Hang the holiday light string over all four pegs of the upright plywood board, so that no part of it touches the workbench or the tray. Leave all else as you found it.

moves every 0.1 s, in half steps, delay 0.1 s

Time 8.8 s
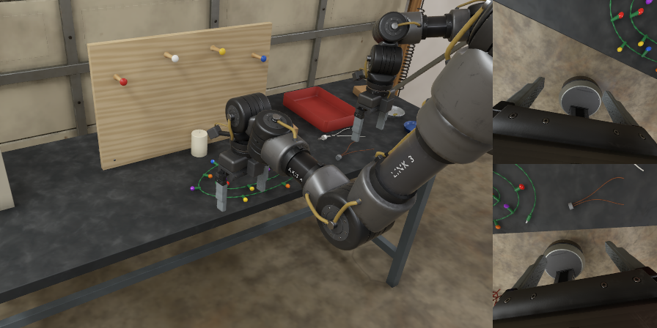C533 R589657541500600500574500568110e647575539 L501663464500600500574500568110e545619401

hold
B502500504
B507500514
B514500529
R493502501 L494502499 B521501543
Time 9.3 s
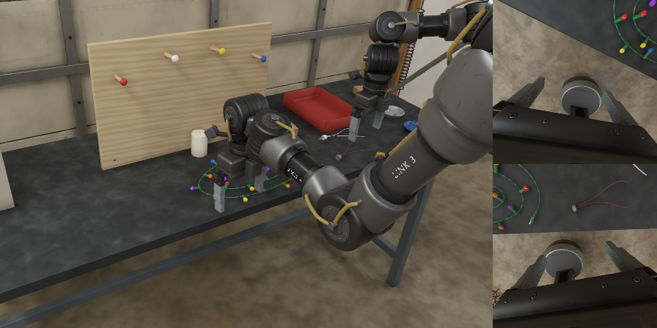C533 R585657541500600500572500570110e644575540 L499662462500600500572500569110e544619401

L492504499 B527501555
R492502499 B532502564
R496500498 B534502570
R499498497 B536503575
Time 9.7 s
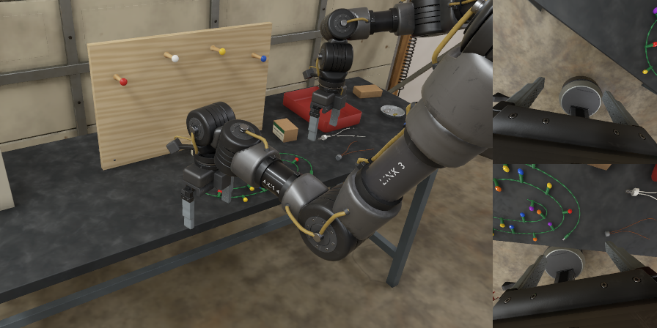C533 R552657540500600500559500581110e614575548 L480662447500600500559500581110e537619395

B536503574
L502500496 B536503573
B534502567
B530502560
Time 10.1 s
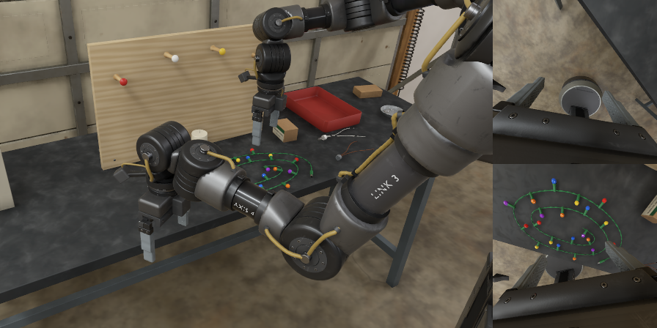C533 R511657529500600500540500592110e570575552 L462663424500600500540500592110e529619385

L502498501 B525501550
R504498500 B519501538
R506498501 L504496502 B512501523
hold
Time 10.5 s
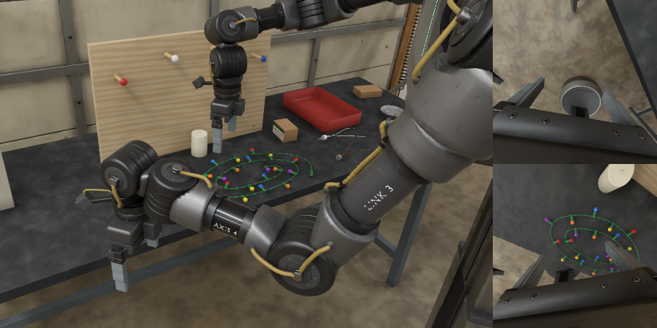C533 R487657519501600500527500596110e540575548 L452663408500600500528500596110e524619378

R507498503 L503496503
hold
hold
hold
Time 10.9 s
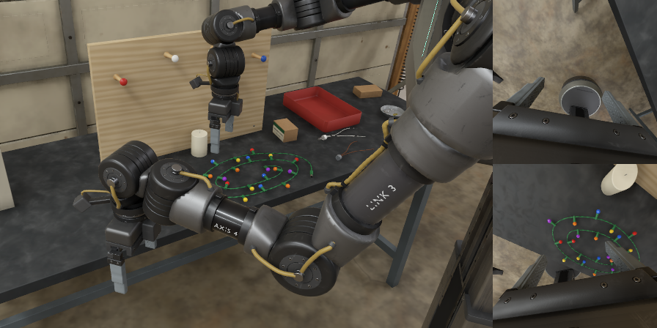C533 R488657519500600500527500596110e537575548 L453662408500600500527500596110e523619377

L498502499
hold
hold
hold
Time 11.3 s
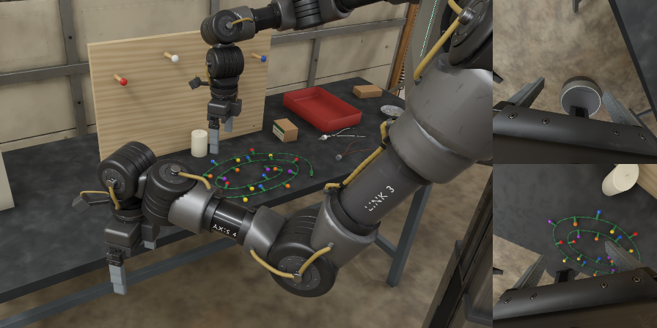C533 R487657519500600500527500596110e537575548 L452663407500600500527500596110e523619377

hold
hold
R506506501500494500460
R517512501500484500460e509496510
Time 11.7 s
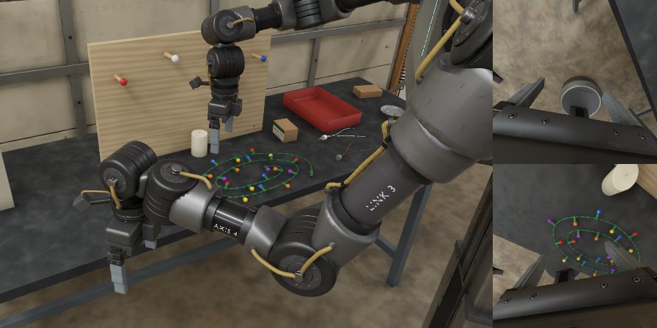C533 R487657519500600500526500596110e537575548 L452662407500600500527500596110e523619377

R535522504500472500460e515488522
R548530506500460500460e518482528
R562542507500450500460e528488532
R567546507500442500460e537500529
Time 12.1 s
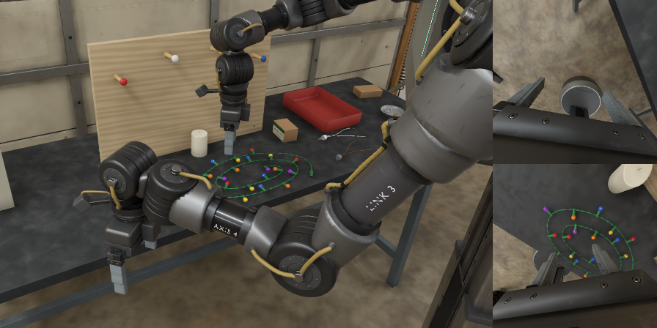C533 R494662520500600500505500600058e539573552 L452662407500600500527500596110e523619377

R572550510500438500470e544510528
R572550510500438500500e548516525
R567546507500444500500e548522521
R555538504500452500500
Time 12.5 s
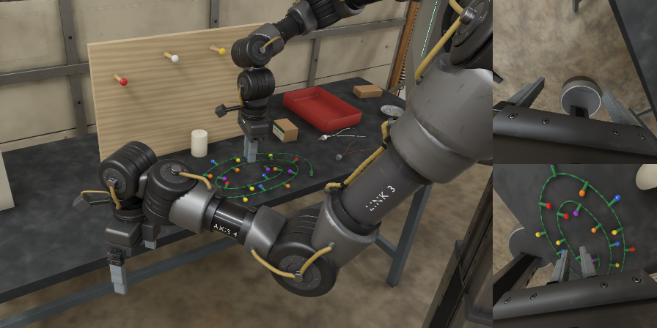C533 R508672521500600500465500594020e547574557 L452663407500600500527500596110e523619377

R544530504500464500500
R527518503500476500500
R513508501500488500500
hold
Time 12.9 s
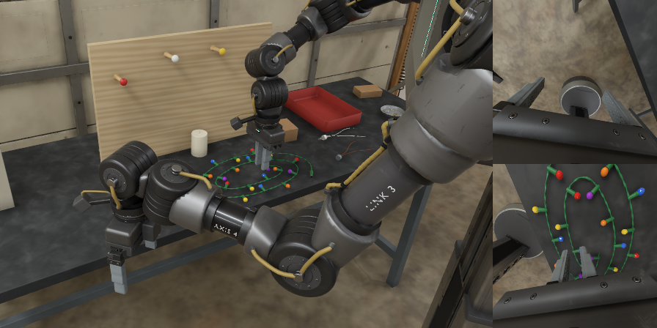C533 R516677522500600501444499583020e553577559 L452662407500600500527500596110e523619377

hold
R500500500
hold
R500506500
R499516497
R499530493
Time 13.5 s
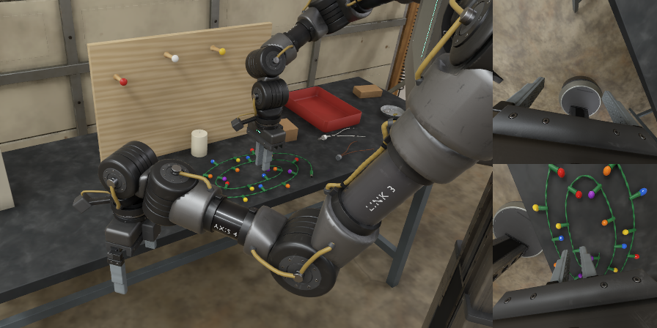C533 R516678522500600500444500583020e554577559 L452662407500600500527500596110e523619377

R498546490
R499552493
R498550495
R499538497
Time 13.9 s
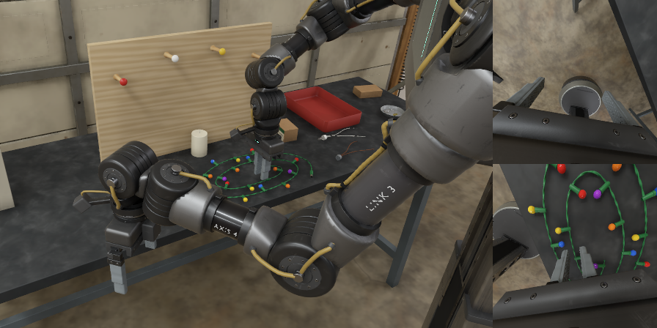C533 R516686521500600500444500583020e553582556 L452662407500600500527500596110e523619377

R501526498
R501516498
R500516500500500500480
hold
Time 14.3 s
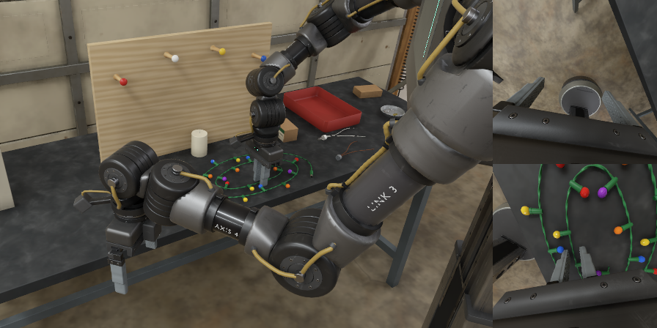C533 R515690521500600500444500583020e553584554 L453662407500600500527500596110e523619377

hold
R497504503500500500506
hold
hold
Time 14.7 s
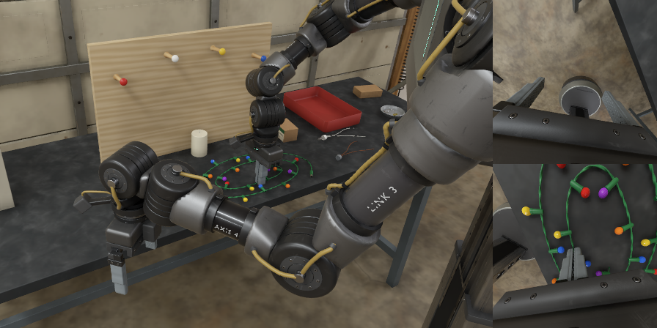C533 R515690520500600500444500583006e553584554 L453662407500600500527500596110e523619377

hold
hold
L500500500
hold
R500504500
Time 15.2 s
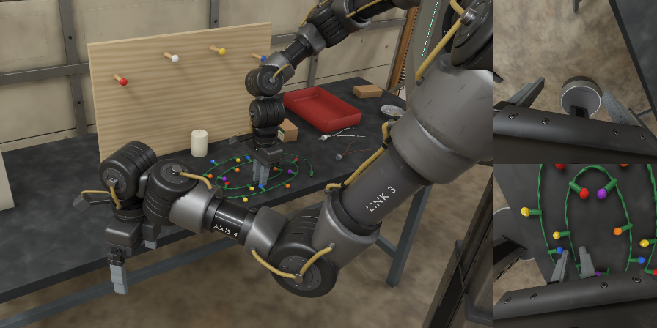C533 R515690521500600500444500583019e553584554 L452662407500600500527500596110e523619377

R500506500500500500482
hold
hold
hold
hold
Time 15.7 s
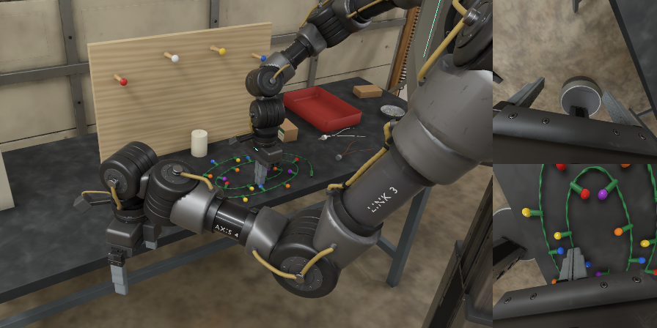C533 R515690520500600500444500583000e552585554 L453662407500600500527500596110e523619377

hold
hold
R500492504
R500476504502500501500
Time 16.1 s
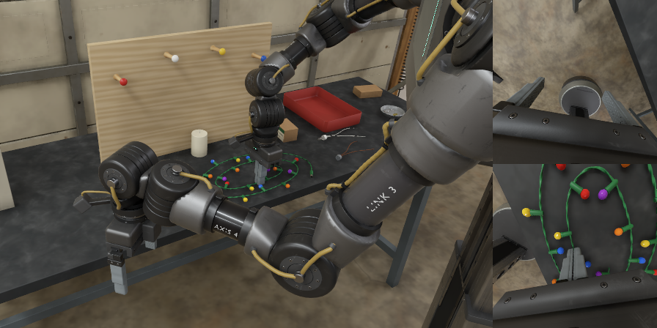C533 R515690520500600500444500583000e552585554 L453662407500600500527500596110e523619377

R498446504503500503500
R499420502507500505500
R499398506508502506500
R500386511510502507500
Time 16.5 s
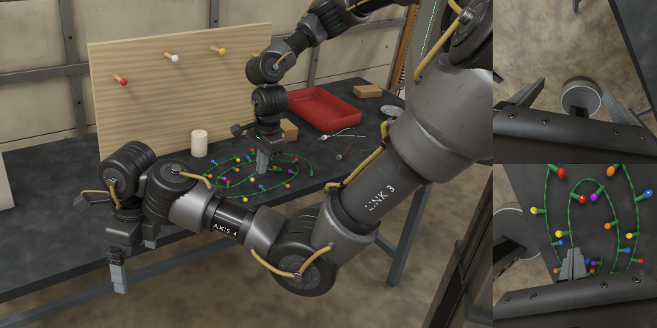C533 R515679521498600503444496583000e553580557 L452663408500600500527500596110e523619377

R504384526511500505500e493424536
R507386540513500506500e488404538
R513392556512502507500e494388539
R517394566514502508500e506380542
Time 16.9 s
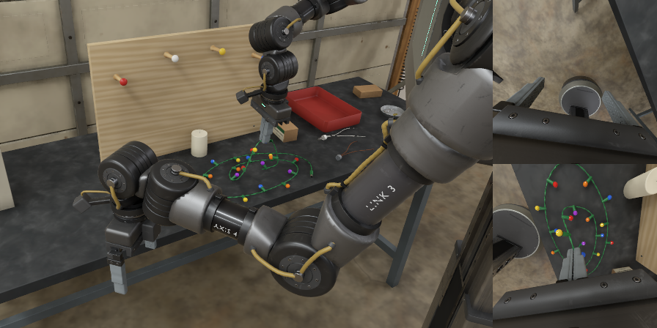C533 R516656527493599511445487582000e552566564 L452663407500600500527500596110e523619377

R519394572514502508500e518380538
R519396572514502508500e526384531
R518396573514502508500e538390528
R518402573515502506500e544406524
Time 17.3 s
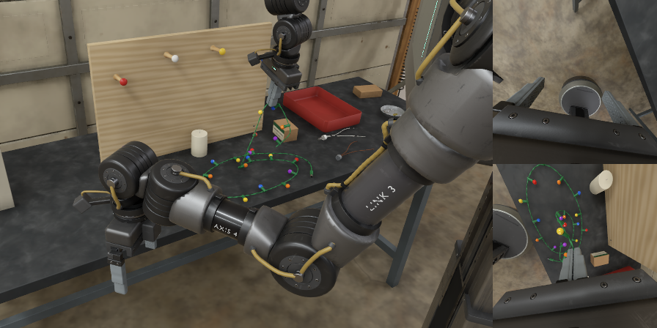C533 R519635541486597520447476581000e556543572 L453663407500600500527500596110e523619377

R513410580515500506500e566430524
R506422587512500507500e575454524
R501446588510502507500e574478521
R495464581507502505500e561490516
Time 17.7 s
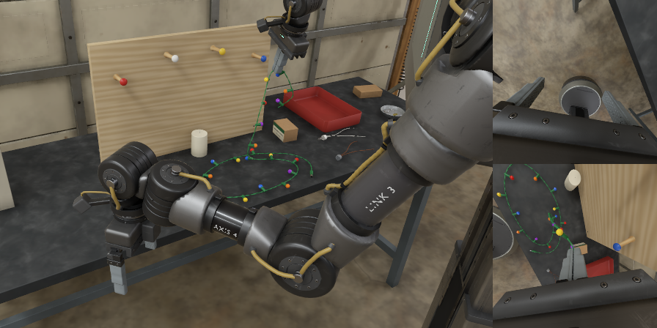C533 R521618556482594528449467579000e568528577 L452663407500600500527500596110e523619377

R494480565506500502500e542498509
R493490547504500502500e528502506
R495496522e514498502
Re502500501
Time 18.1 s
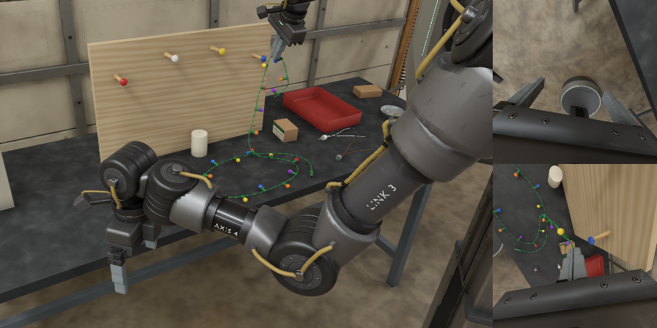C533 R520615568480593531450463579000e578527579 L453663407500600500527500596110e523619377

R500498500
hold
hold
hold
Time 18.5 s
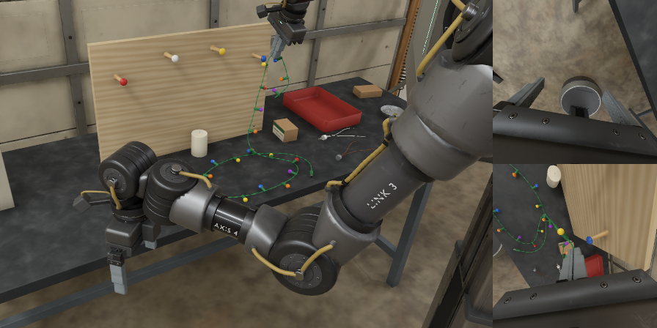C533 R520615569480593531450463579000e579527580 L453663407500600500527500596110e523618377

hold
hold
hold
hold
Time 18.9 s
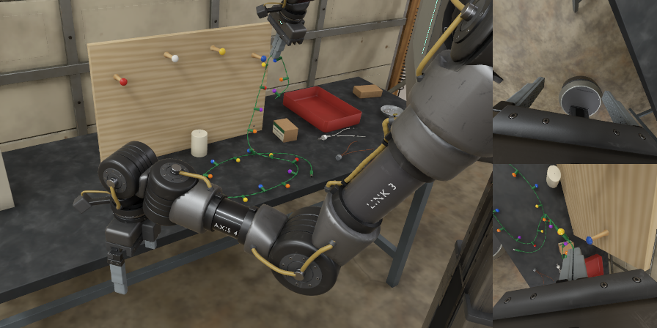C533 R520615569480593531450463578000e579527580 L452663407500600500527500596110e523618377

hold
hold
hold
hold
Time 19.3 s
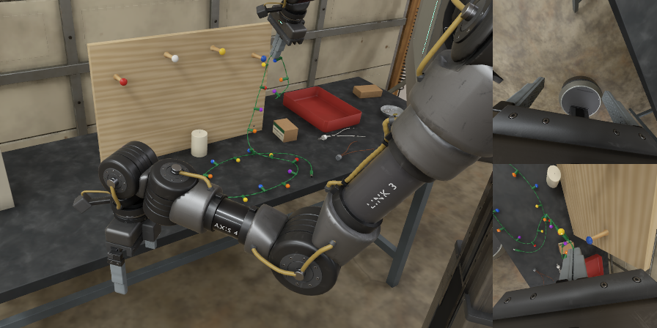C533 R520615569480593531450463578000e579527580 L453663407500600500527500596110e523618377

R496498505
R492498514
R484496528
R476496540
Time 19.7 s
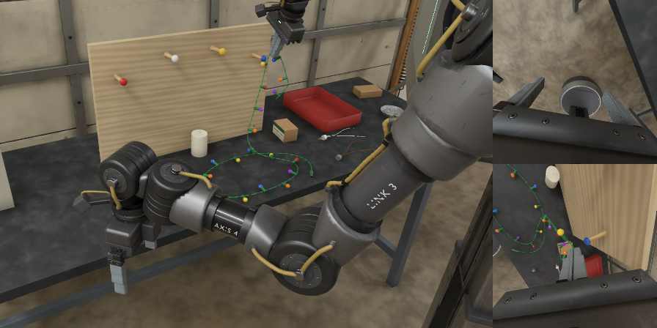C533 R519614570480593531450463578000e579527580 L453663407500600500527500596110e523618377

R472496544
R471496546
R473500543
R476504535
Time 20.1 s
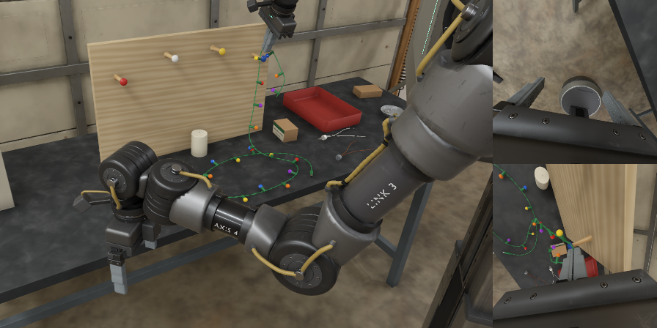C533 R514614579480593531450463579000e579527580 L452663407500600500527500596110e523618377

R482510527
R487514520
R495516511
R498512506502500501517
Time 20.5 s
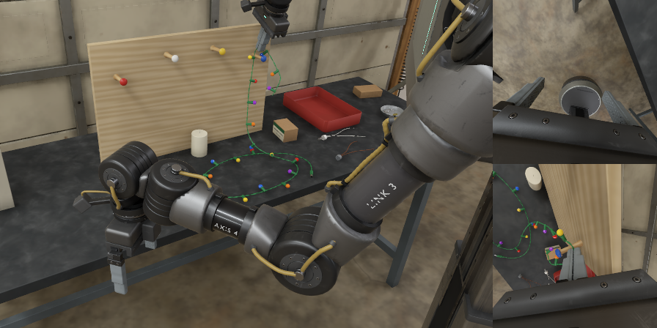C533 R510616584480593531450463579000e577528579 L452663407500600500527500596110e523618377

hold
R500502500
R501500498
hold
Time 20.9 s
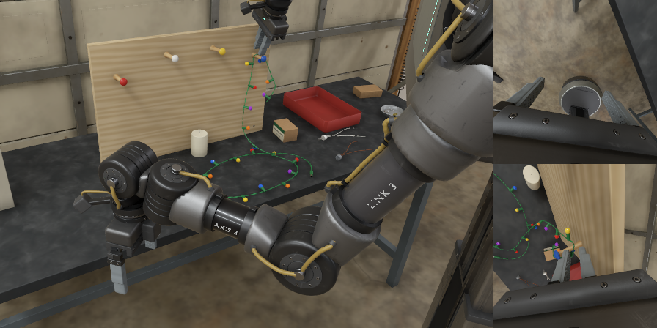C533 R510617585480593532450463578018e577529579 L453663407500600500527500596110e523618377

hold
hold
hold
hold
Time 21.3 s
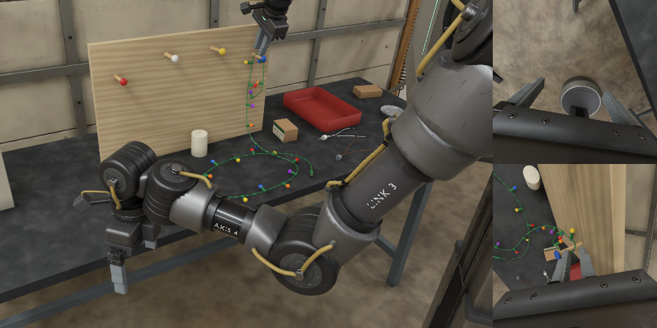C533 R510617585480593532450463578018e577529579 L453663407500600500527500596110e523618377

hold
hold
hold
hold
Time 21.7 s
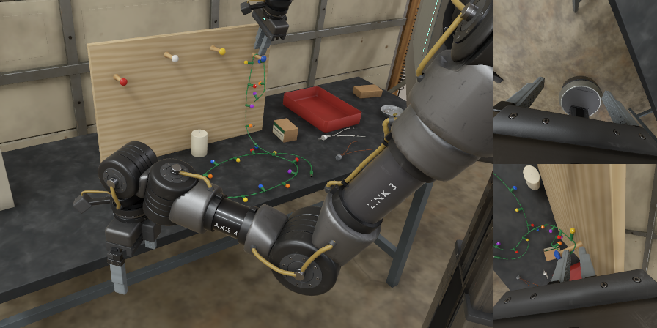C533 R510617585480593532450463578018e577529579 L452663407500600500527500596110e523618377

hold
hold
hold
hold
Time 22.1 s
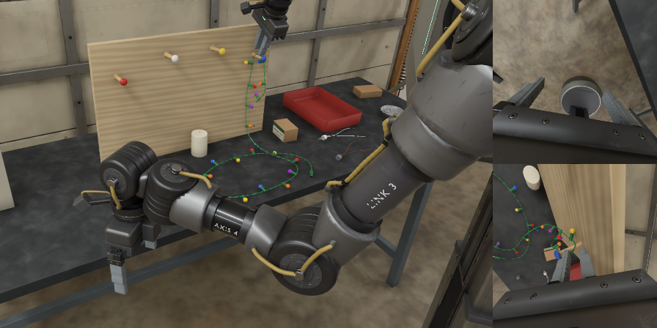C533 R510617585480593532450463578018e577529579 L453663407500600500527500596110e523618377

hold
R502492494
R507484490
R515474476498498499500
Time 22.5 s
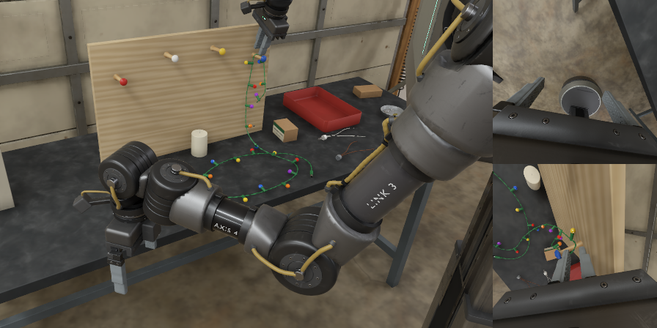C533 R510617584480593532450463578018e577529579 L452663407500600500527500596110e523618377

R526472459499494497500
R541478437501488494500e511484500
R550490421501482492500e503486499
R554508417501472487500
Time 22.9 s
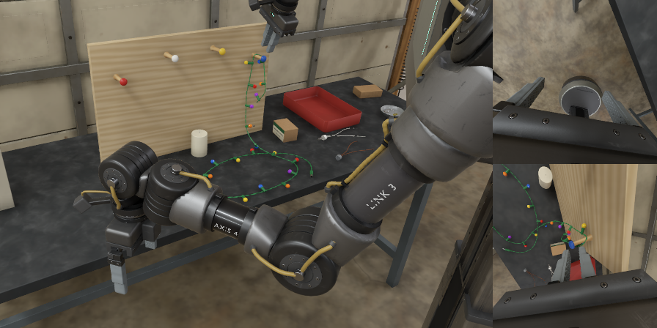C533 R516612575480593531445464575018e580527580 L453663407500600500527500596110e523619377

R550528419501460483500
R547550431501448478500
R538560447501442478500
R533568455499438478500
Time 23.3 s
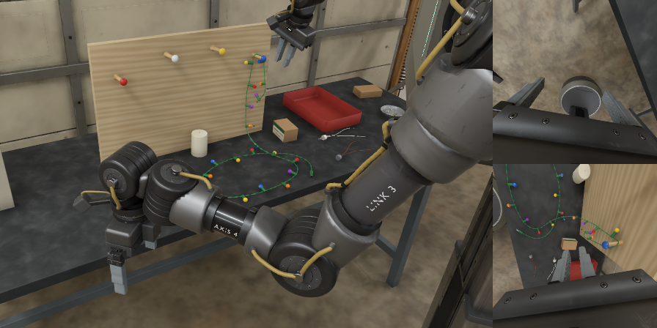C533 R526618560483595526422471556018e578528579 L453663407500600500527500596110e523619377

R531570459499436478500
R529572463499432478500
R525572467498432480500e485526495
R516574479497432481500e488530497
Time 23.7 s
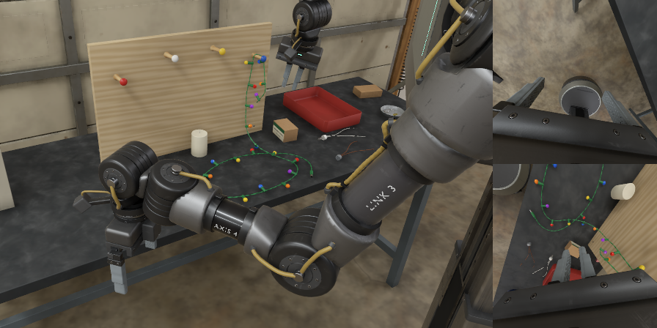C533 R532632553488597519403484516018e576534579 L453663407500600500527500596110e523619377

R508576486496432483500
R505582493496430483500e500550500
R500580500495432487503
R500582504495432487500
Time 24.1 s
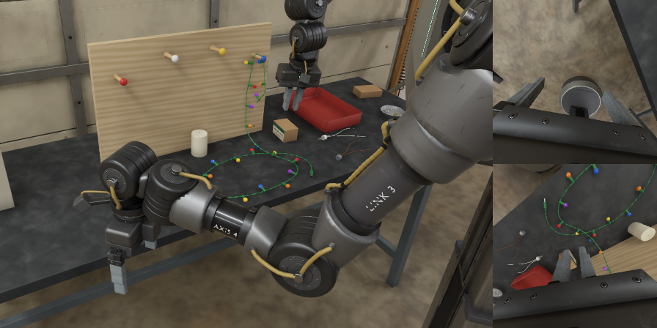C533 R533648550492599512404496471018e573541578 L452663407500600500527500596110e523619377

R498580504494432489500
R499582502494430489500
R498582504491430490500
R498572504492436492500e480542485
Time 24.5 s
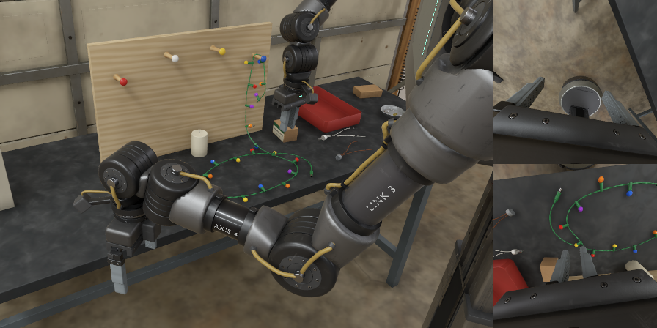C533 R533664551497600505428501431021e570550576 L453662407500600500527500596110e523619377

R498562504493446495500e484536487
R500544500495462496500e488528488
R500530500497474497500e489518491
R500514500498486499500e495508496
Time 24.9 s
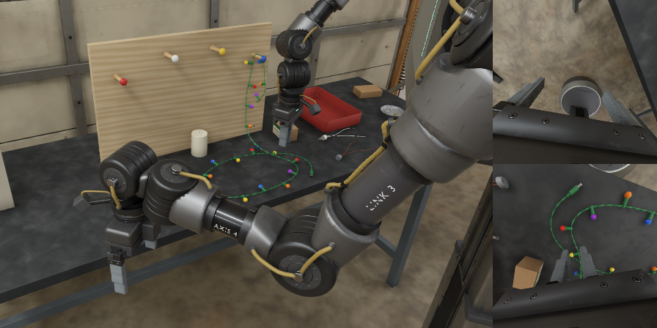C533 R533676552500600500454500411021e566557573 L452662407500600500527500596110e523619377

hold
hold
hold
R503510499
R503522499
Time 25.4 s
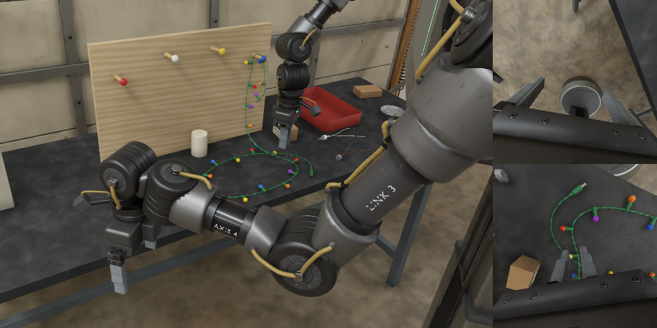C533 R533677552500600500458500409021e565558573 L453663407500600500527500596110e523619377

R505538498
R505546498
R505548498
R503542499
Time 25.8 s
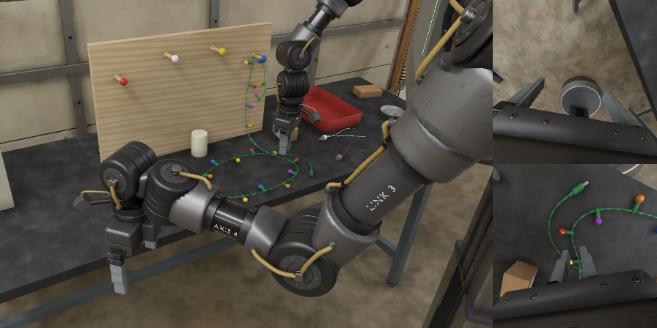C533 R534683551500600500458500409021e564563571 L452663407500600500527500596110e523619377

R501532498
R503520499
R498508499
R500504500500500500494
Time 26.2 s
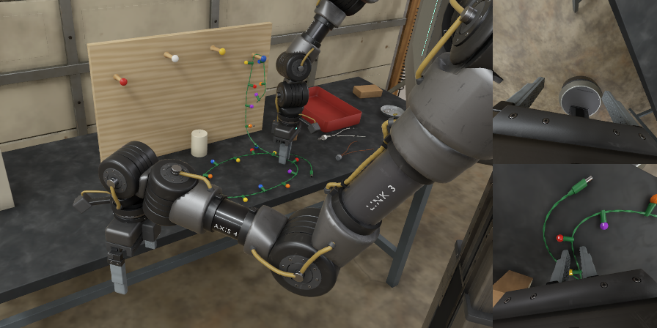C533 R534690551500600500458500409021e562567568 L453662407500600500527500596110e523619377

hold
hold
R500504500500500500495
hold
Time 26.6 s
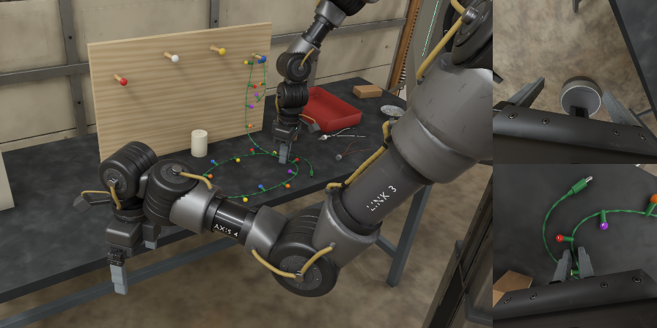C533 R534690551500600500458500409015e562567568 L453663407500600500527500596110e523619377

R502504501500500500497
hold
R502504501500500500497
hold
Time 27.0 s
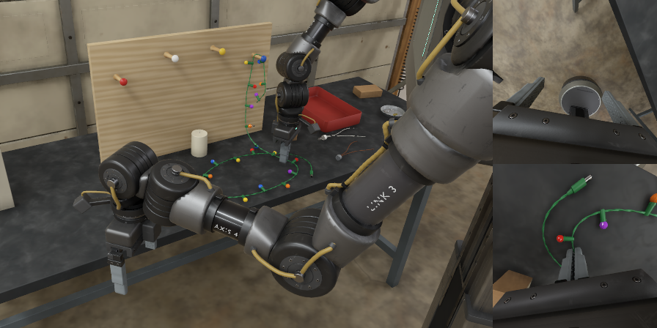C533 R534690551500600500458500409003e562567568 L453663407500600500527500596110e523619377

hold
hold
hold
R502490501500506500504
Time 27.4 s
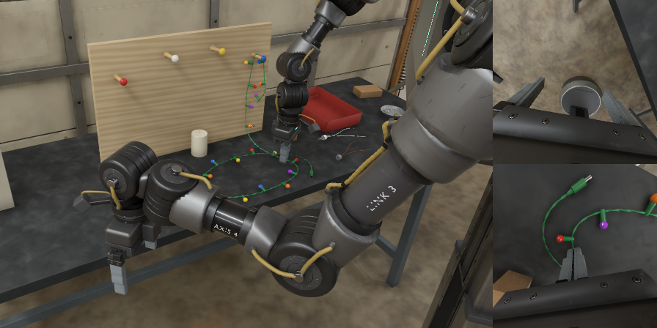C533 R534690551500600500458500409002e562567568 L453663407500600500527500596110e523619377

R502474501502514501500
R498444504503526503500
R497418501505536504500
R496394500506548507500e532434531
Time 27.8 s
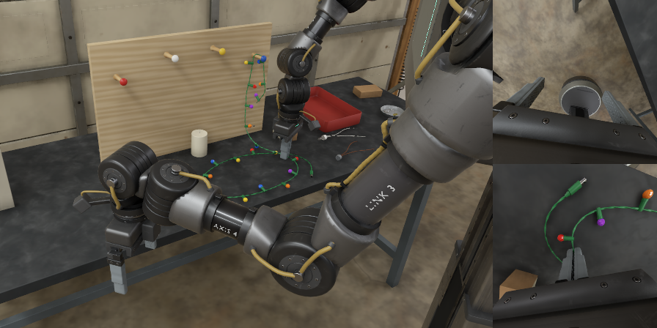C533 R534685551499600501450501413002e565564571 L452663407500600500527500596110e523619377

R492382499508556508500e531432529
R485382495507562509500
R475388491507566509500
R466398487504568511500
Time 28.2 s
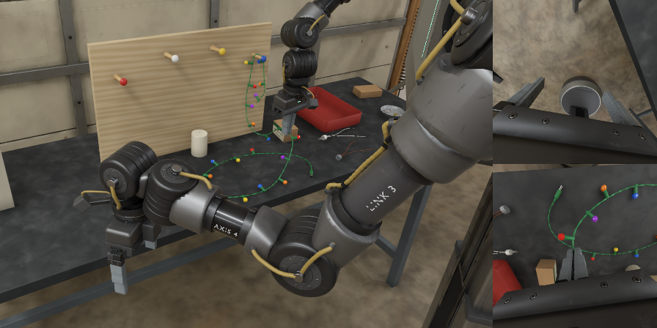C533 R533663551495600507423500436002e572552576 L453663407500600500527500596110e523619377

R459406484504568511500
R454408480505568513500
R450410478504568515500e452460490
R452412479504568517500e450454489
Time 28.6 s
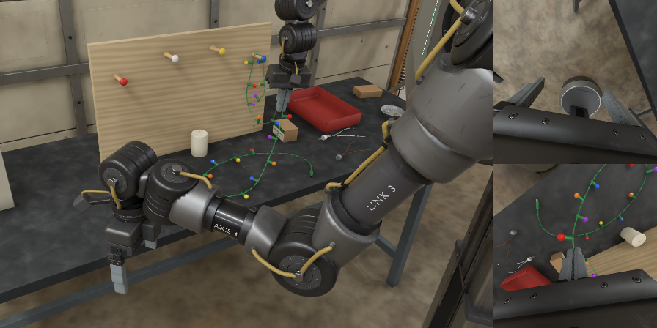C533 R525644548491599513403494477002e569545577 L453662407500600500527500596110e523619377

R452412479503568519500e439434484
R452410479503570519500e431416472
R452412479500568520500e430404465
R452410481499568522500e440410463
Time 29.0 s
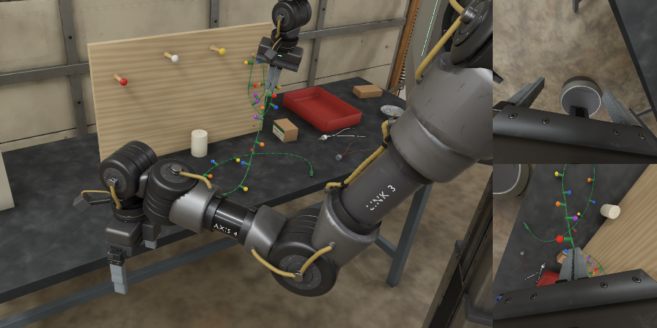C533 R516627544486597520404481522002e558533573 L453662407500600500527500596110e523619377

R449416487499566522500e451414463
R440424498499562522500e457430464
R432438512498556519500e469448471
R428456525497544516500e480472480
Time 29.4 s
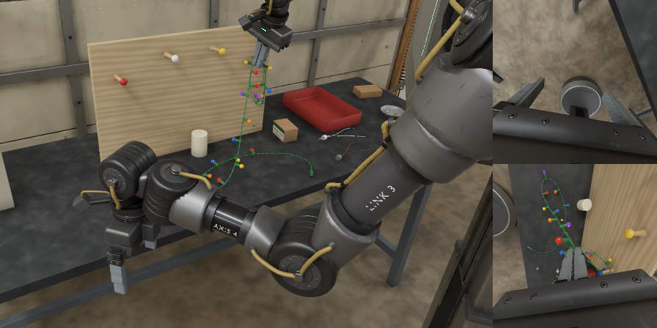C533 R506610542482595527427469561002e548516566 L452662407500600500527500596110e523619377

R429470532498534514500
R443486532500522511500
R461494524501514507500
R479496513
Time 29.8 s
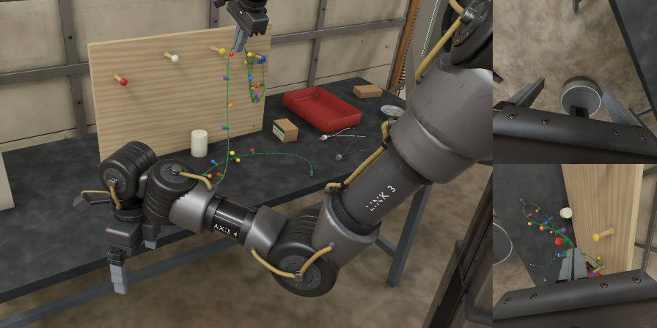C533 R492604547481593531447464577002e544512563 L452663407500600500527500596110e523619377

hold
hold
hold
hold
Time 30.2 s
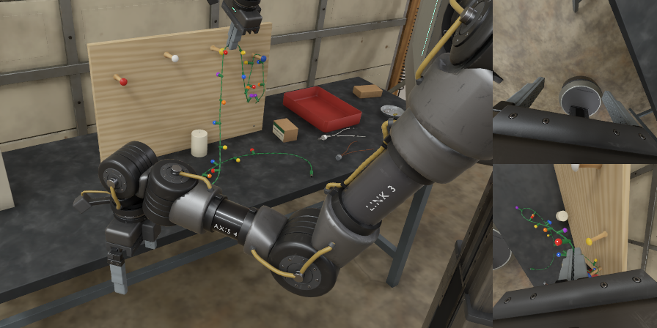C533 R490603549480593532450463578002e544513563 L453663407500600500527500596110e523619377

hold
hold
hold
hold
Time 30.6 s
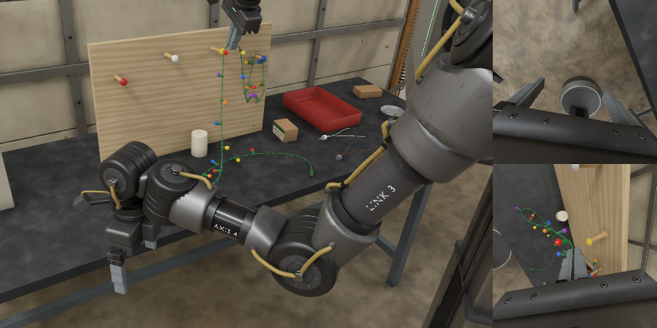C533 R490603549480593532450463578002e544513563 L452663407500600500527500596110e523619377

hold
hold
hold
hold
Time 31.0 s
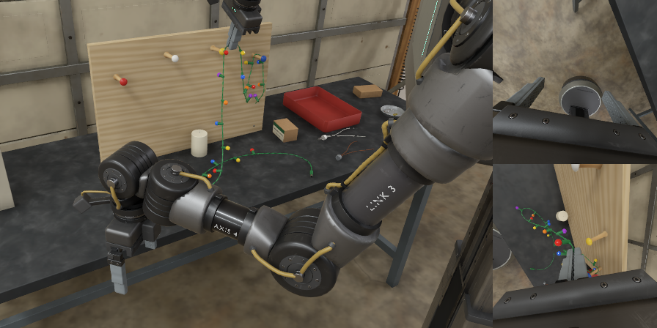C533 R490603549480593532450463578002e544513563 L453663407500600500527500596110e523619377

R495500507
R491500516
R483500530
R474500539
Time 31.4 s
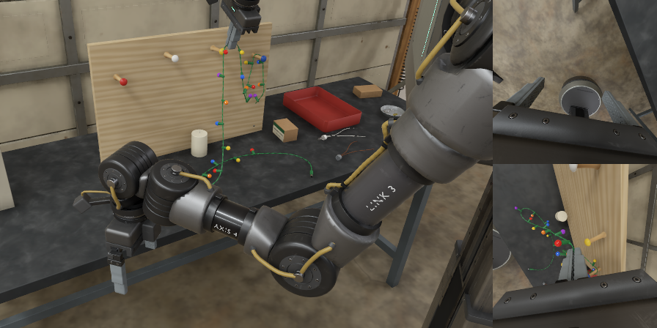C533 R489603550480593532450463578002e544513563 L453663407500600500527500596110e523619377

R469500546
R469502546
R473504543
R477506538
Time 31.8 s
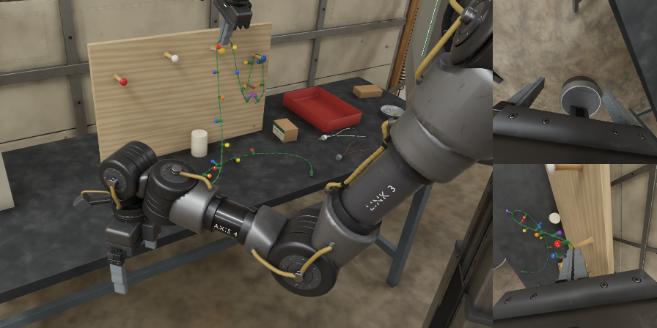C533 R483604559480593531450463578002e545514564 L452663407500600500527500596110e523619377

R484510528
R489516521
R493516510
R496512505500500500516
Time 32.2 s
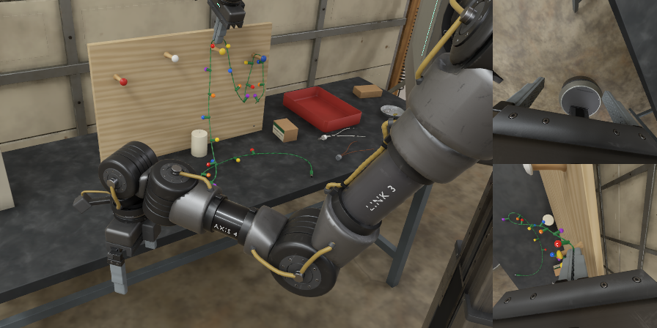C533 R480606565480593532450463578002e544517564 L453663407500600500527500596110e523619377

hold
hold
R501500498
hold
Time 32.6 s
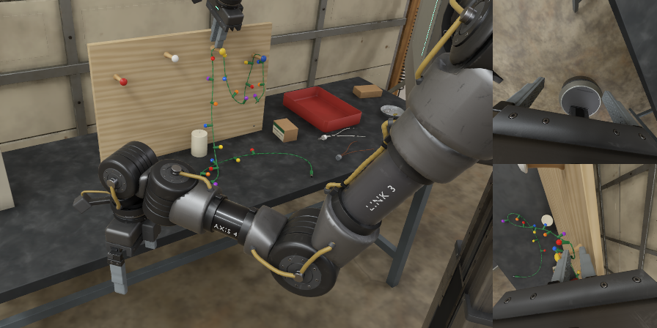C533 R479607565480593531450463578018e544518564 L452663407500600500527500596110e523619377

hold
hold
hold
hold
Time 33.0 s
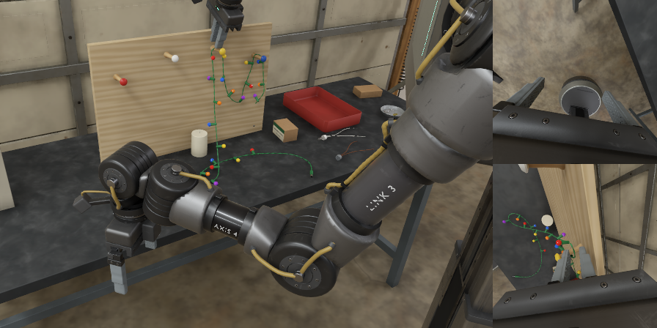C533 R479608565480593531450463578018e544518564 L453663407500600500527500596110e523619377

hold
hold
hold
hold
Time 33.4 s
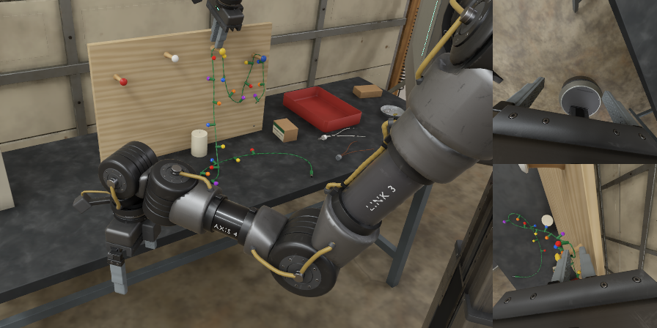C533 R479608565480593531450463578018e544518564 L452663407500600500527500596110e523619377

hold
hold
R503492497
R506484492e504486500
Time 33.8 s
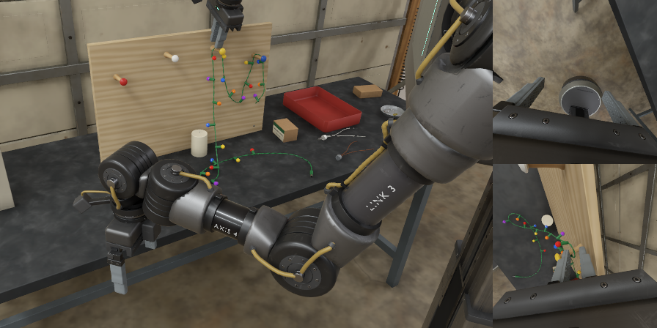C533 R479608565480593531450463578018e544518564 L452663407500600500527500596110e523619377

R513476480e505476498
R522472464
R535476445499496497500
R544486430498494495500
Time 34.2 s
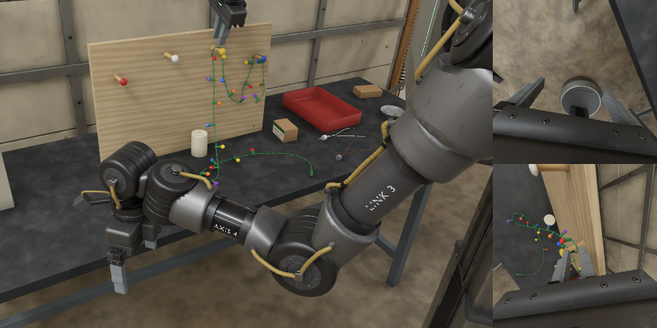C533 R482604562480593532450463578018e545514564 L452663407500600500527500596110e523619377

R545510421499490493500
R538538418497486492500
R524570425494480489500
R509590434493476486500e457548479
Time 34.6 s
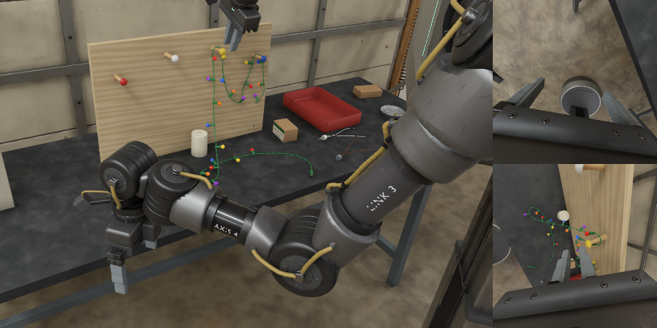C533 R490605547481594529444465575018e543514562 L453662407500600500527500596110e523619377

R498608445494472484500e454556476
R490614452493470486500
R488618458491468485500
R490618463491466485500
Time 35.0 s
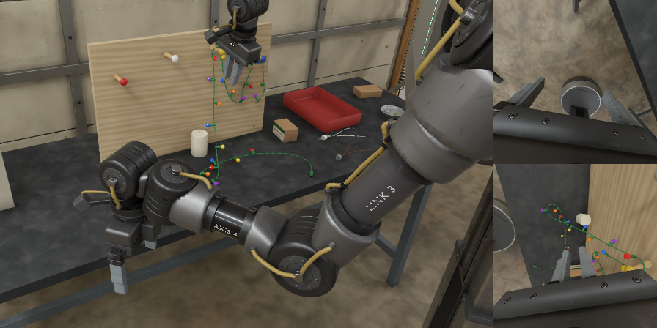C533 R490625536486596522428475565018e534525558 L452663407500600500527500596110e523619377

R490622472489464486500e473580473
R488624477489460486504e479586473
R487624484486456487500e485590474
R489626486486456487500e494600473
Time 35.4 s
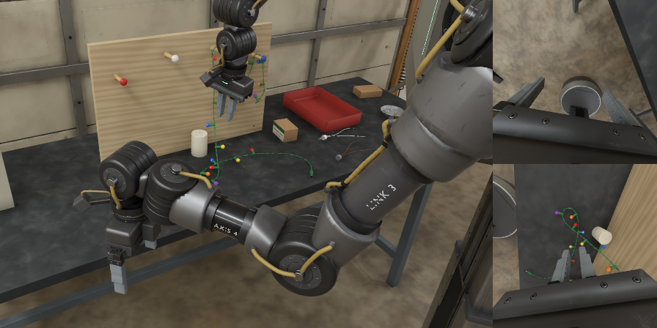C533 R488648530492599513413487547018e528540552 L452662407500600500527500596110e523619377

R490610493485460489500e492588468
R492598492487466490500e492574464
R493568495492474494500
R495546496494484498500
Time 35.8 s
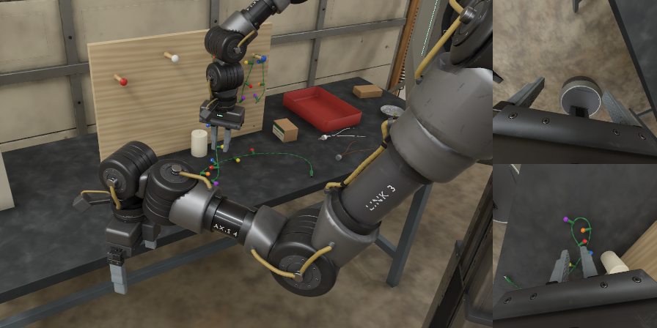C533 R486671528499600502402498522022e526558546 L452663407500600500527500596110e523619377

R496522498498492499500
hold
hold
hold
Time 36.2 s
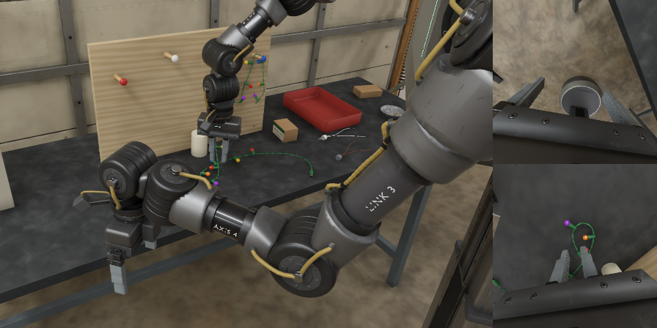C533 R485677527500600500401500514022e525562542 L452663407500600500527500596110e523619377

hold
R499508497500500500497
R500522496
R501538492
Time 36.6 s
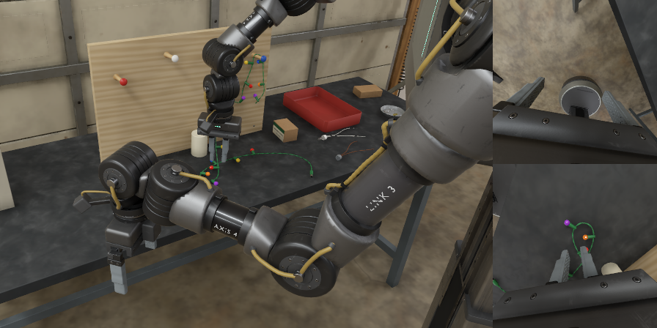C533 R485677527500600500401500515022e525563542 L453663407500600500527500596110e523619377

R500548491
R501550494
R500542496
R500530500
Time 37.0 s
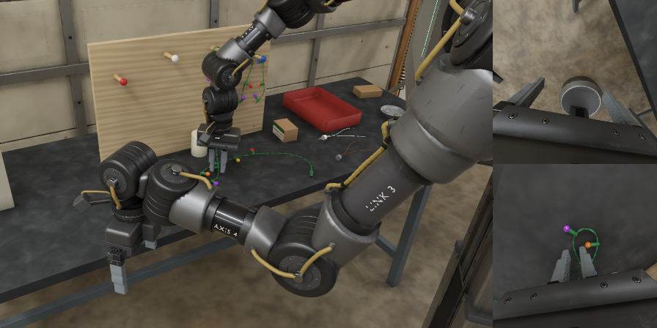C533 R485686525501600500401501515019e524570537 L452663407500600500527500596110e523619377

R501520498
hold
hold
R500504500
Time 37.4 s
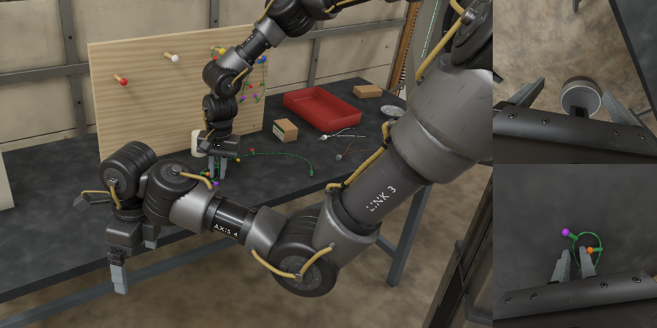C533 R485690525500600500401500515019e524573535 L453662407500600500527500596110e523619377

R500504500500500500494
hold
hold
hold
R502504501500500500496
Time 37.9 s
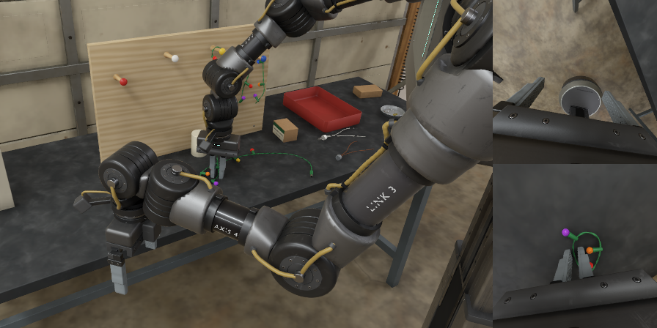C533 R485690525500600500401500514013e524573535 L453663407500600500527500596110e523619377

hold
R502504501500500500497
hold
R502504501500500500497
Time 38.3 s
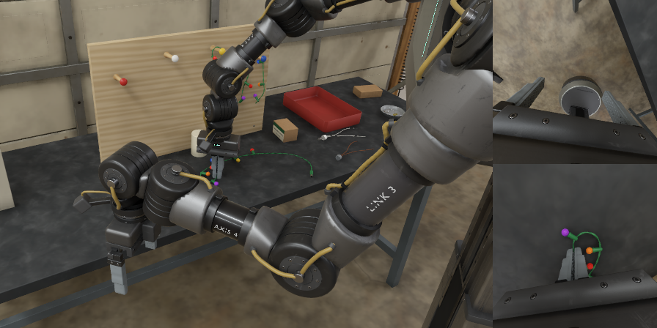C533 R485690525500600500401500514003e524573535 L453663407500600500527500596110e523619377

hold
hold
hold
R499492502500502500500
R499474502502504501504
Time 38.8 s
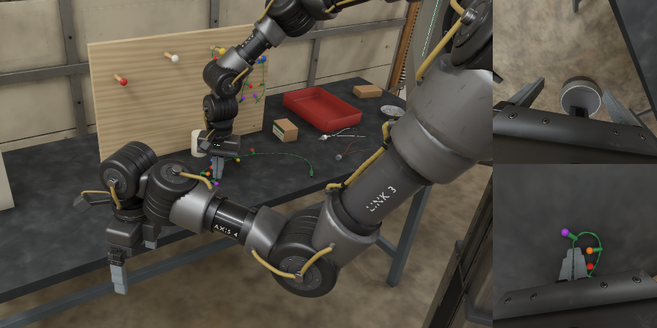C533 R485690525500600500401500514001e524573535 L453663407500600500527500596110e523619377

R497444501503510503500
R498418499505514504500e504434545
R499394502505518504500e504420550
R497380501507520505500e504412545
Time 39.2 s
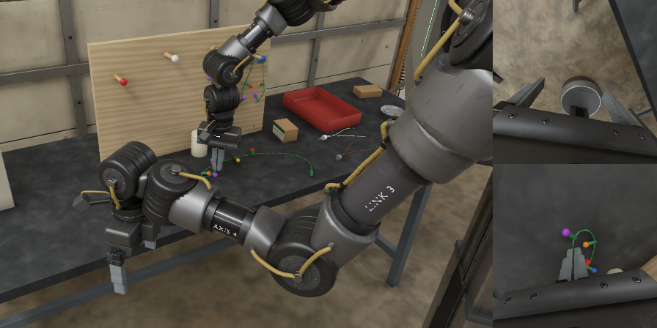C533 R485681525498600502402498520002e525566541 L452663407500600500527500596110e523619377

R492374499508526506500
R487372494510530507500
R480372491511534509500
R474374489510536511500
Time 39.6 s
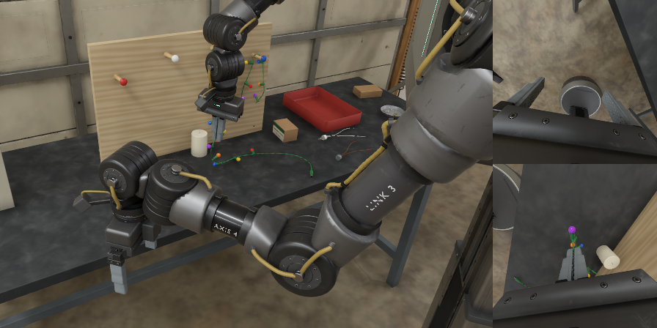C533 R483656525494599508407492536002e526550549 L453663407500600500527500596110e523619377

R469374486511540514500e482422490
R467376486511540516500e478420481
R467374486510540517500e474408469
R466378487510540517500e478396464
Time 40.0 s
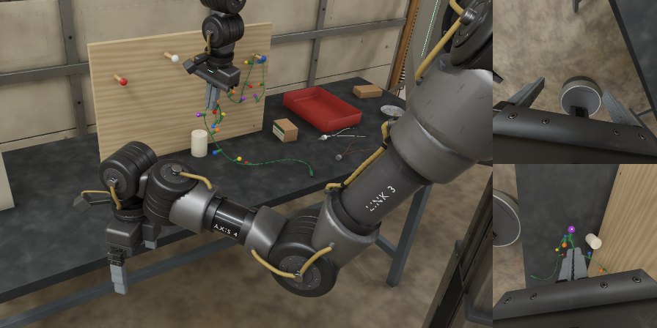C533 R478632523488598518421480557002e524535548 L453663407500600500527500596110e523619377

R459390500510538517500e481400459
R452406514509534515500e486426463
R448432530506526511500e493458477
R446454538504518511500e497478488
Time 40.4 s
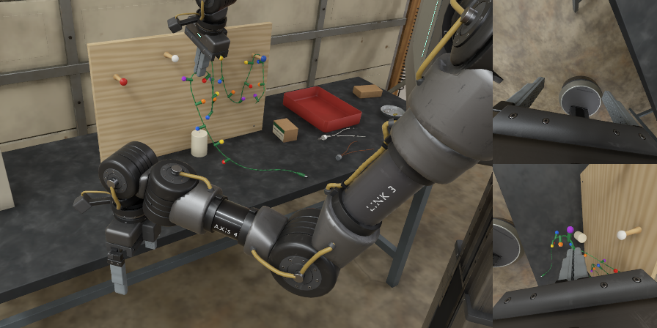C533 R470610523482595527440468573002e520517541 L453663407500600500527500596110e523619377

R455476537503512508500
R467488531
R484496517501502503500
hold
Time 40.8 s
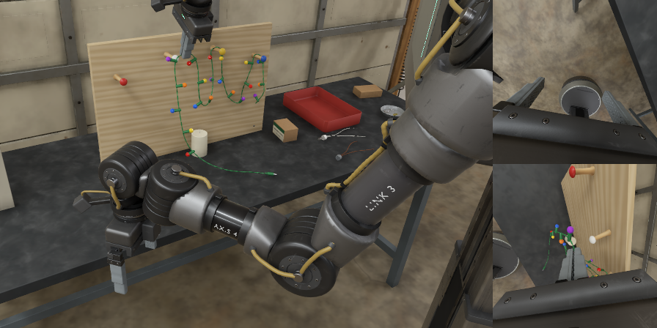C533 R461604530481593531450463578002e519514539 L452663408500600500527500596110e523619377

R500500500
hold
hold
hold
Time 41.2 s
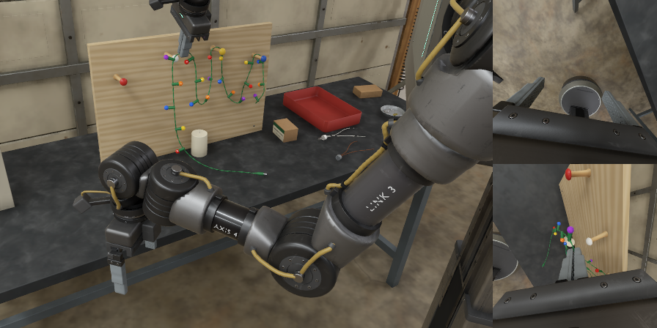C533 R460604530480593531450463578002e519514539 L453662407500600500527500596110e523619377

hold
hold
hold
hold
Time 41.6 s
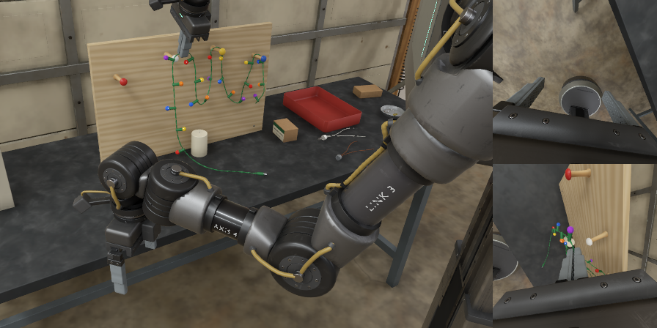C533 R460604530480593531450463578002e519514539 L452663407500600500527500596110e523619377

hold
R497500507
R491500516
R481500529
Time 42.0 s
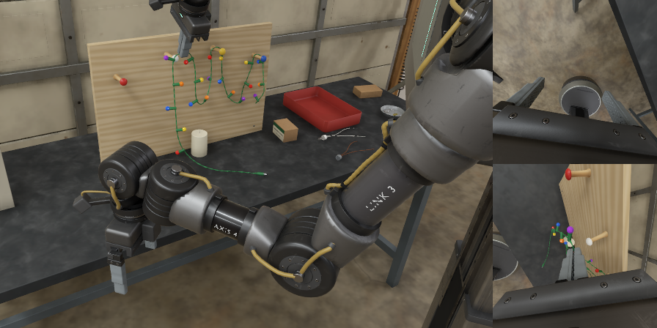C533 R460604531480593531450463578002e519514539 L452663407500600500527500596110e523619377

R474500539
R472500544
R469500546
R473502543
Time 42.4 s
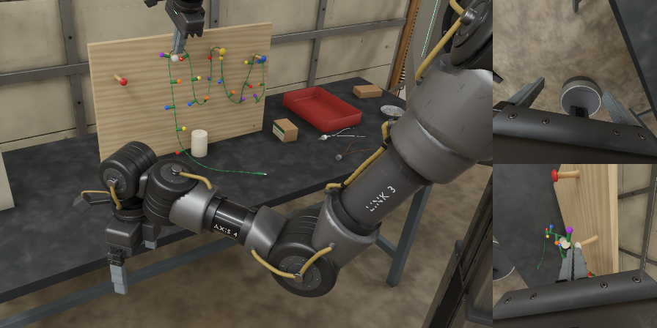C533 R456604537480593531450463578002e519516540 L452663407500600500527500596110e523619377

R475506537
R481512529
R487516520
R493516512
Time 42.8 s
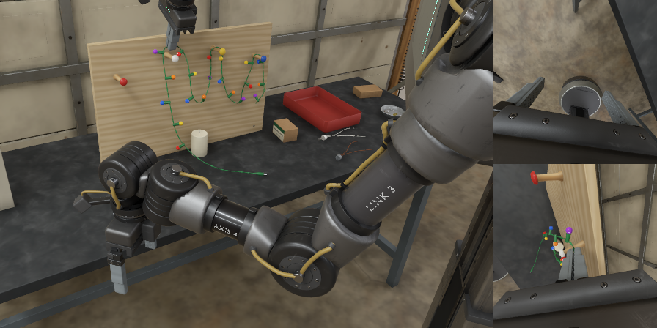C533 R451605545480593531450463578002e518518539 L453663407500600500527500596110e523619377

R498510506500500500516
R499506502
hold
hold
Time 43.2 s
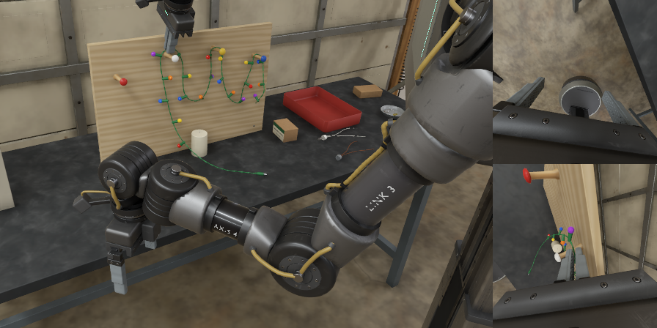C533 R450608547480593531450463578012e518520539 L452663407500600500527500596110e523619377

hold
hold
hold
hold
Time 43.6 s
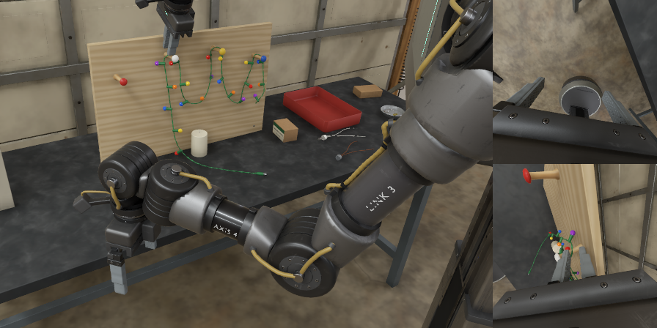C533 R450608547480593531450463578018e518520539 L452663407500600500527500596110e523619377

hold
hold
hold
hold
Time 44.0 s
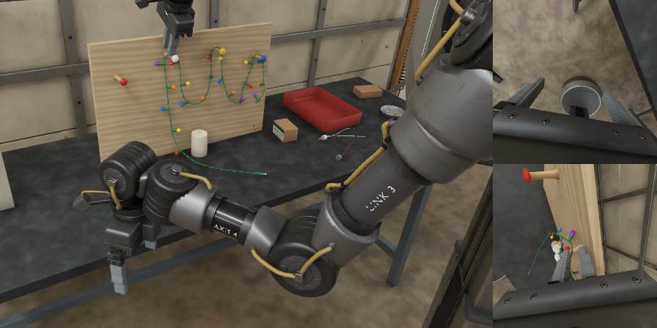C533 R450608547480593531450463578018e518520539 L452663407500600500527500596110e523619377

R504492495
R507484490
R515474476500498500500
R526472459501494498500
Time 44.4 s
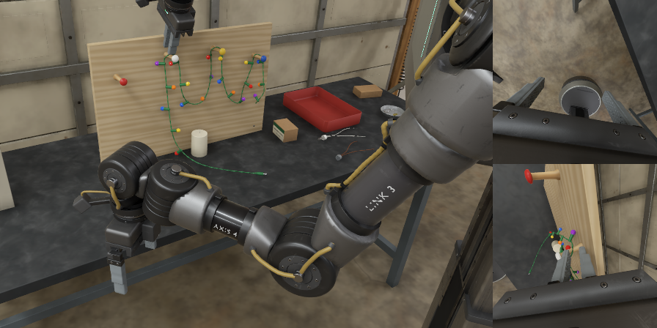C533 R450606546480593531450463578018e518519539 L452663407500600500527500596110e523619377

R540476439502488496500e508466501
R551488424502482494500
R558508421502470490500
R562530429504458486500
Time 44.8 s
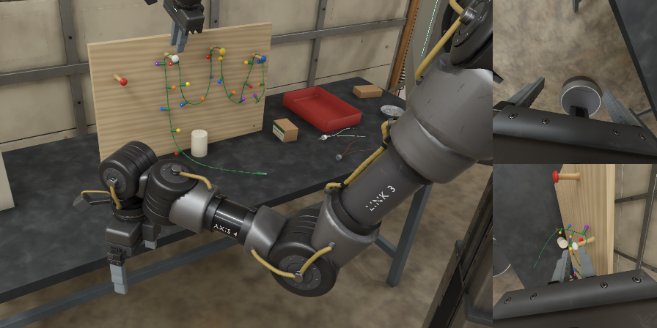C533 R457602535479593531444463574018e520514540 L453663407500600500527500596110e523619377

R558548447505448485500
R553560464505442485500
R551568478505436483500e509522519
R551570483505434483500
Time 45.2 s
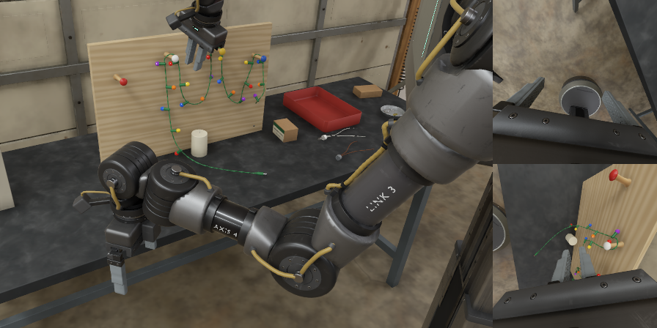C533 R468610524479594527420467550018e521516542 L452663407500600500527500596110e523619377

R549568482506434485500
R550568480508432486500
R548570484507432488500e513554525
R544572489507432488500e515558526
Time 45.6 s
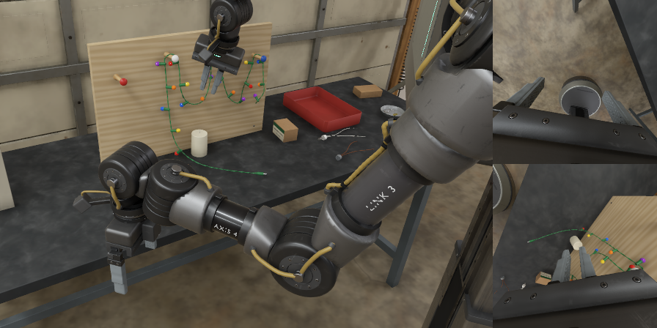C533 R478624521478595522403476507018e522522545 L453663407500600500527500596110e523619377

R535576500507432488500e523570532
R522578510507432490500e526570531 Le500504500
R510584522508434491500e528570530
R499586532508432492500e534570528
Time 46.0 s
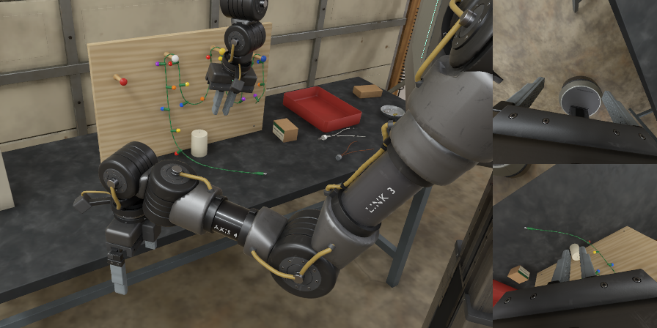C533 R485639520477596516409484462018e526535551 L453663407500600500527500596110e523620377

R494592539509430493500e530566522
R491590542509432495504e528562516
R489590541509432495500e525566509
R488588543509432495500e527564508
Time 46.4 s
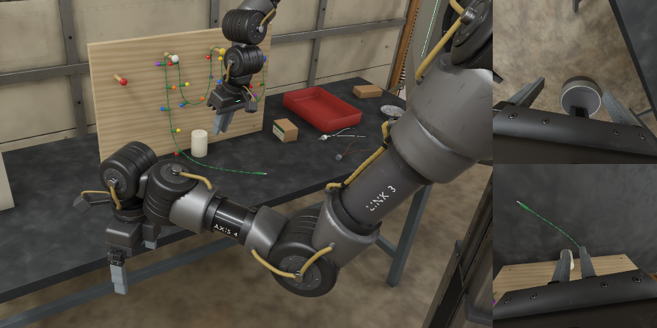C533 R484656527476596511435492424018e531547555 L453663407500600500527500596110e523619377

R490580539508438497500e520558500
R492568534507446499500e517550496
R494550524506460501500
R495534515504474502500
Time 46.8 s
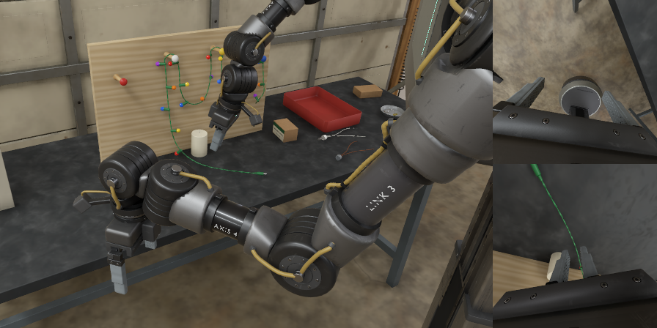C533 R483672534476597505472498404022e535559555 L452663407500600500527500596110e523619377

R497516507502486501500
hold
hold
hold
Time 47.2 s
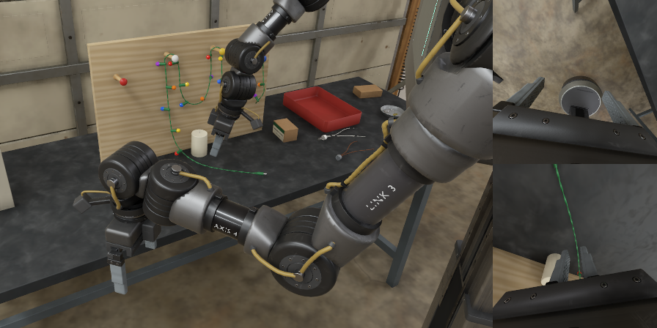C533 R482677536475597504484500401022e535562554 L452663407500600500527500596110e523619377

R497508501500502500497
R494522499
R487538499500500500500
R483546499
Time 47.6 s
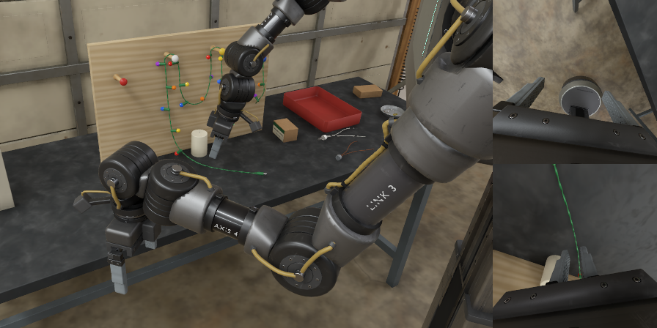C533 R481680537475597504483500401022e535564553 L453662407500600500527500596110e523619377

R485548500
R489540500
R493530501
R496518500
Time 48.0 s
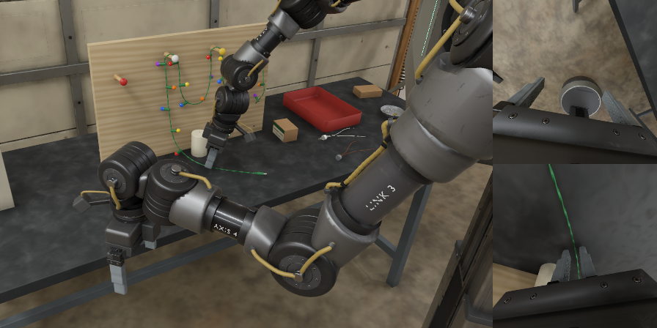C533 R478688537475597504484500401019e533571547 L452663407500600500527500596110e523619377

R498508499
R498506499
hold
R498506499500500500494
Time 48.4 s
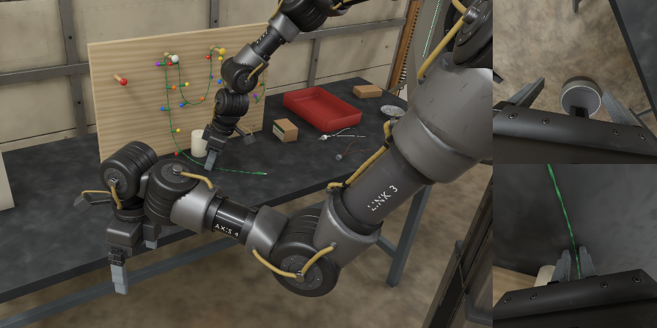C533 R478689537475597504484500401019e533573545 L453662407500600500527500596110e523619377

hold
hold
R497506501500500500496
hold
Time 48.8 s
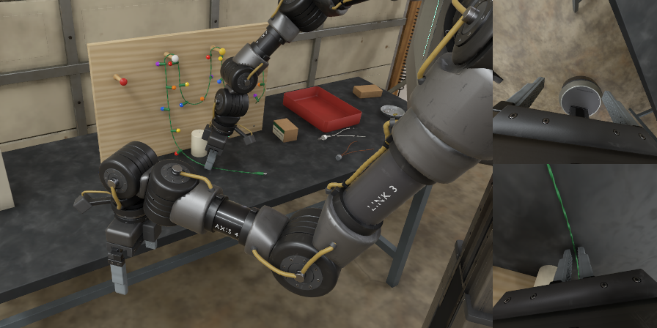C533 R478689537475597504484500401010e533573545 L453662407500600500527500596110e523619377

R499506502500500500497
hold
R500506500500500500497
hold
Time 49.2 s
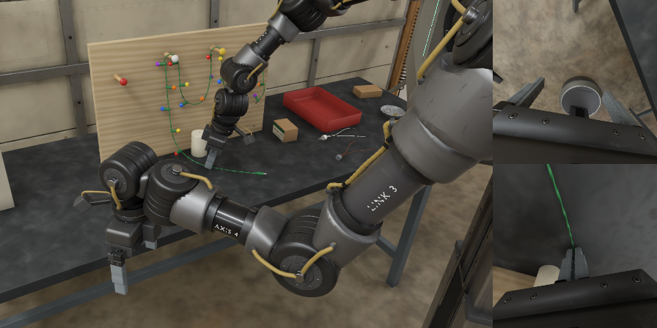C533 R478689537475597504484500401002e532573545 L453662407500600500527500596110e523619377

hold
hold
hold
R502494496497504501504
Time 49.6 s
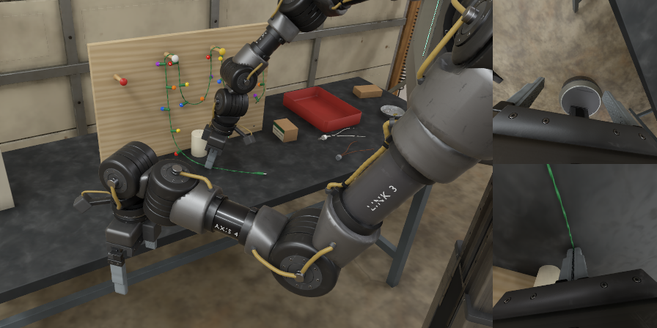C533 R478689537475597504484500401002e532573545 L453662407500600500527500596110e523619377

R503478493497512501500
R508450486497522503500
R514426478494530504500
R520404469491538505500
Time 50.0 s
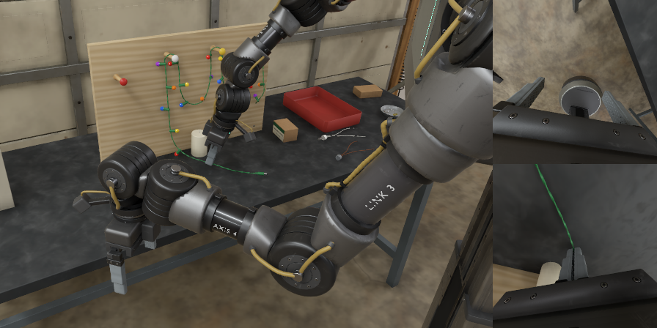C533 R479683535474596505474498403002e534570548 L452663407500600500527500596110e523619377

R521392468489544504500e519440546
R515392465489548506500e514440537
R506398466489550506500
R492408464486554507500
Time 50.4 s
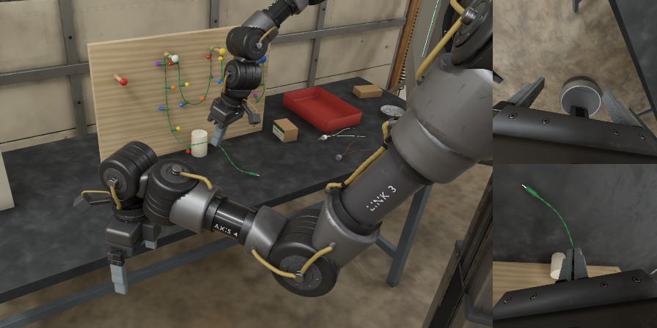C533 R483663528471596506447490416002e538559557 L453662407500600500527500596110e523619377

R479420467486558507500
R467434466483560508500
R455440467483562508500
R451444468483562508500
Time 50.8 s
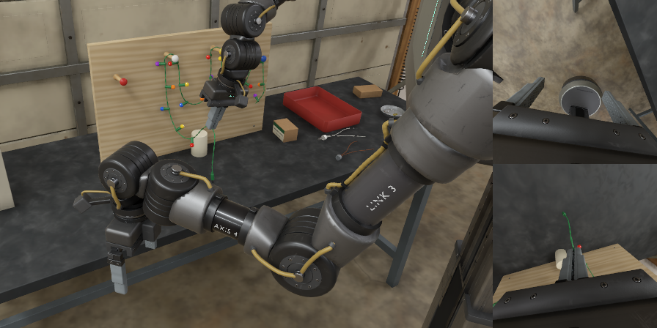C533 R478648522469595508420478444002e536553558 L453662407500600500527500596110e523619377

R449444467483564510500
R449444467482564512500e461480465
R449444467482564512500
R451444468482562512500
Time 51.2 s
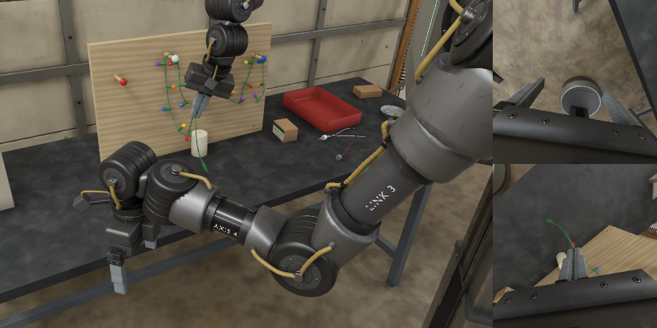C533 R468637515466594511406468486002e529550552 L452663407500600500527500596110e523619377

R451446468482562512500
R451446468481562514500
R451446468481562514500e460462456
R447446472481560514500e461456455
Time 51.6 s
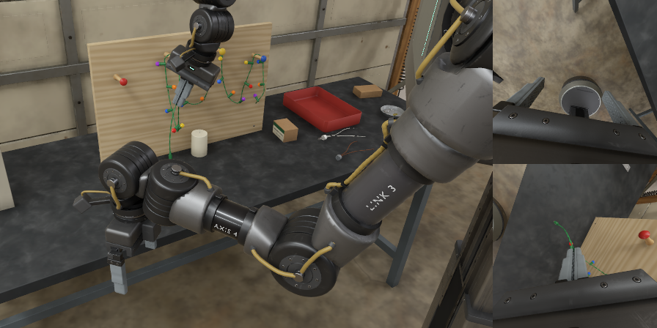C533 R458626509464592514413461530002e522547545 L452663407500600500527500596110e523619377

R442448477481558514500e463452454
R433458493482552512500e469462456
R422464508484546513500
R421476522487536510500
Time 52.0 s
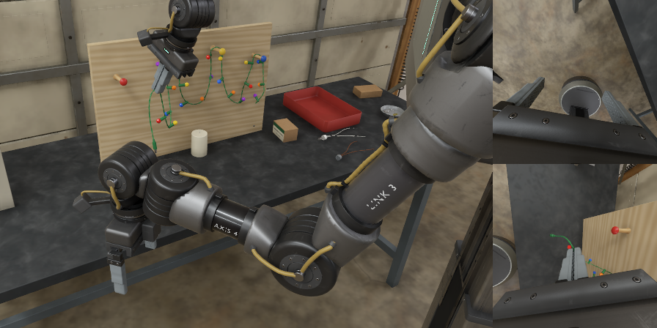C533 R446617506462591516434461564002e515538536 L453663407500600500527500596110e523618377

R424484528490528509500
R440492526493518506500
R458496521497512503500
R479496508
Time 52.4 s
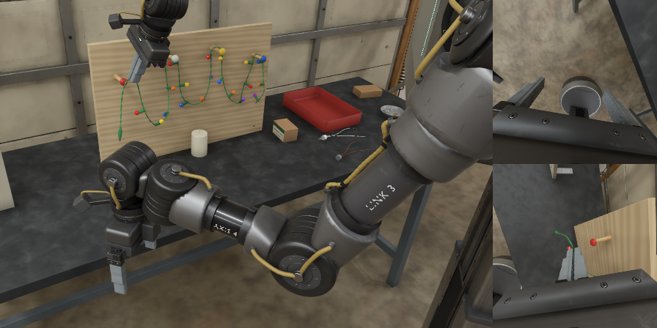C533 R433614511461590517449463577002e511537529 L452663407500600500527500596110e523619377

R494498504
hold
hold
hold
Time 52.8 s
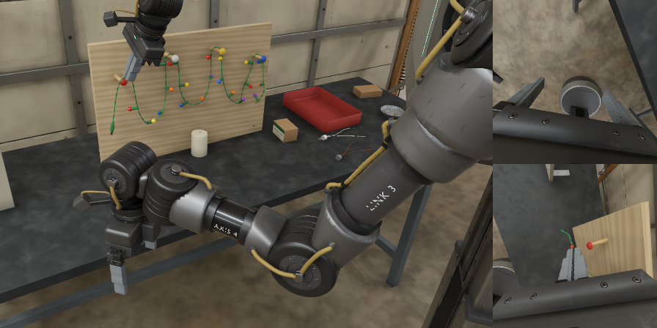C533 R431613511461590518450463578002e510537527 L453663407500600500527500596110e523619377

hold
hold
R498500506
R491500516
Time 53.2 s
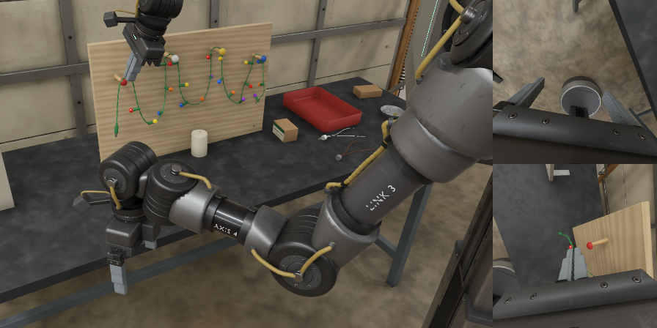C533 R431613512461590518450463578002e510537527 L452663407500600500527500596110e523619377

R483500530
R476500540499500502500
R473500547
R473500547
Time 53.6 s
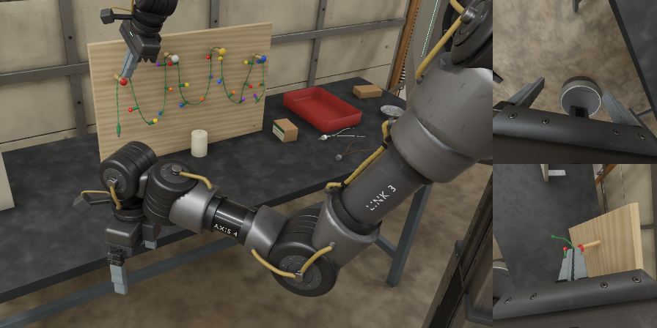C533 R427614518461590517450463578002e510537527 L452663407500600500527500596110e523619377

R473502543
R477506538
R483512530
R487514520
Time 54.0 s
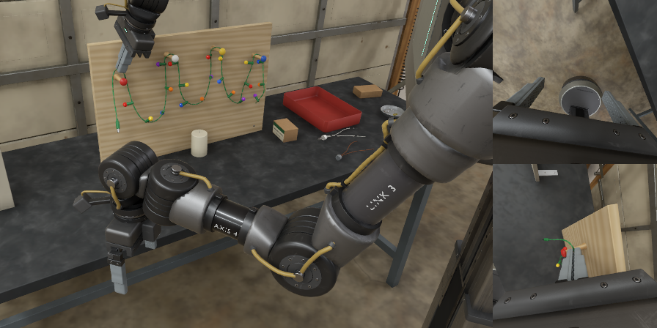C533 R422615526461590517450463578002e509538524 L452663407500600500527500596110e523619377

R493514512
R498512506
R500508500
hold
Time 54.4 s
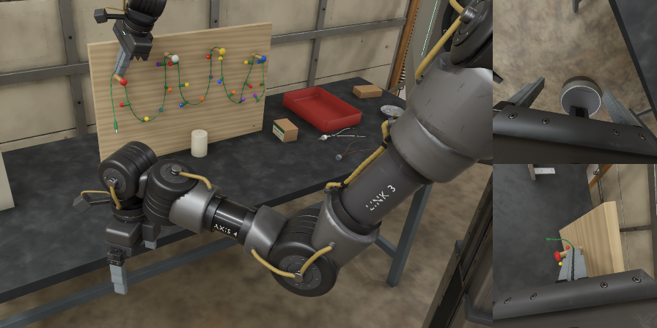C533 R421617528460590517450463578002e508541521 L452663407500600500527500596110e523619377

hold
hold
hold
hold
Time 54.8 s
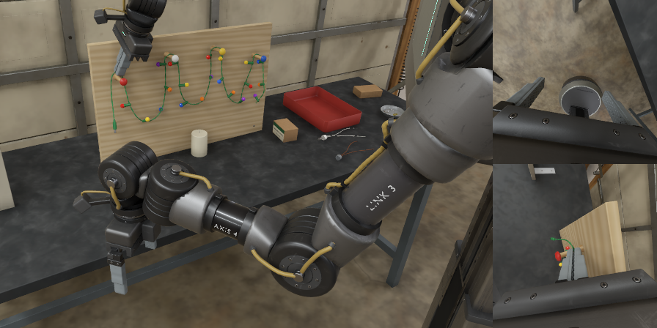C533 R421617528460590517450463578002e508541521 L452663407500600500527500596110e523619377

hold
hold
hold
hold
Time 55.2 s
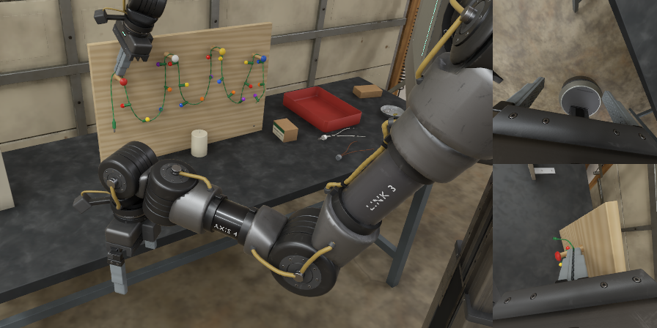C533 R421617528460590517450463578002e508541521 L452663407500600500527500596110e523619377

hold
hold
hold
hold
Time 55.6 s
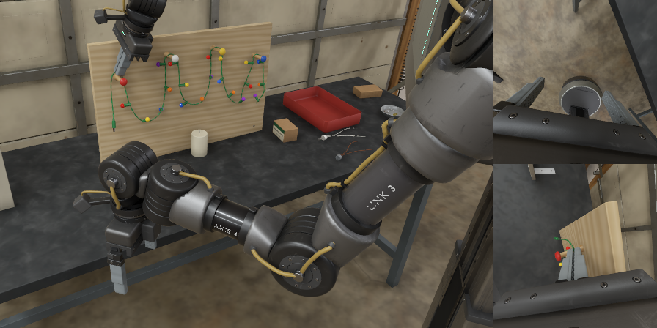C533 R421617528460590517450463578002e508541521 L452663407500600500527500596110e523619377

hold
R500500500500500500516
hold
hold
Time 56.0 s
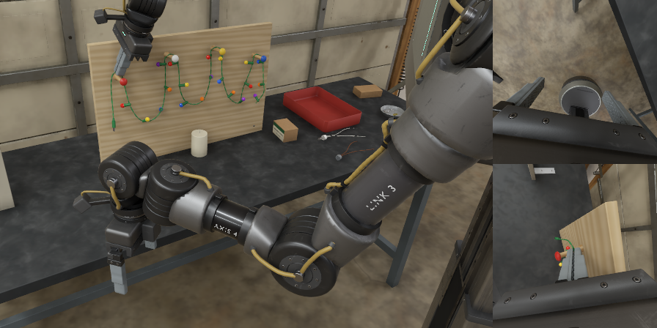C533 R421617528460590517450463578002e508541521 L452663407500600500527500596110e523619377

hold
hold
hold
R501494498
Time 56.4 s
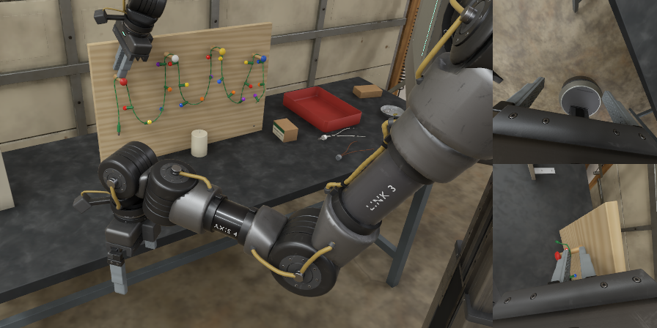C533 R421617528460590517450463578018e508541521 L452663407500600500527500596110e523619377

R504488495
R511480485
R519474471
R528470456500502500508
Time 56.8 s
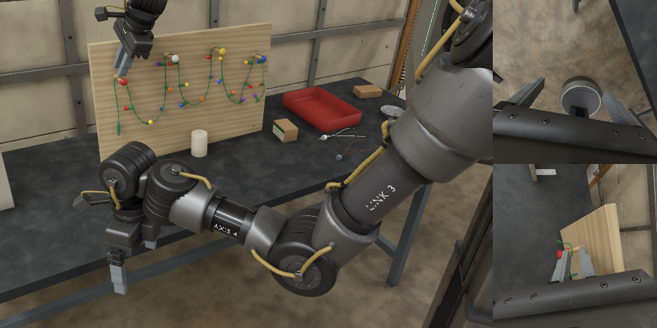C533 R422615526460590517450463578018e508540523 L452663407500600500527500596110e523619377

R540474439
R552486426500506500540e508486521
R560500422500514500534
R565508430498528499540e495498491
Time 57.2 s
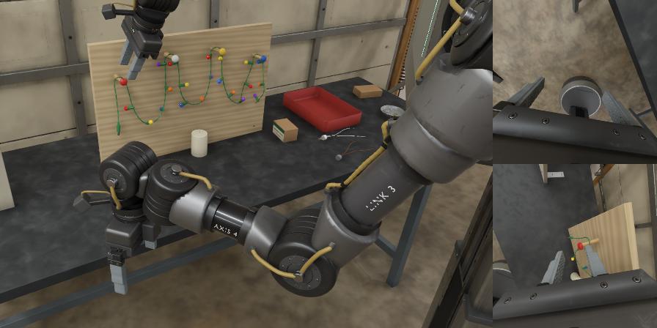C533 R430611514460590519453462580048e511536528 L453663407500600500527500596110e523619377

R567510442497542501535e488490477
R567512455498554504540e485480465 Le500496500
R568514464499560506527e480472452
R565512471500562509500e478468445
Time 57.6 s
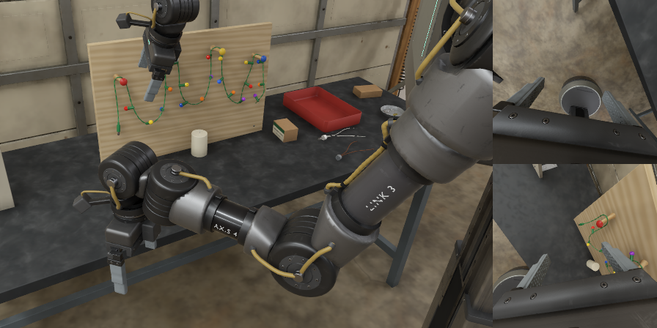C533 R443613503465589529478463590105e509535525 L452663407500600500527500596110e523619377

R559510475500558509500e482470446
R547508481501546507500e487478455
R533506488500532504500e489486465
R520504494501518503500e494488478
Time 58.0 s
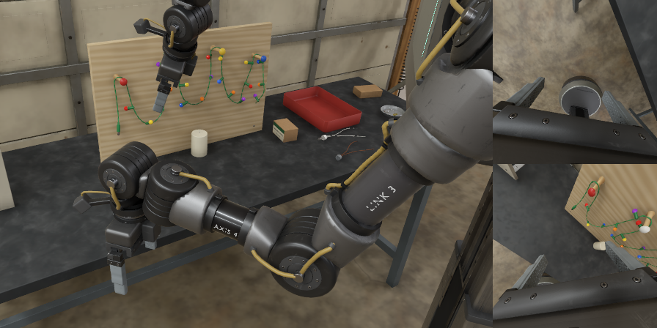C533 R454615499471587540513462592110e505529515 L453663407500600500527500596110e523619377

hold
R503502499500502500500
hold
hold
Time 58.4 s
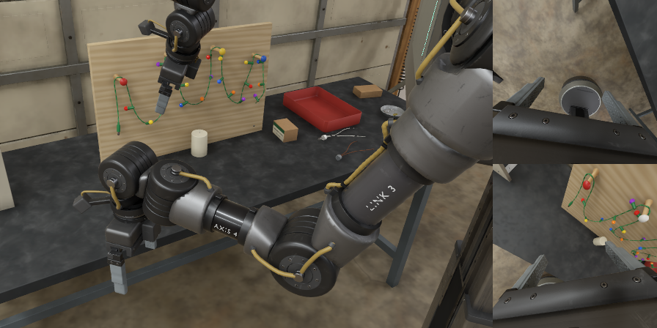C533 R455615498473587542519462591110e505528512 L452663407500600500527500596110e523619377

hold
hold
hold
hold
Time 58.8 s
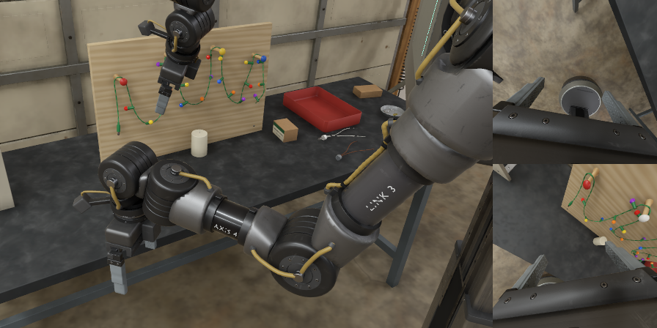C533 R455615498473587542519462591110e505528512 L452663407500600500527500596110e523619377

hold
hold
hold
hold
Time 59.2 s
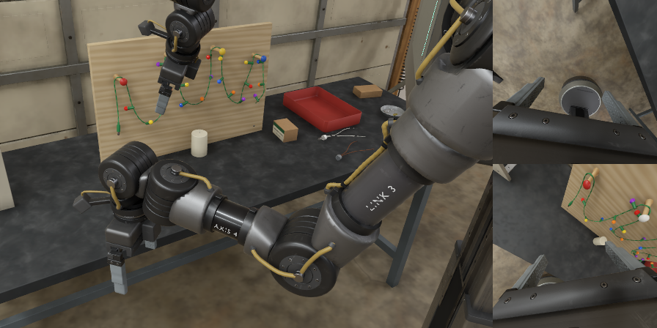C533 R455615498473587542519462591110e505528512 L453663407500600500527500596110e523619377

done
